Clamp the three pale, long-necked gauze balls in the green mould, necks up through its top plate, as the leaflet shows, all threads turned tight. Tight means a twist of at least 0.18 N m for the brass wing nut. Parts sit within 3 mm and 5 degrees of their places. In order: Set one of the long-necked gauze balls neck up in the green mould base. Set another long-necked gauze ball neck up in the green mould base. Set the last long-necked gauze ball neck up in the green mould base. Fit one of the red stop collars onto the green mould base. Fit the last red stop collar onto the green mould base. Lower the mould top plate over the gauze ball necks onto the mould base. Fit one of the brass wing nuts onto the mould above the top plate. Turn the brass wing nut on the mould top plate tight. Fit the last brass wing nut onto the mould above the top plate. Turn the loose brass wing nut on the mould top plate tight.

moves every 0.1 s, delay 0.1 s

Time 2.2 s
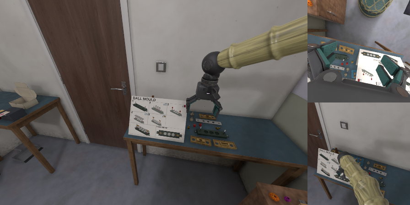C531 R558584364499600500403499525112e615475271 E515532

hold
B503500501
B512500504
B523500507
B534500510
B544501514
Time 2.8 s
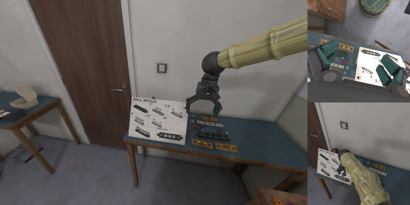C531 R558583364499600500403499525112e614475269 E515532

B553501517
R499500501 B559501517
B563501518
B566501520
B567501520
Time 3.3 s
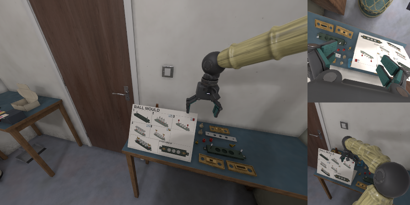C531 R558583364499600500403499525112e614475266 E515532

B563501520
R499500500 B559501519
B552501516
B544501513
B534501510
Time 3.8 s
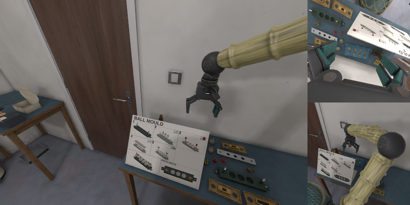C531 R558584364499600499403499525112e614475267 E515532

B523500506
B511500502
hold
hold
hold
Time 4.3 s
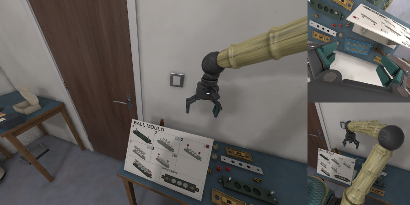C531 R558583364499600500403499525112e615475271 E515532

hold
hold
R500499499
hold
hold
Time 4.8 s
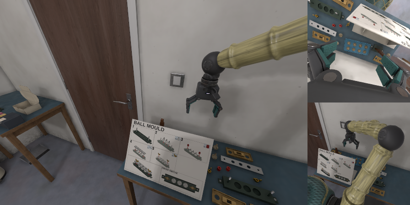C531 R558583364499600500403499525112e615475271 E515532

hold
E495502
E475509
E444520
E409532
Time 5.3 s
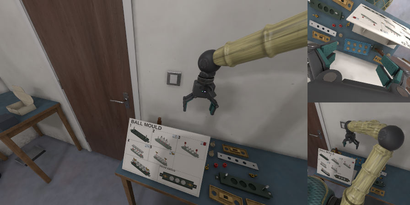C532 R551583367499600500402499520112e612475277 E512533

E383541
E369546
E372545
E391539
E424527
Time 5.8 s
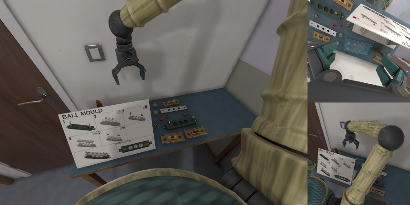C545 R463579373500600499409499460112e565471334 E476545

hold
hold
hold
hold
hold
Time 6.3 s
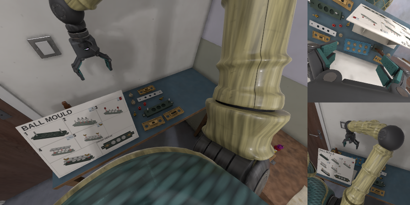C549 R435578363500600499418499442112e543469346 E465549

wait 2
R490500499500499500460
R477500497500497500460
R463501495500496500460
R453503494500495500460e458507504
R448505492500493500470e453511505
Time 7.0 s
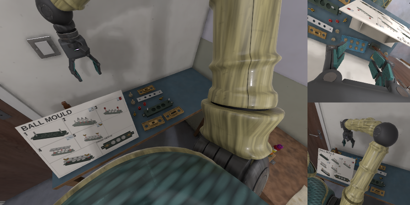C549 R424578362500600499421499439064e535470346 E465549

R447509491500492500500e451513505
R448513490500492500500e451515503
R449517489501492501500e452516502
R451521487501491501500e454519502
R453524486500491501500
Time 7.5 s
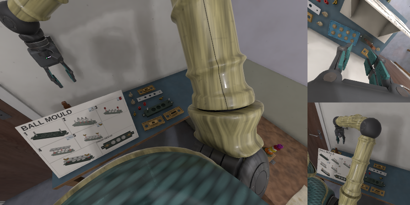C549 R397584357501600500431500428046e508477348 E465549

R456528486500490501500
R457531485500490501500
R459533484500490501500e458526500
R461535484500490501500e459528500
R463537484501490501500e461529498
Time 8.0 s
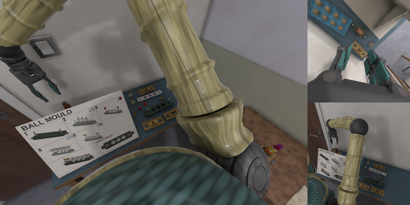C549 R373600349501600499445500416046e484490348 E465549

R466538483501490501500e463530497
R469541482500490501500e465531497
R473543482500490501500e467530496
R481547482500491500500e472529496
R490549482501491500500e477527498
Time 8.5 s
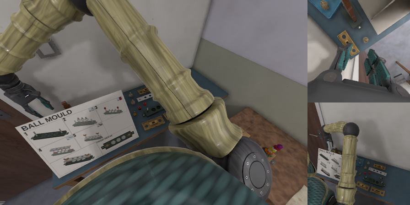C549 R357622340501600499461500408046e464506347 E465549

R499548483501492501500
R504544485500493501500
R505533489500495501500
R504522493500497500500
R502510497
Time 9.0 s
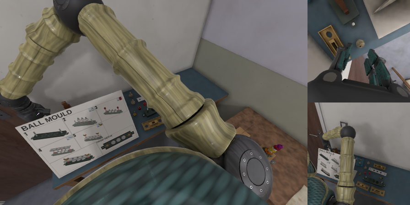C549 R356644332500600500473500404046e455517346 E465549

R501503499
R500500500500500501500
hold
R500499500
hold
hold
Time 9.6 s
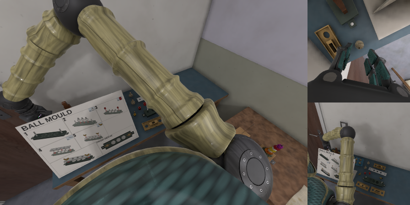C549 R357645332500600500473500404046e454518346 E465549

hold
R505507499500503500500
R510514498500506500500e500502501
R509521498500505500500e497507501
R504524499500503500500e494511501
R501523500
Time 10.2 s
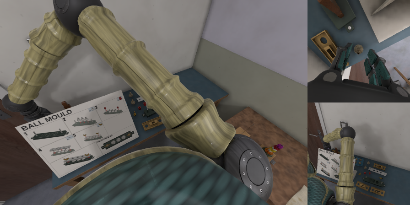C549 R359650331500600500468500405046e454519346 E465549

R500518500
R500510499
hold
R500499500
R501499500500500500475
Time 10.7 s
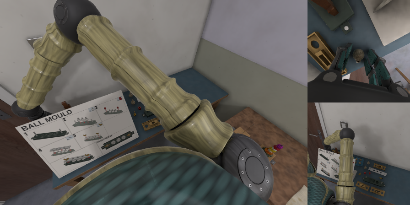C549 R360658331500600500467500406046e451524346 E465549

hold
R500500500
hold
hold
hold
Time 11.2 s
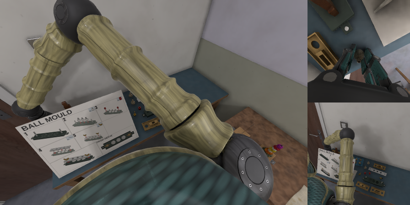C549 R360658331500600500467500406026e451524346 E465549

hold
R500489500
R500476500
R500461500e513479500
R500451499e517475500
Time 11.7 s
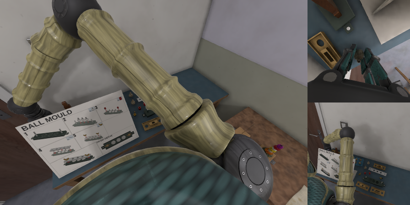C549 R360652331500600500467500406025e453520345 E465549

R500445500e518472499
R500443499e518472498
R500444500e518473497
R501444500e518475496
R504444501e520476497
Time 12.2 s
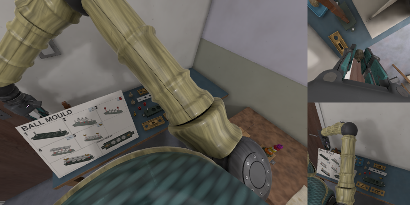C549 R360622331500600500467500406025e462506344 E465549

R508445504e523475499
R517449508500498500500e528475503
R526455513500497499500e535476507
R536465517500497499500e541479512
R544475521500497499500e545482515
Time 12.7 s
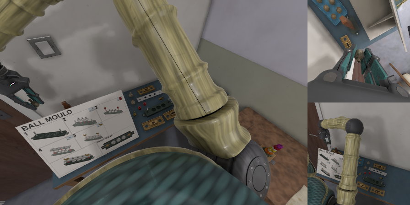C549 R369595335500600500469500405025e477492345 E465549

R549487523500496499500e547486518
R551496524500495499500e547491519
R551502525500496499500
R551504525499496499500
R551505525500495500500e548499518
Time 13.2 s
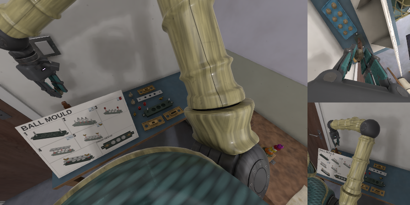C549 R395591348500600500477500403025e502484354 E465549

R551506525500495500500e548501518
R551506525500496499500e547502516
R550505525500496499500e548504514
R550507525500495499500e548506512
R550507525500495499500e549508511
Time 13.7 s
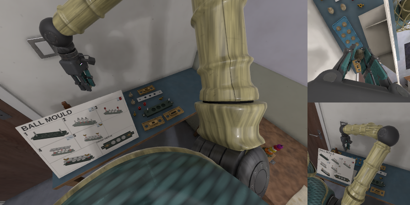C549 R422594361499600500485500401025e529485363 E465549

R550507525500495499500e549509510
R550509525500495499500e549511509
R550512523500496499500e549513507
R550514520501496499500e548515506
R550518517501496499500
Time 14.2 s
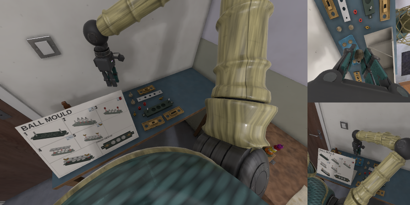C549 R449599374500600500494500400025e556491368 E465549

R549523512500497499500
R548528507500498499500e542518502
R546531503500498500500e541520502
R544534498e537520501
R542536494501499499500e532520501
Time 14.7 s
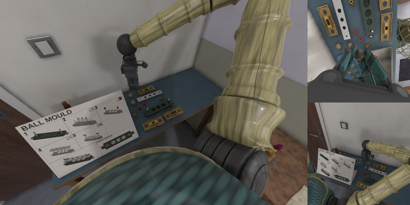C549 R475613378499600499499499400025e580501370 E465549

R539538491e530521501
R538538489
R537538489
R534535491e525521500
R523528494e517518502
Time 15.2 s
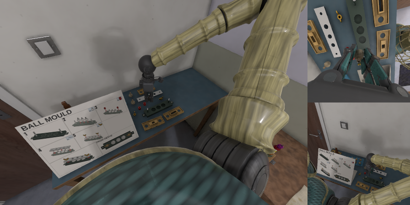C549 R496634373500600500500500400025e597512370 E465549

R512520496
R504510498
R501502499
hold
hold
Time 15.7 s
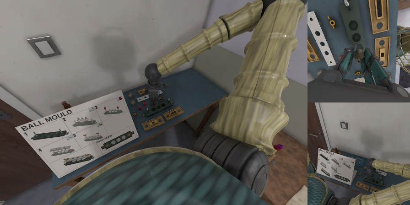C549 R501641372500600500500500400025e601517371 E465549

hold
hold
hold
hold
hold
R499507499
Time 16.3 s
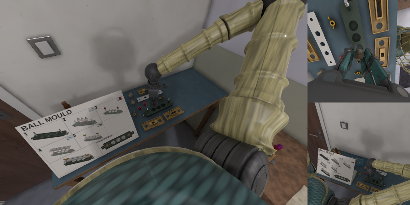C549 R501641372500600500500500400025e601517370 E465549

R498515499
R498521499
R499523500e491510510
R500522499
R500519500
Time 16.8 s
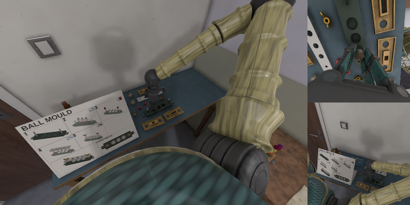C549 R500650372501600500500500400025e597519374 E465549

R500514500
R499510499500500500514
R500505499
R500502500
hold
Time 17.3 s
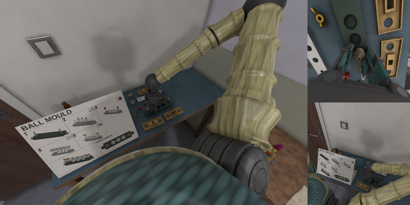C549 R500656372500600500499500400038e593522377 E465549

R500502500500500500500
hold
hold
hold
hold
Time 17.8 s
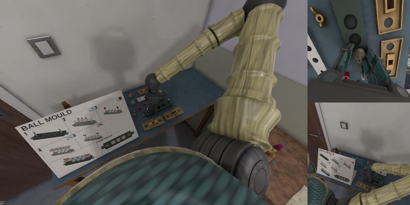C549 R500655372500600500499500400038e594522377 E465549

hold
hold
hold
hold
hold
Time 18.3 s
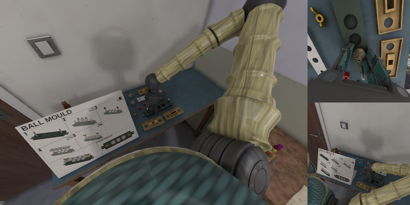C549 R500655372500600500500500400038e594522377 E465549

hold
R500492499
R500480499e510493492
R500465499e518489486
R497458501500500500508e516486484
R482472512e491487497
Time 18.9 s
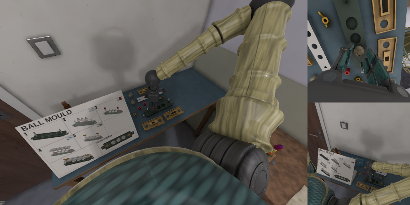C549 R500648372500600500499500400039e598519373 E465549

R466491525e464489512
R457503533e452493518
R456504533e452498518
R458503531e455501516
R458503532e457503515
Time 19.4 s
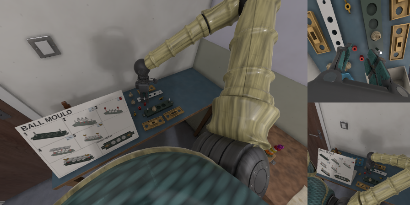C549 R485641384501600499499499400047e582515378 E465549

R457504533e458506514
R457504533e459507512
R460503530e462509511
R463503527e466509509
R472502521e475507506
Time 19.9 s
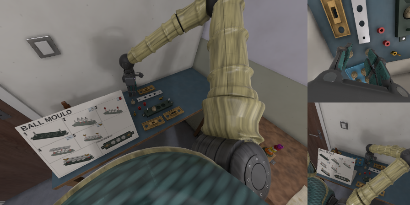C549 R462643401501600499500499400047e559518385 E465549

R483502514
R492500507
hold
hold
hold
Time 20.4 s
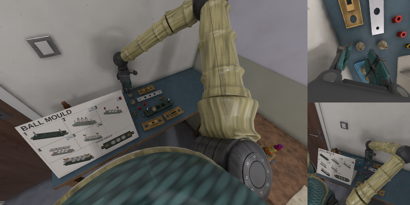C549 R454644408500600500499500400047e551520387 E465549

hold
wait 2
R504508498
R508517497
R506523498
R502523499e496512506
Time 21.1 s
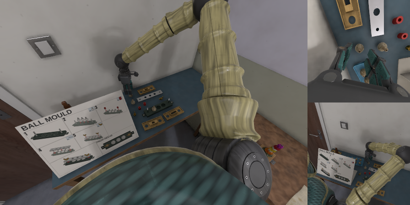C549 R455648407500600500499500400047e552521387 E465549

R500521499
R500517499
R500509500
hold
hold
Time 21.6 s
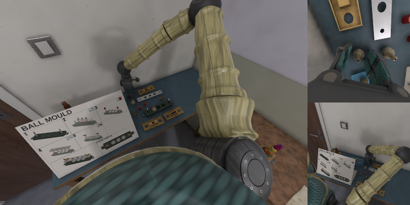C549 R456658407500600500499500400047e549526389 E465549

R500500499500500500475
hold
hold
hold
R500499500
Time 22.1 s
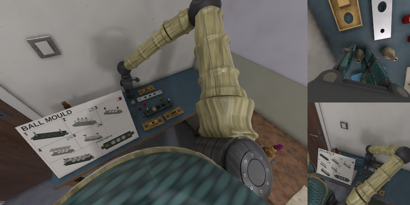C549 R456658407500600500499500400027e549526389 E465549

hold
hold
hold
R500489499
R500476499
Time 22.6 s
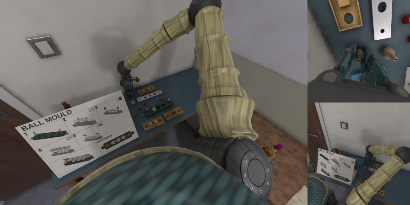C549 R456657407500600500499500400024e549526389 E465549

R504461498e518483491
R510455495e527481489
R526464489e538483487
R541478483e547488487
R550492479e552496487
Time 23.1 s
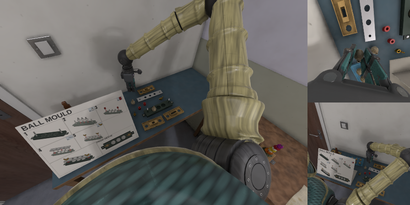C549 R464639404500600500500500400024e561517385 E465549

R552498478e553499486
R553501478e554503484
R553501478e556506482
R554501478e558511480
R554501478500501499500e560516477
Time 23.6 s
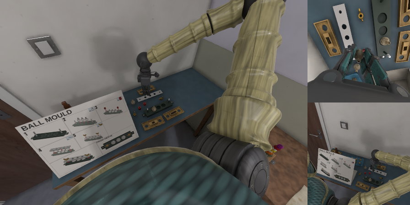C549 R492638393499600500500500400024e590517376 E465549

R552503478e560521475
R549507479e557527475
R538516483e541527483
R526526488e522524493
R513527494
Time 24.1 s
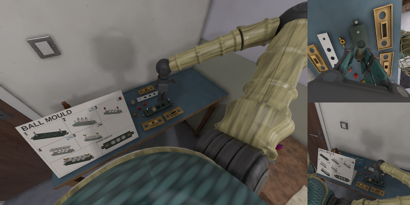C549 R515643383499600500499500400024e620530364 E465549

R505522498
R501511499
hold
hold
R500500500
hold
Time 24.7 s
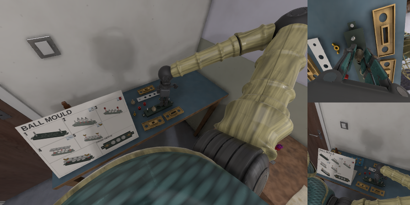C549 R518650381500600500499500400024e621534365 E465549

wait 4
R499499499
hold
hold
hold
R499506500
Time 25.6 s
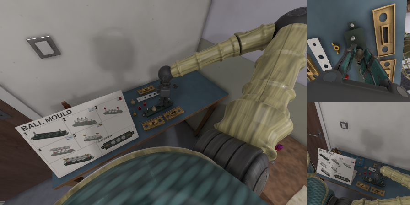C549 R518650381500600500499500400024e621533365 E465549

R499511500
R499513500
R499510500500500500514e498504504
hold
R500501499
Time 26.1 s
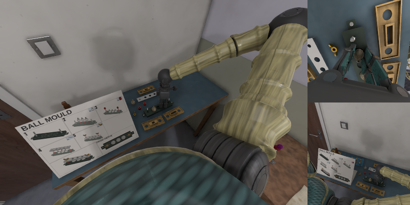C549 R517655382500600500499500400036e619534367 E465549

hold
hold
hold
R500489500
R498476500500499500500
R489465500500497500500e500486494
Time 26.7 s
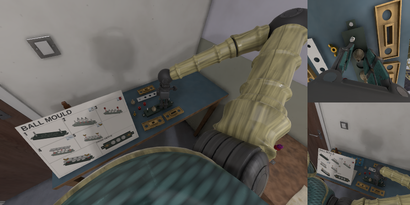C549 R517654381500600500499500400038e619534366 E465549

R478463502500494500508e486479501
R463476505500491500500e463473514
R453493506500488499500e444473525
R446503505499486500500e435479528
R443505506499485501500e435485526
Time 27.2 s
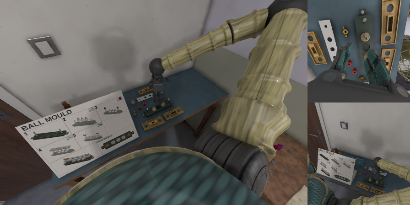C549 R503641384501600500512500401047e606522370 E465549

R443505506500485501500e436491523
R442504506500485501500e439495520
R444504505500485501500e443499517
R447504505500486501500e448502514
R459504505500489501500e461504510
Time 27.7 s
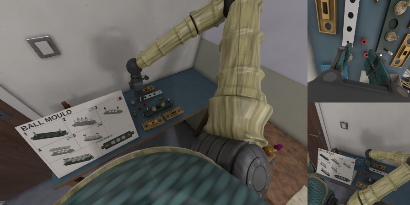C549 R474643387501600499538499408046e572517382 E465549

R472503503500493501500e474504506
R486502502501496501500e488502503
hold
hold
hold
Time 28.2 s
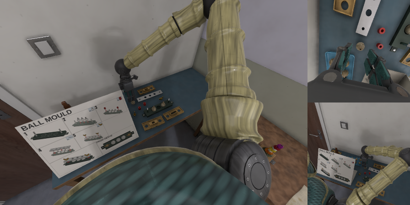C549 R460644388500600500550500413046e559518385 E465549

hold
hold
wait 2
R504508500
R507517501
R506522500
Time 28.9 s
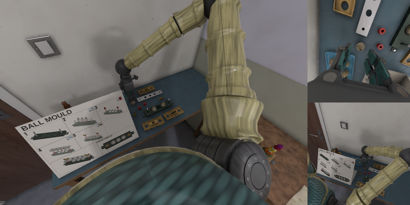C549 R461645388500600500549500413047e559518385 E465549

R502523500
R500521499e494512506
R500516500
R500509500
hold
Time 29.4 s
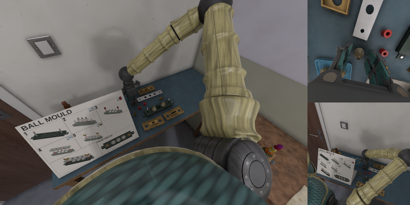C549 R463656388500600500549500413047e557524388 E465549

hold
R500499499500500500475
hold
hold
hold
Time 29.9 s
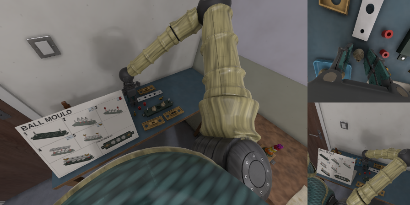C549 R463657388500600500549500413035e556524388 E465549

hold
hold
hold
hold
R499490500
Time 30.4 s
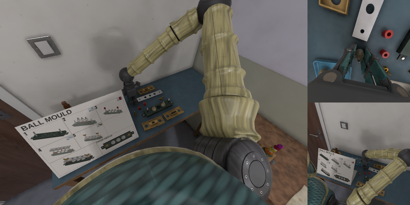C549 R463657388500600500549500413025e556524388 E465549

R500478500
R502465499e517486492
R508459497
R522463494
R536474491
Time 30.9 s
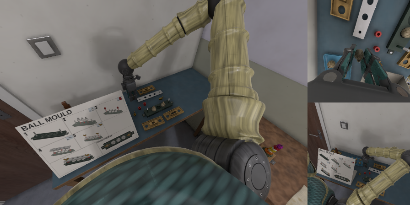C549 R465642388500600500550501413025e563518385 E465549

R546488488e553501486
R550497487e556509486
R552501487e557512484
R551501487e557514482
R550504486e555519481
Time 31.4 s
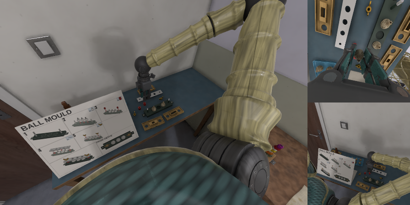C549 R490637382499600500550501413025e591519376 E465549

R546509488e551522481
R535519491e535523488
R522526494e517519497
R510526497e502512504
R503519499
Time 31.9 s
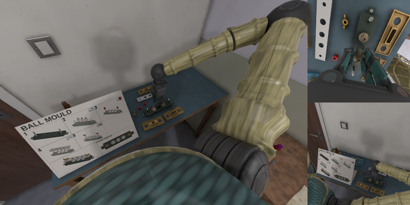C549 R508646377500600500550500413025e613530369 E465549

R501510499
hold
hold
hold
hold
hold
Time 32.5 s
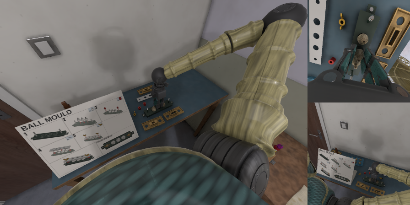C549 R509650377500600500550500413025e613532370 E465549

hold
R500506500
R500512500
R500514500
R500510500500500500513
R500505499
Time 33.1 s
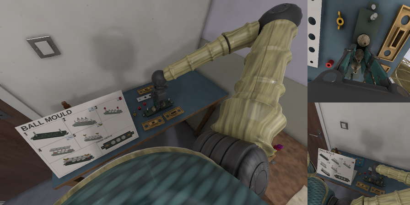C549 R509654377500600500550500413026e611532372 E465549

hold
hold
hold
hold
hold
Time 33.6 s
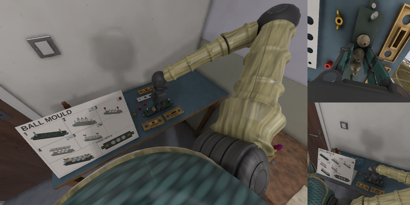C549 R509655377500600500549500413038e610533372 E465549

hold
hold
hold
hold
hold
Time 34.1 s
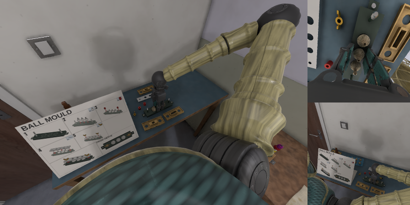C549 R509655377500600500550500413038e610533372 E465549

hold
hold
hold
R500489500e506500496
R498477500e510496492
R493465501e506488491
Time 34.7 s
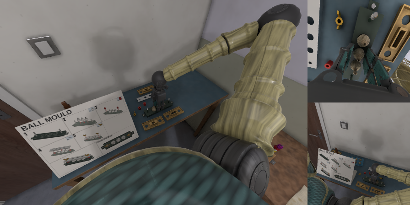C549 R509654377500600500550500413038e611533372 E465549

R484463504500501500494e494481496
R468478511e467476510
R454497515e443477523
R448509517e435484526
R452512515e441492523
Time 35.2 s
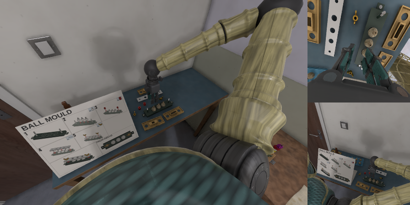C549 R497641381500600500549500413032e600523374 E465549

R468514510
R484514505
R495510502
hold
hold
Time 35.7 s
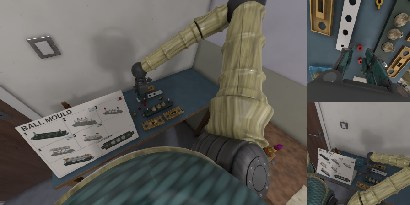C549 R482648386500600500549499413032e581521382 E465549

R499500499
hold
hold
hold
hold
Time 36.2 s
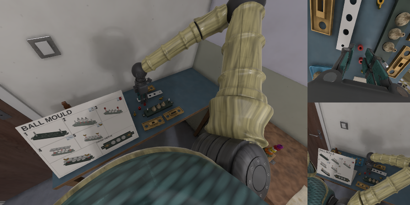C549 R482648386500600500549500413032e580521382 E465549

hold
R502506500500499500500
R504513501
R505520501e498510505
R504523501e496511506
R503519500e495509505
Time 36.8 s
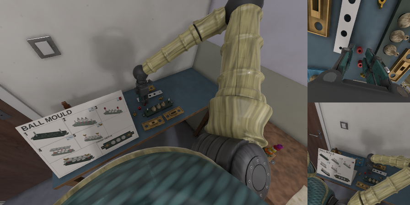C549 R483653386500600500550500413032e580524383 E465549

R501513500e496506504
R499506499e497503502
Re499501501
hold
R500499500501500500479
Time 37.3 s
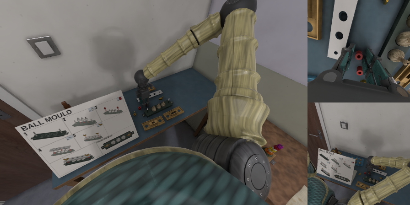C549 R484659386500600500549500413032e578527385 E465549

hold
hold
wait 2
R500500500500500500496
hold
hold
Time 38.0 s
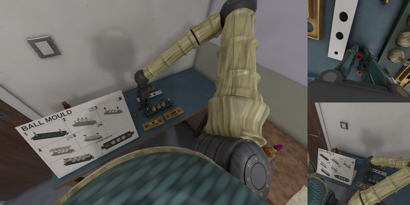C549 R484659386500600500549500413015e578527385 E465549

R500491499
R500482499
R501471496e513490491
R502466490e517488488
R506469477e518487487
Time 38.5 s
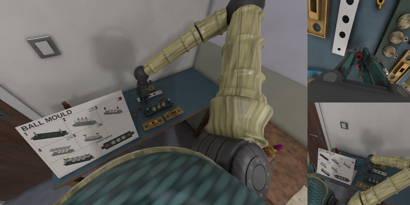C549 R485651385500600501549501413014e582524382 E465549

R510477466e516488488
R511485463e514491490
R510491466e510495493
R507499475
R504504485
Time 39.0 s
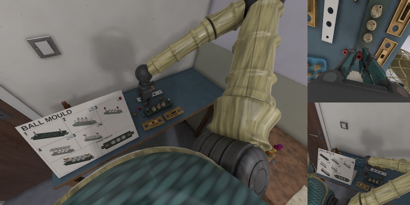C549 R490641369500600501550501413014e590518377 E465549

hold
R500501498
hold
hold
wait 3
R500501500
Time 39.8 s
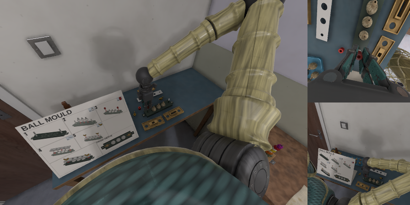C549 R490642366500600500550500413014e590518377 E465549

R500502499
R500503499
R500504500
R499506500
R499506499
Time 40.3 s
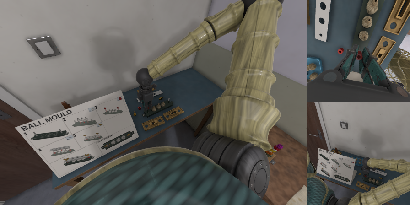C549 R490644366500600500549500413015e589518377 E465549

R500499500
R499498500
hold
hold
hold
hold
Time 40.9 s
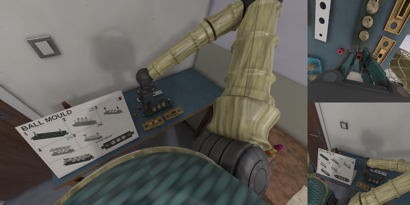C549 R490644366500600500549500413014e589518377 E465549

R500500499
R501500499
R502500499
R500500501
R497500501
R497500499
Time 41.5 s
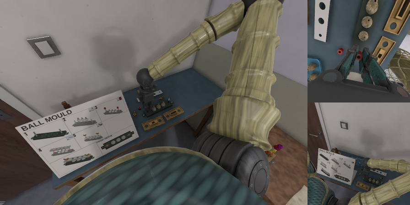C549 R491644366500600500550500413014e589518377 E465549

R500500497
R500500499
R500500501
R498500500499500500500
R497501498
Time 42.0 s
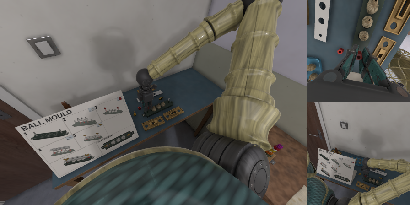C549 R490644366500600500550500413014e589518377 E465549

R498500498
R499501499
R500503499
R500505500
R499506499
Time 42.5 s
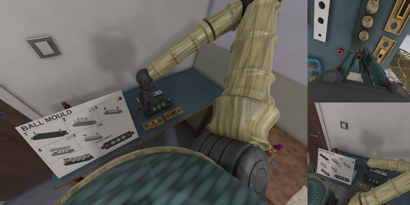C549 R490645366500600500550500413014e588518377 E465549

R499506499
R499505499
R499505499e500505503
R499506499e499506503
R499506499
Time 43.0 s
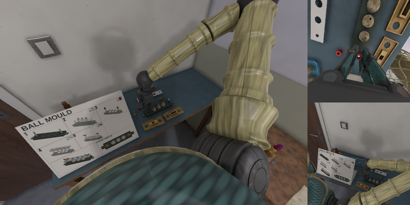C549 R491648366500600500550500413014e587519379 E465549

R499506499
R499506499
R499506499
R499506499
R499506499
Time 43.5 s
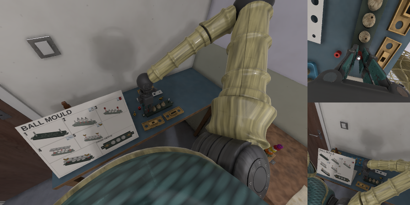C549 R491651366500600500550500413014e585521380 E465549

R499506499
R499506499
R499506499
R499505499
R499504499
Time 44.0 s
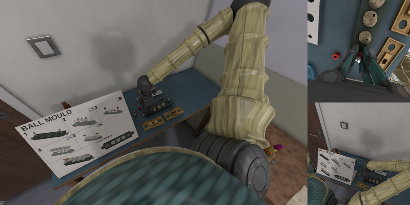C549 R490654366500600500550500413014e584522381 E465549

hold
R499501499
hold
hold
R499500500
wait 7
R500500500500500500511
hold
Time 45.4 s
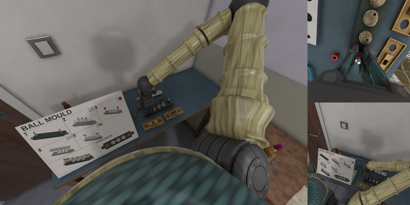C549 R491655366500600500550500413014e583522381 E465549

hold
hold
R499498500
R499491499
R499482499
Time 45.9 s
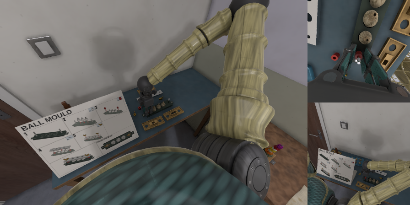C549 R491655366500600500550500413026e583522381 E465549

R500470499e515489489
R499464500500499500507e517488487
R492474503500494500500e505490493
R484489507500489500500e488494501
R477500511500486499500e477498508
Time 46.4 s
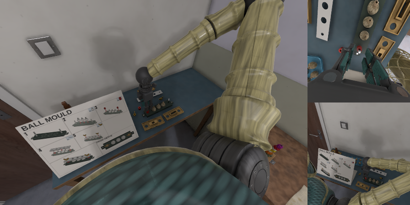C549 R489641367500600500553500415033e588517377 E465549

R474505514500485500500
R472509515499488500500
R472512515500493500500
R480514510500497500500
R490513504
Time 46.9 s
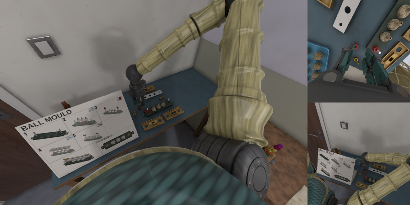C549 R476644374501600499570499428033e573517382 E465549

R498507501
R501502500
hold
hold
hold
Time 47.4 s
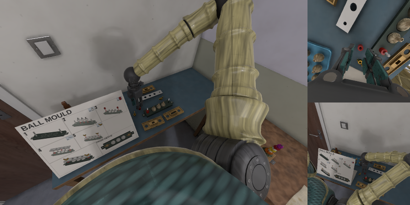C549 R474648375500600499570499429033e569518383 E465549

hold
hold
R502506500e502506503
R504514501e500508504
R505520502e497510505
R504522502e496511506
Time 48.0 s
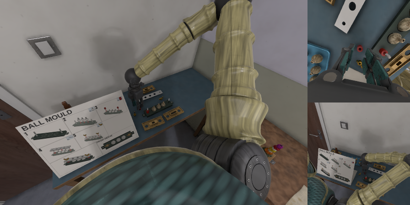C549 R475651376500600499570499429033e569520384 E465549

R502519501e496510506
R501514499
hold
hold
R500500500
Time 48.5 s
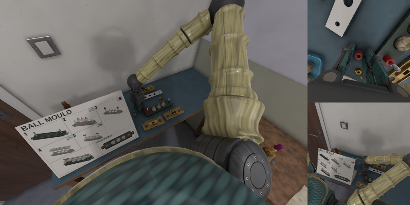C549 R476659376500600499570499429033e567524386 E465549

R500500500500500500478
hold
hold
hold
hold
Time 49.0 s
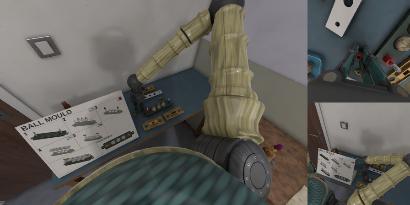C549 R476659376500600499570499429015e567524387 E465549

hold
hold
hold
R500491500
R500480500
R501467500e517486490
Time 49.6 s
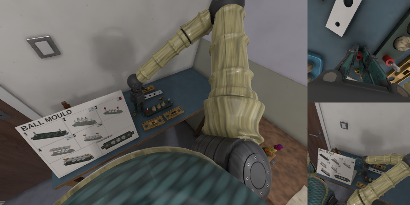C549 R476658376500600499570499429014e568523386 E465549

R505460500500501500500e525485487
R519463503500503500500e538489484
R533472507500505500500e550497482
R544485509500506500500e556507481
R548495510500507499500e557514481
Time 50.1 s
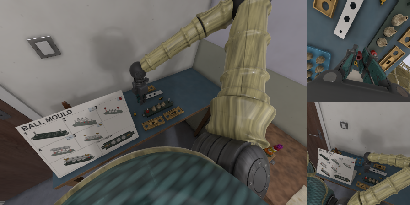C549 R484641378499600500567500426014e585518379 E465549

R549500511500507499500e557520480
R550501511500507499500e556525478
R550501511501507499500e558530475
R549501510501507499500e555537473
R542502509500506498500e546536476
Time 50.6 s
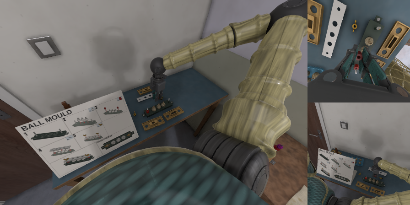C549 R509639383499600500558501418014e617530366 E465549

R534502507500505498500
R527503506500505499500
R520506504
R513508502500502499500
R506506501e503507498
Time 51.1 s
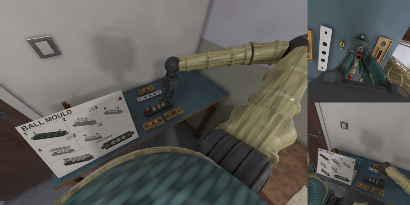C549 R526641387499600500550500414014e638550355 E465549

Re500502500
hold
hold
hold
hold
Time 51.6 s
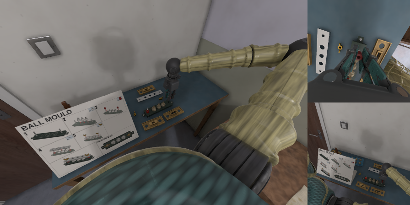C549 R528642387500600500549500413014e639552355 E465549

hold
hold
R500500500
R500501500
R500503500501500500500
R499504499
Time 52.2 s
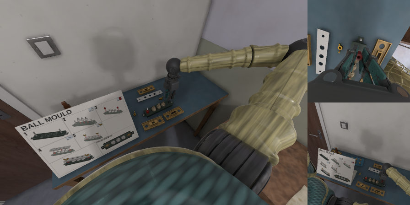C549 R528643387500600500549500413014e639552354 E465549

R499505499
R500505500
R500500500
hold
hold
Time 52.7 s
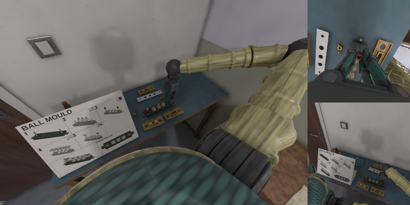C549 R528644387500600501549501413014e639552355 E465549

R499499499
hold
hold
hold
hold
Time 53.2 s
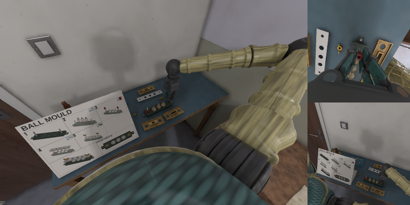C549 R528644387500600500549501413014e638552355 E465549

R499500498
R500500499
R502500500
R500500501
R497501501
R498501499
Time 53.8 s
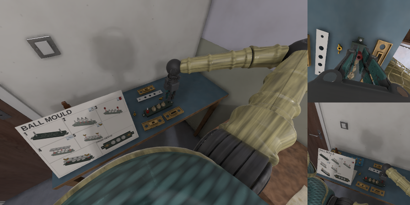C549 R528644387499600500549501413014e639552354 E465549

R500500497e503506498
R501499498e503505498
R500500501499500500500e500502501
Re498499502
R499500499
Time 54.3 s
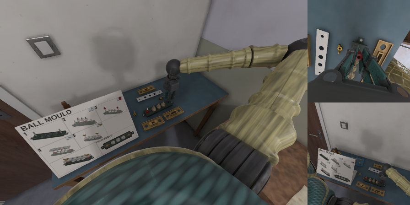C549 R528644387500600500549500413014e638552355 E465549

R500501498
R500504498
R500506499
R500506499
R500505499
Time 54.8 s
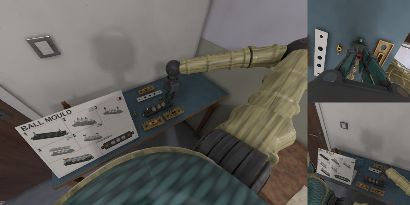C549 R528646387500600500549500413014e638552355 E465549

R499505499
R499506499
R500506499
R500505499
R500505499
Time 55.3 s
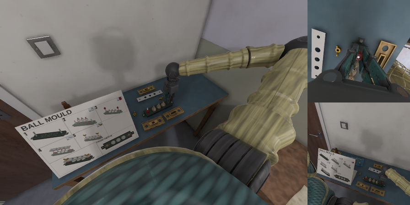C549 R528649387500600500549500413014e637552356 E465549

R500506499e498502502
R499506499e499502502
R499506498
R500506499
R500506499
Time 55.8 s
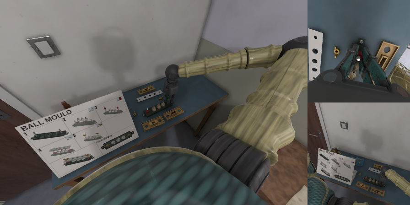C549 R528652387500600500549500413014e636552357 E465549

R500505499
R500505498
R499504498
hold
hold
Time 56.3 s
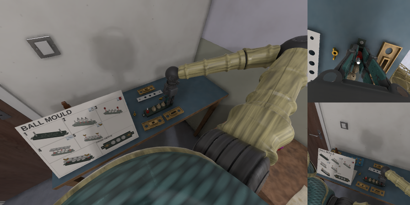C549 R528655387500600500549500413014e635552358 E465549

R500499499
hold
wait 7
R500499499500500500511
hold
hold
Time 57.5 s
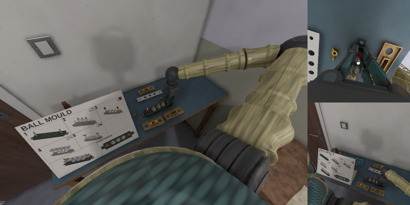C549 R528655387500600500549500413021e635552358 E465549

R499500500
R499497500
R499487499
R499475499e506499493
R498464501e506496492
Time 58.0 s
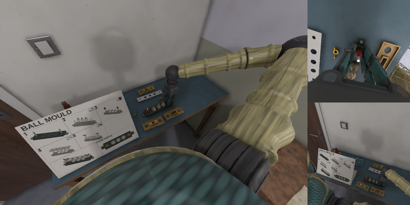C549 R528652387500600500549500413026e636551357 E465549

R494462504500500500525e500486496
R488477509500501499500e483467508
R482495513e470456517
R479503515500501500500e465462519
R479503515500502500500e469475518
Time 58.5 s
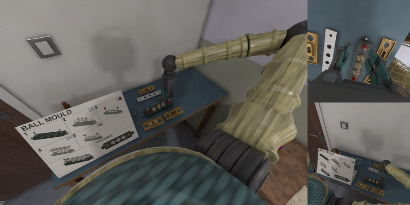C549 R522640392501600500548500413051e631540359 E465549

R475503518500502501500
R467505524500502501500
R461506529
R460506529500501500500e449487526
R466508525e459494521
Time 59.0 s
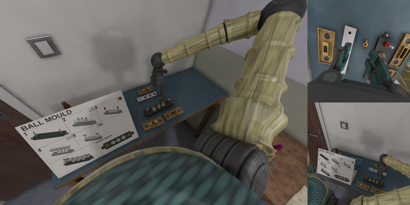C549 R506643404501600500546499411051e608526371 E465549

R478511516e474500514
R489510508
R497505503
hold
hold
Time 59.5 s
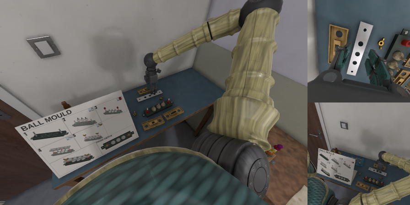C549 R498647410501600499545499411051e594525378 E465549

hold
hold
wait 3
R496506497
R493514495
R490522494
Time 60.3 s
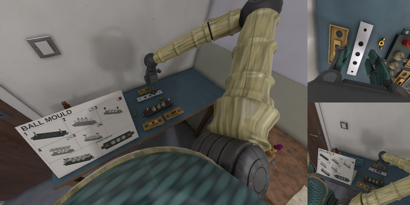C549 R497648410500600500545500411051e593525379 E465549

R489525494
R493522496e487509509
R497515498
R500507499
hold
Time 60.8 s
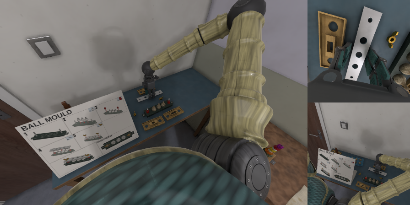C549 R494659407501600499545499411051e586528383 E465549

hold
R499499500500500501482
hold
hold
hold
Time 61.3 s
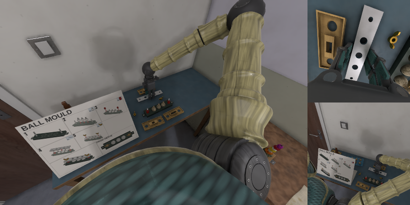C549 R494660408500600499545500411040e586529383 E465549

hold
hold
R500490499500500499490
R500479499
R501467496
R504460490500499500500e521487485
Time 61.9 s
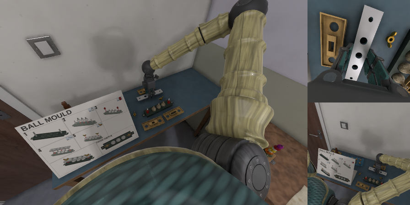C549 R494656407500600500545499411040e587527382 E465549

R511466477e529491483
R518477465500498500500e533495482
R522488458e534499482
R522494455500498499500e532503483
R522498456500498499500e529506485
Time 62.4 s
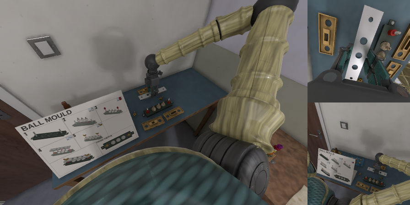C549 R500642394499600500547501412040e602523373 E465549

R519499461499498499500e526507487
R514503473
R508507484
R503505493500499500500
hold
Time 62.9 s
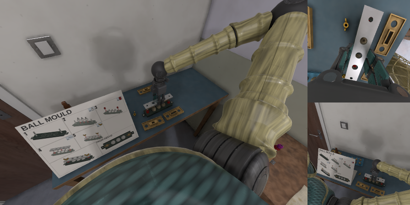C549 R509642378500600500549500413040e613526367 E465549

R500499499500500500500
hold
hold
hold
R499500499
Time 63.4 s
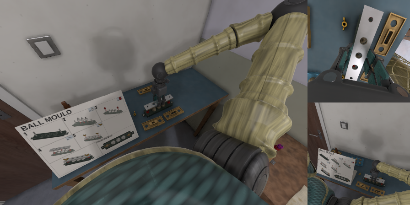C549 R509643377500600500550500413040e614526367 E465549

R499502499
R499503499
R499504500
R499505500
R500505499
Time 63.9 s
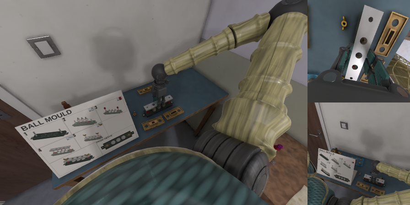C549 R509645377500600500550500413040e612526368 E465549

R500505499
R500505500
R499505500
R499505499
R500504499
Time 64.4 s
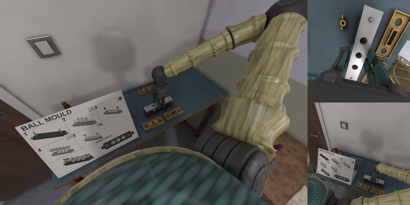C549 R509648377500600500550500413040e611527369 E465549

R500504499
R500505500e500504502
R499505500e499504503
hold
hold
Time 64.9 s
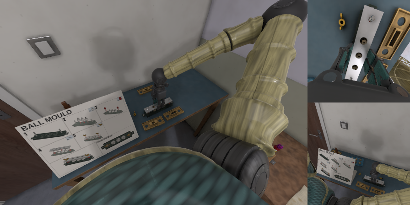C549 R509651377500600500550500413040e610528370 E465549

hold
R499499500500500500500
hold
hold
R500499499
hold
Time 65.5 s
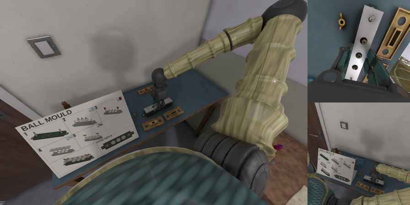C549 R509651377500600500550500413040e610528371 E465549

hold
R499499500
hold
R499500500500500500510
hold
hold
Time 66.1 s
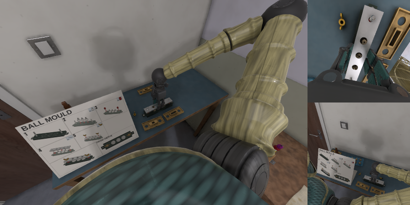C549 R509651377500600500550500413042e610528371 E465549

R500499499
R500498499
R500492499
R501484501
R502476508500499499500e510496491
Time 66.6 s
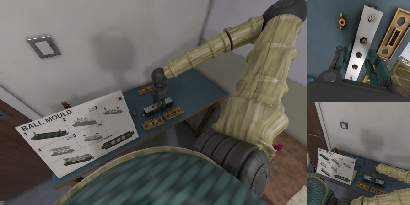C549 R509650377500600500550500413050e611528370 E465549

R503476518500497499482
R504488532500496500500
R506502540500495500500
R507509539500495500500e499507504
R506511533501496500500e496509506
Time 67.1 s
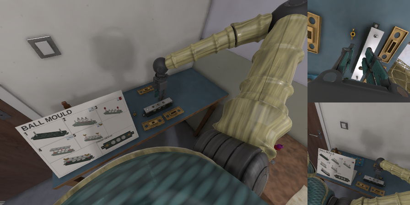C549 R511642389500600500555500416032e615528367 E465549

R503512520e495506506
R501511508501499500500e494504505
R500507501e496503503
R500502500
hold
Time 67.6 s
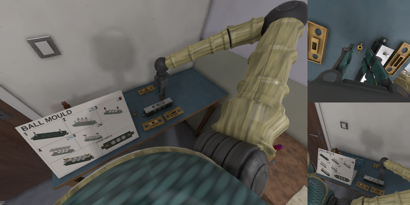C549 R513648399500600500558500419032e613530370 E465549

hold
hold
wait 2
R502506500
R504513501500499500500
R504520502
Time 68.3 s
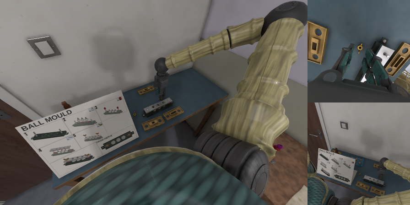C549 R513649399500600500558500419032e613531370 E465549

R503522502
R502519500e495507506
R500512499e497506504
R500506499e498503502
Re500501500
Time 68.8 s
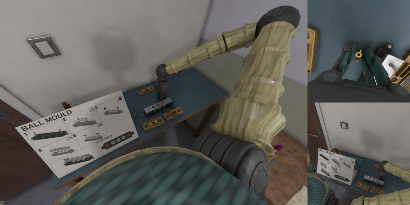C549 R515659400500600500559500419032e611534372 E465549

hold
R499499500500500500476
hold
hold
R500499499
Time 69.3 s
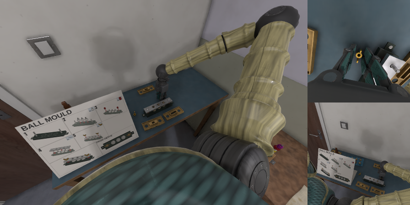C549 R515659400500600500559500419016e611534373 E465549

hold
hold
hold
R499489500
R501477499500499499500e510496492
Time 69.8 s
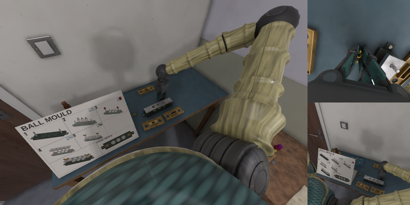C549 R515659400500600500559500419012e611534372 E465549

R506465493500494499500
R513462486500488500500
R518470483500484500500e535511476
R520484481499482499500e534519479
R520491482499482499500
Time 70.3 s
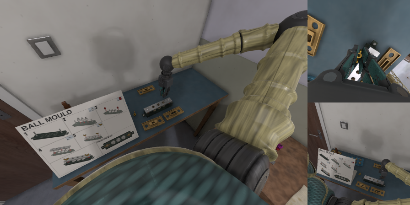C549 R520643395499600501573501431012e624535363 E465549

R518496483499484499500
R514501485500487499500
R509504491500492499500e510513493
Re503507498
R501501499499499499500
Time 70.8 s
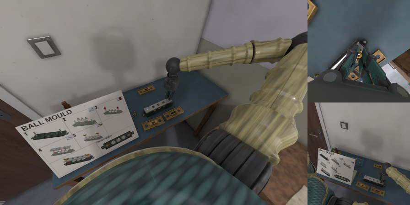C549 R528642388500600500586500449012e637546355 E465549

hold
hold
hold
hold
R499501500
R499502500
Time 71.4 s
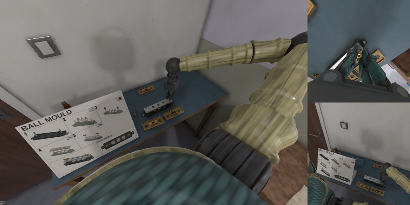C549 R528642388500600500587499450012e637546355 E465549

R500503500
R500504499
R500505499
R500506499
R500499500
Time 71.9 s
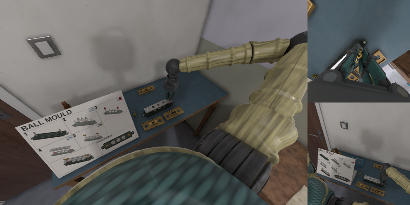C549 R528644388500600500587500450012e636546355 E465549

R500496500
hold
hold
hold
hold
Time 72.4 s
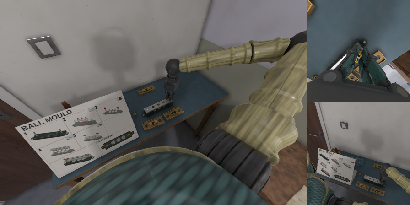C549 R528644388500600500587500450012e636546355 E465549

hold
R498500499
hold
R500500499
R502500499
R501500501
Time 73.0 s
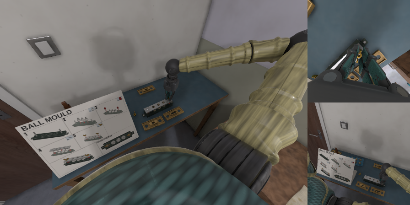C549 R528644387500600500587500450012e636545356 E465549

R499500501500500500500
R499500499e499502501
R500500497e502504499
R501500499e502504499
R502500501
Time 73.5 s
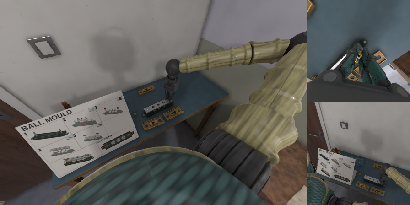C549 R528644387500600500587500450012e636546355 E465549

R500500501
R500500500
R499502499
R500505499
R500506499
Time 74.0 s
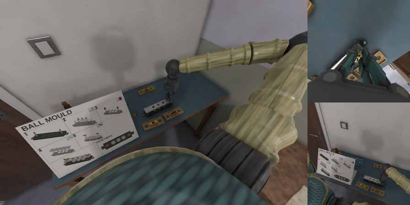C549 R528645388500600500587500450012e636547356 E465549

R500506500
R500504500
hold
R500499500
hold
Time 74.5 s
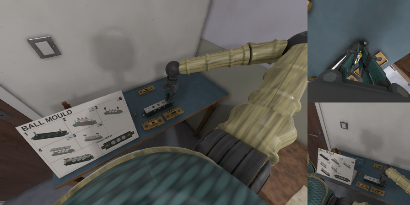C549 R528647388500600500587500450012e636547356 E465549

hold
hold
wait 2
R500500500501522500500e500499500
R500500500501543500500e500499500
R500499500500552500500e500500500
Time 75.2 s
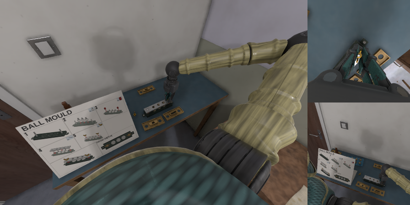C549 R528647388500600500574500433012e636547356 E465549

R500499500500553500500e500500500
R500499500501553500500e500500500
R500499500501549500510
R500499500501531500500e500500500
R500499499500511500500
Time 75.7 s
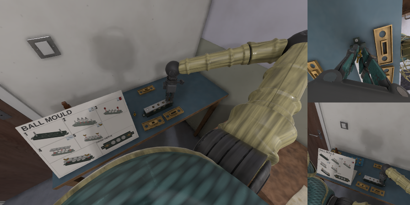C549 R528647388500600500492500400020e635546356 E465549

R500500499
hold
R503499499e502498497
R506498499e504496494
R508498498e505496493
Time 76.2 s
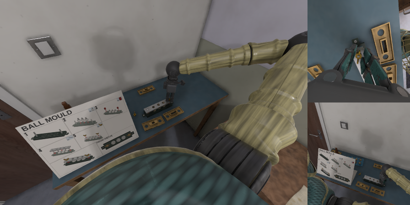C549 R529647387500600500488500401022e636547356 E465549

R507499497e497477495
R507500497e482447498
R507499498e470428498
R507496499e465430497
R508496499e477454494
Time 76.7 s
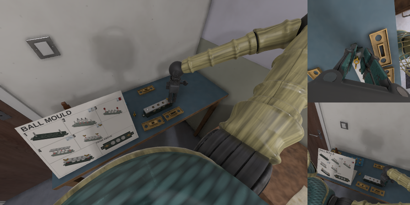C549 R533647386500600500488500401022e630528353 E465549

R508497499501500500500e492478493
R509499499e498489494
R506500494e492484496
R500499486e483475497
R496498483e479474498
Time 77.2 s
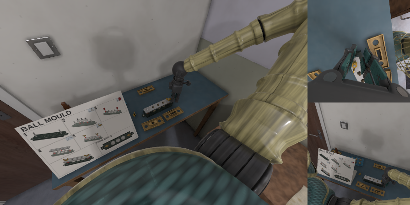C549 R536646384500600500488500401022e622512350 E465549

R494498485e482480499
R496498490e490489499
hold
hold
R502502501499500500478
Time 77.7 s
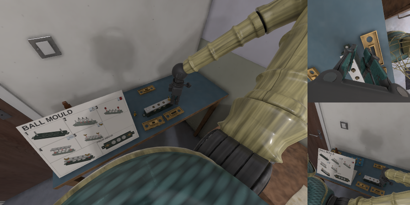C549 R536645380500600501488501401022e616503350 E465549

hold
hold
hold
hold
R491500502e483491507
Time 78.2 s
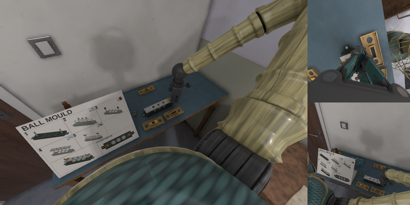C549 R536646380501600500488500401000e616503351 E465549

R477500504e464484515
R464499506501503500500
R459499506501507500500
R467499508500508500500
R479500511500509501500
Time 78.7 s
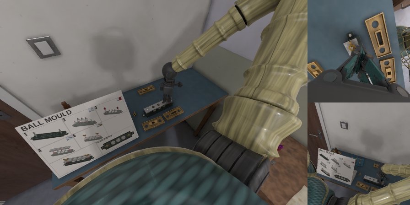C549 R522645383501600501481501402000e600498358 E465549

R494501522500510502500e498507507
R505500533500510501500e509511504
R513499530500509500500e514509500
R519499516501509500500
R530499497501510500500
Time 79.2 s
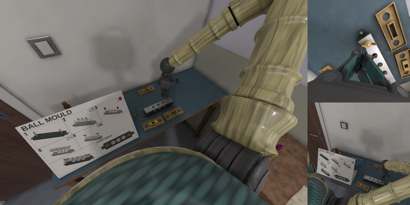C549 R522646395501600500465500406000e598501362 E465549

R543499482501510500500e529492474
R539499477500509500500e517484475
R523500478500509500500e490475484
R501500476500509499500e459464494
R483500470500509499500e442463500
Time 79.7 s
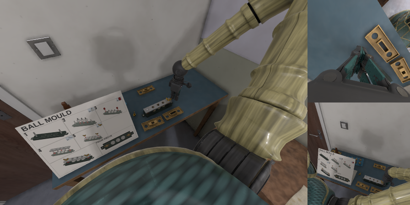C549 R537646386499600501449500414000e603495351 E465549

R476499474500509499500e449476504
R476498487500510499500
R472499509500510500500
R466501529499509501500e482512521
R470502534499509501500e489514519
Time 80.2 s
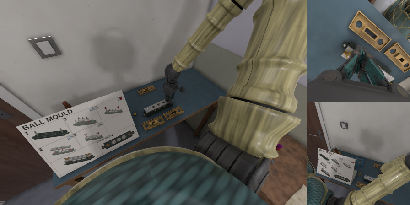C549 R525646382501600501434501425000e580483355 E465549

R483500526500509501500e495510512
R503498521501509501500e508507504
R522498523501510501500e521507499
R528500518500510500500e522504494
R525501505500509500500e513498492
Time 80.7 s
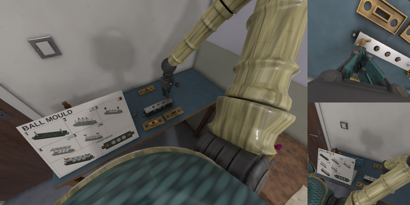C549 R524646396500600500422500438000e581489360 E465549

R523499482501509500500e504488486
R526498461501509500500e498478480
R520498458500509499500e490479482
R507499469500509499500e483484490
R489501479500510499500e470488499
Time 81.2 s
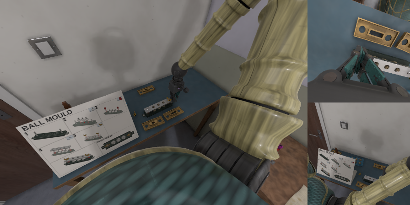C549 R536646384500600501412500452000e583482353 E465549

R472502483499510500500e456489504
R468500490499509500500e461494506
R474499501500509500500e477500507
R484499515500509500500e494505508
R490500525500509501500e504509509
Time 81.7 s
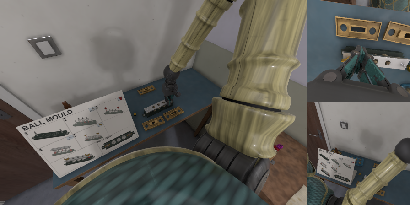C549 R525646380501600501405501469000e566478354 E465549

R493496522e512507504
R495490510500498500534
R503489501500494500500
R511493500500493500500
R515500502500493500500
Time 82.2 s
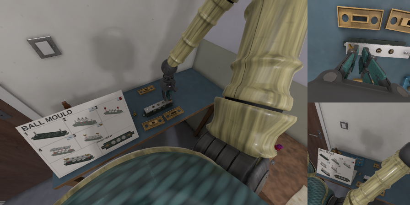C549 R523643387500600500405500469024e571480355 E465549

R514504504500493500500
R509505503500493500500
R503507500500493500500
R500506499500495500500
R499503500
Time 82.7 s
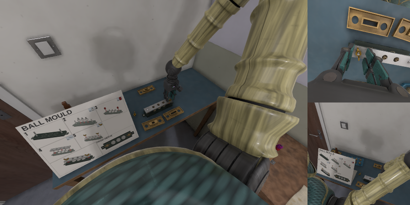C549 R528645387500600500410500457034e577482355 E465549

hold
R500499500501500500477
Re500500500
hold
hold
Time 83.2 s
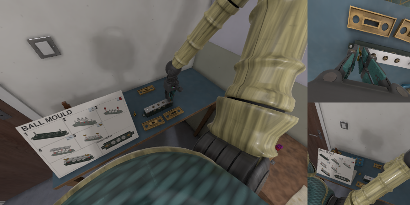C549 R528646388500600501410500456011e577483355 E465549

hold
hold
R500500499500512500500
R500500499500524500500
R499499499500529500500e476491498
R499499499500529500500
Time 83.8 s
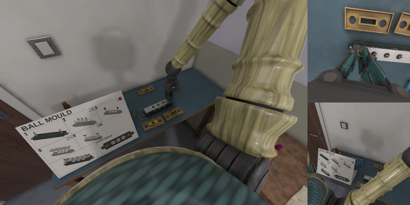C549 R528646388500600501404500473011e572481355 E465549

R500499500500529500500
R500500500500529500500e478493498
R499500500500530500500
R499500499500530500500
R499499499501529500500
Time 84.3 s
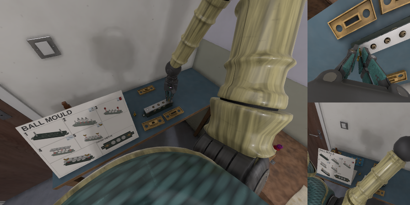C549 R528646388501600500404500527011e560477354 E465549

R499499500501529500500e482496497
R499499500500529501500
R499499500500528501500
R500500500500492499500
hold
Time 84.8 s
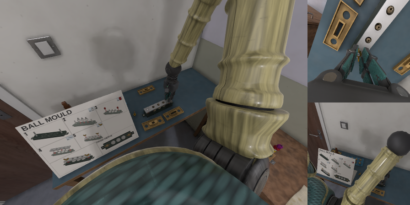C549 R527646388500600500430500572015e551475353 E465549

hold
hold
hold
R500499499500500500515
hold
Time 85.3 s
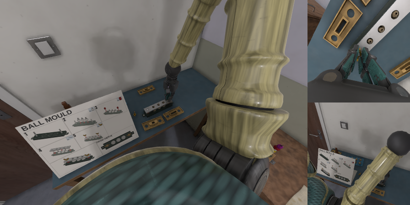C549 R528646388501600500419501559011e552475353 E465549

hold
hold
R499497500500499500500
R498488499500498500500
R494483497500493501526e517491487
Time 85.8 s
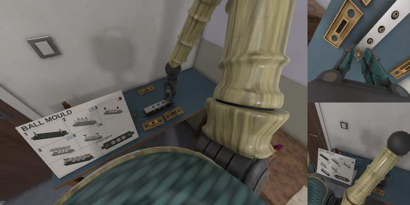C549 R528645388501600500419501559026e553475352 E465549

R484486493500481501500e517496492
R476494489500472501500e513502500
R472500489500467502500e509505505
R471502488500466502500e508508508
R472502488500466502500e508509510
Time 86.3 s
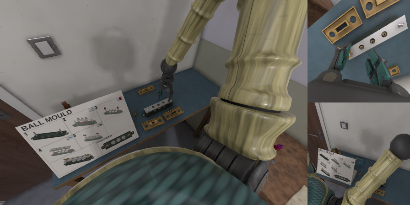C549 R519640384499600500403499525052e559474350 E465549

R472502488501465502500e508510510
R471502488501466503500e508511511
R471502488501466503500
R472501488501466503500
R472501487501466502500e505514513
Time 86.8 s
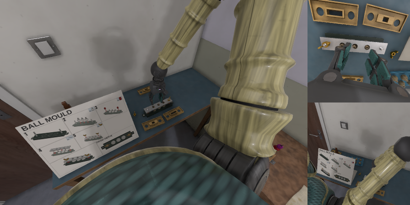C549 R504641378495600500408495462052e561479355 E465549

R471502487502466502500e503514514
R471502488502466503500
R471502488502466503500
R472502488503466503500
R471502488503466503500e495513513
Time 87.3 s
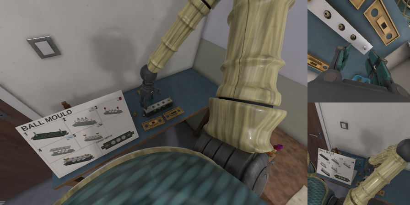C549 R488642371491600499449494414052e561486362 E465549

R472502488503467503500e496515514
R474505489503468503500e491514514
R478508491503473503500e487512512
R485511493502483502500e486510510
R492511496501492501500e488507507
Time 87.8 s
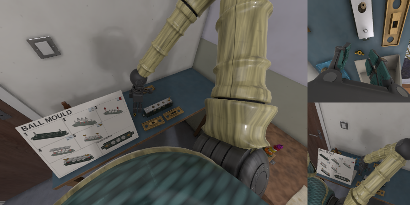C549 R474645365487599498506499400052e555492369 E465549

hold
R500502500
hold
R500500499500500500500
hold
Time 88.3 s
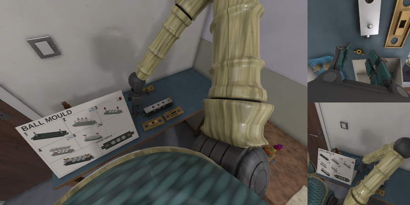C549 R473648364486599498514500401052e552494371 E465549

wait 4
R500500500
hold
hold
R501506499
R501513498500501500500
R501519498500502500500
R500522498e479508507
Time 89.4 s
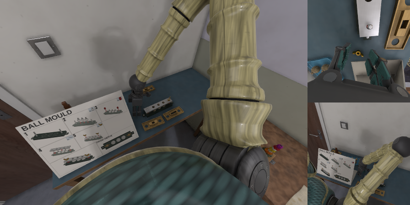C549 R473652364486599498513500401052e549495372 E465549

R500519499
R500513500
hold
R500501499
hold
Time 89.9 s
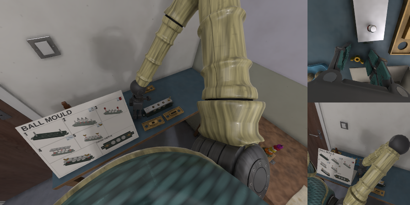C549 R473659364486599498512500401052e542498374 E465549

R500500500500500500481
hold
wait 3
R500500499500500500494
hold
hold
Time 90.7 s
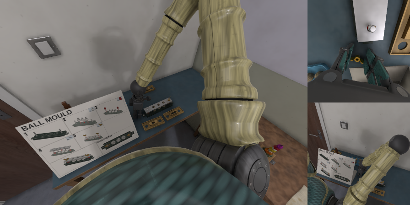C549 R473659363486599498512500401039e542498374 E465549

hold
R500491500
R501482500
R504471501500498500500e530488490
R509465501500495500500e545490489
R518470504500490500500e554497491
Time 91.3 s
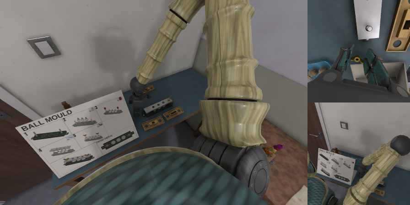C549 R474652364486599498513500401039e549495372 E465549

R526481505500486499500e555506495
R529489507500484499500e554512497
R528492507500484499500e550513496
R526494505500486500500
R523497504500487500500
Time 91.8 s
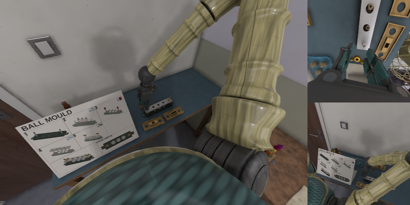C549 R487641367487599495536500407039e577497368 E465549

R517501504500491499500
R510505503500494499500
R504504501
hold
hold
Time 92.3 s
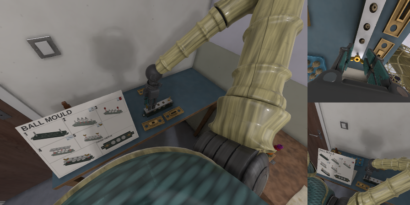C549 R495642368488599493550500413039e589502367 E465549

hold
hold
R499500500
R499501499
R498502499
R499504500
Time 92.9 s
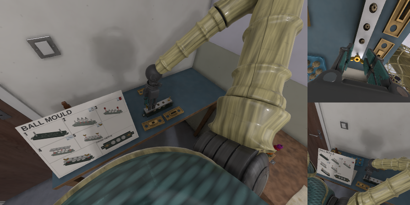C549 R494642368488599493550500413039e588502367 E465549

R499505500
R500505500
R500506500e498504504
R500506499e498504504
R500506499e497503503
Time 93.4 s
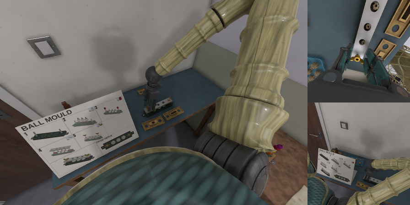C549 R494645368488599493550500413039e586503369 E465549

R499504500
hold
R499500500
hold
hold
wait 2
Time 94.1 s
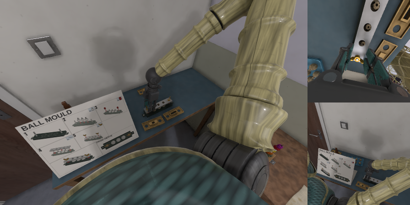C549 R494646368488599493550500413039e586503369 E465549

hold
R499500498500508500500
R500500497500516500500
R500500497500519500500
R500500497500519500500e487488496
R500500497500520500500
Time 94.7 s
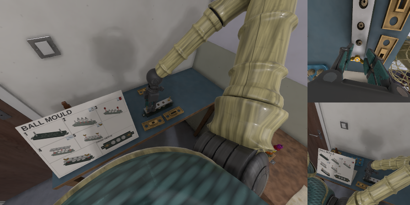C549 R495646368486599496530500405039e582499368 E465549

R499500497500520500500e486488496
R499500497500520500500
R499500497500518500511
R499500498500511500500
hold
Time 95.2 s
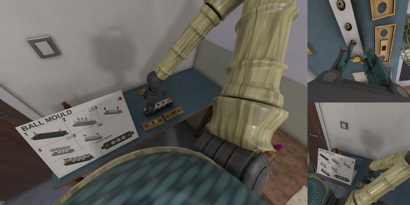C549 R495647366486599501496501400045e575493365 E465549

hold
R500498500
R500490499
R500483499e515495490
R500482499e516496490
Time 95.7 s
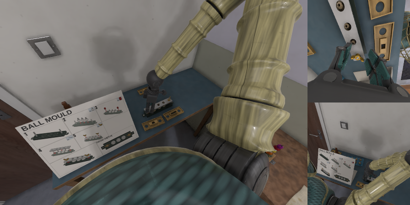C549 R495644366486599501495501400050e575491364 E465549

R499486499
R491493501499501497500
R482499501499501495500
R474503501500500492500
R471503501500500492500
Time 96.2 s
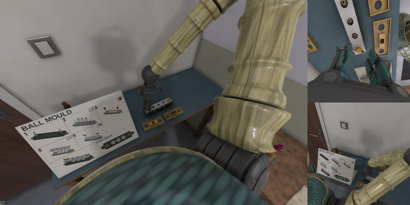C549 R490639366491600501494500400050e574489362 E465549

R475503500499500493500e461502510
R483502500499500496500
R492501501500500498500
hold
hold
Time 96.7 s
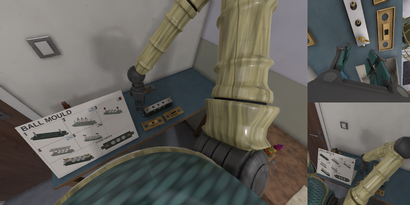C549 R481641367501600500494500400050e555488366 E465549

R500500499500500500460
R501500500500500500460
R500500500500500500460
R500499500500500500476
hold
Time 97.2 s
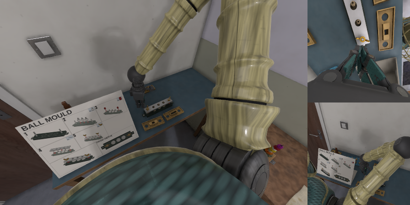C549 R481641367500600500494500400000e555488366 E465549

R500500500
hold
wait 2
R500509499
R501517501
R501514508
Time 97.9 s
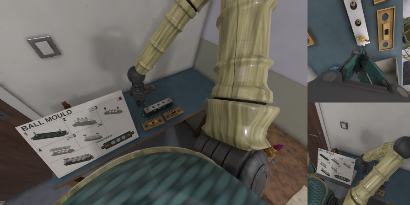C549 R481642367500600500494500400000e553489367 E465549

R502504515500499501500e510509506
R508500514e518507504
R517500509500500500500e520503500
R532500503e529498494
R544499498500501500500e540496489
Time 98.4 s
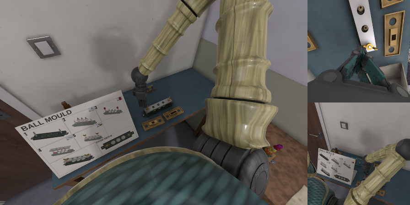C549 R485646372500600500495500400000e557492369 E465549

R540499493500502500500e533495489
R524500489e515495492
R507500478501501499500e495491494
R497500467500502499500e482488495
R491499471e477491497
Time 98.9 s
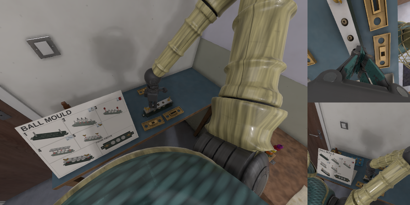C549 R500646367499600500493500400000e570490364 E465549

R484500485500501500500e476496501
R466500498500501500500e468502507
R453501504500502500500e461506511
R459500507
R477499510500501500500
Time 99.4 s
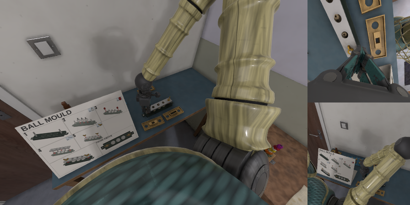C549 R487646360500600501489501401000e553488366 E465549

R494499522500502501500
R503500532
R509500527500501500500e524510506
R517500514500501500500e524505501
R533500501500501500500e531498494
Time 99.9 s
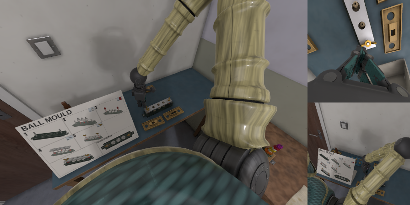C549 R483646371500600500487500401000e556492369 E465549

R545499494500502500500e538495488
R539499490e530494488
R522500487501501500500e513493491
R506500477501501499500e493491494
R496500468500502499500
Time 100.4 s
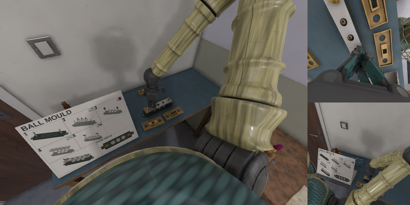C549 R499646369499600500484500401000e570490365 E465549

R489500473
R482500486500501500500
R466500500500501500500
R454500507499501500500e466507511
R460500510499501500500e476510511
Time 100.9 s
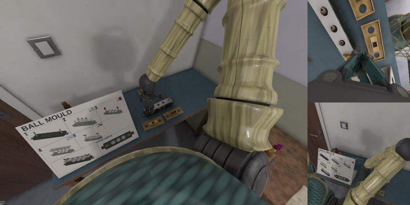C549 R492646360500600501482501402000e556487365 E465549

R478500513500502500500e492508508
R496499523500502501500e510509507
R505499531e522510507
R512500526500501501500e523507503
R518500512500502500500e521502498
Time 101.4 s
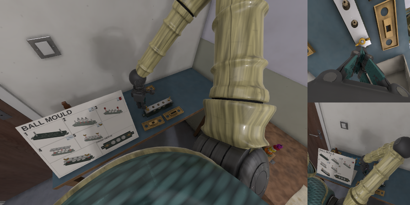C549 R482646370500600500479500402000e554492369 E465549

R533499498e528497492
R545499490501501500500e535493487
R538500487501501500500e527493488
R521500485500501499500e511494492
R503500476500502499500e491491495
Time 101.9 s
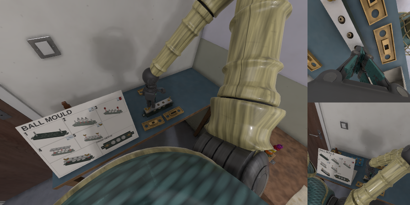C549 R498646370499600500476500403000e569491366 E465549

R493500468e477489496
R487500473500501499500e473492499
R483500487
R478500500499502500500
R475499506
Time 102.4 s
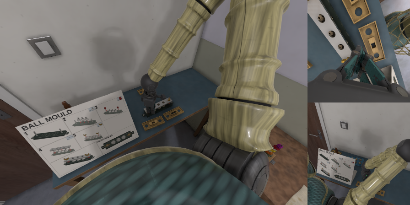C549 R496646359500600501474501403000e560487364 E465549

R482494504500498501500
R492489502500494500534
R502490505500493500500e518502499
R506496510500493500500e520506503
R506502514500493500500
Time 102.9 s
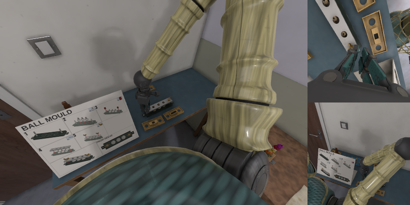C549 R489643361500600500479500402024e559487365 E465549

R503504513500493500500
R501506507500493500500
R500507502500493500500
R499505500
R499502500
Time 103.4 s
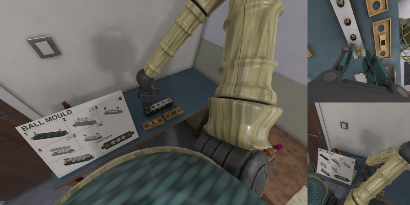C549 R491645366500600500492500400034e563492368 E465549

hold
R500500499500500500477
hold
hold
hold
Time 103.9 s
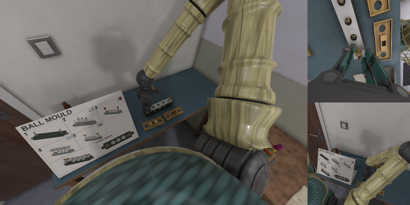C549 R490646366500600500493500400020e562492368 E465549

hold
hold
R500499499500512500500
R500499499500525500500e491492495
R499500499501530500500
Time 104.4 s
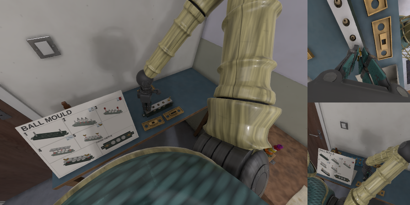C549 R490646366500600500481500402011e561491367 E465549

R499500500501530500500e487491494
R500499500500530501500
R500499500500530501500
R500500499500530500500
R499500499500530500500e481490493
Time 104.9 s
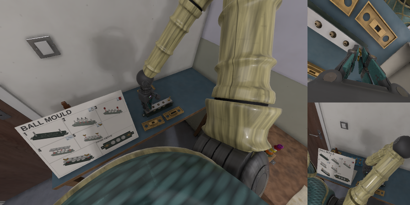C549 R490646366500600500432500427011e554486363 E465549

R499499499500530500500
R499499499500530501500
R499499499500530500500e481491491
R499499499500529500500
R499500499500492500500
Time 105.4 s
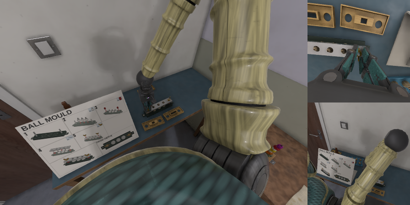C549 R491646366500600500404500473014e544480359 E465549

hold
hold
hold
hold
R500499500500500500515
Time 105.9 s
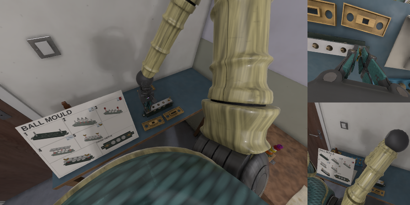C549 R491646366500600501408500462012e544480359 E465549

hold
hold
hold
R500497500
R500487500
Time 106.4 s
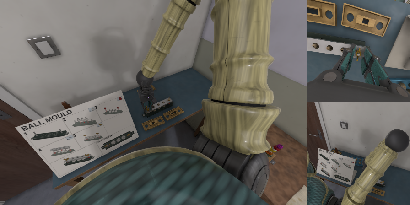C549 R491646366500600500408500462026e544480359 E465549

R500474499e530491489
R500459499e545488482
R501450499500501500540e551487477
R500447500500501500540e548488475
R499452500500500500540e540490477
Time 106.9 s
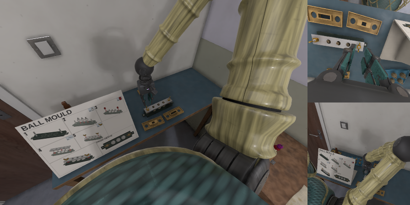C549 R491627366500600501407500462032e562476352 E465549

R499465500500500500528
R500478500
R500490500
hold
hold
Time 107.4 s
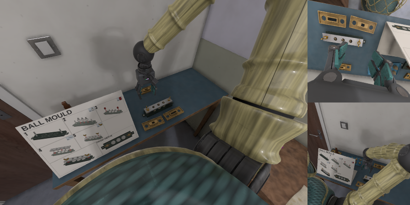C549 R491613366499600501407500462070e575472343 E465549

hold
hold
hold
hold
hold
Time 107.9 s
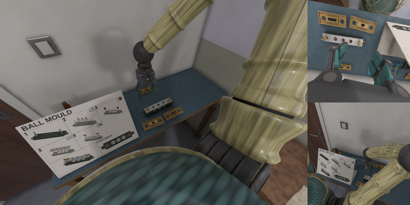C549 R491613366500600501407500462070e575472343 E465549

hold
hold
hold
hold
hold
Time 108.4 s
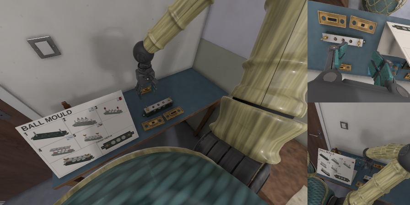C549 R491613366500600501407500462070e575472343 E465549

done
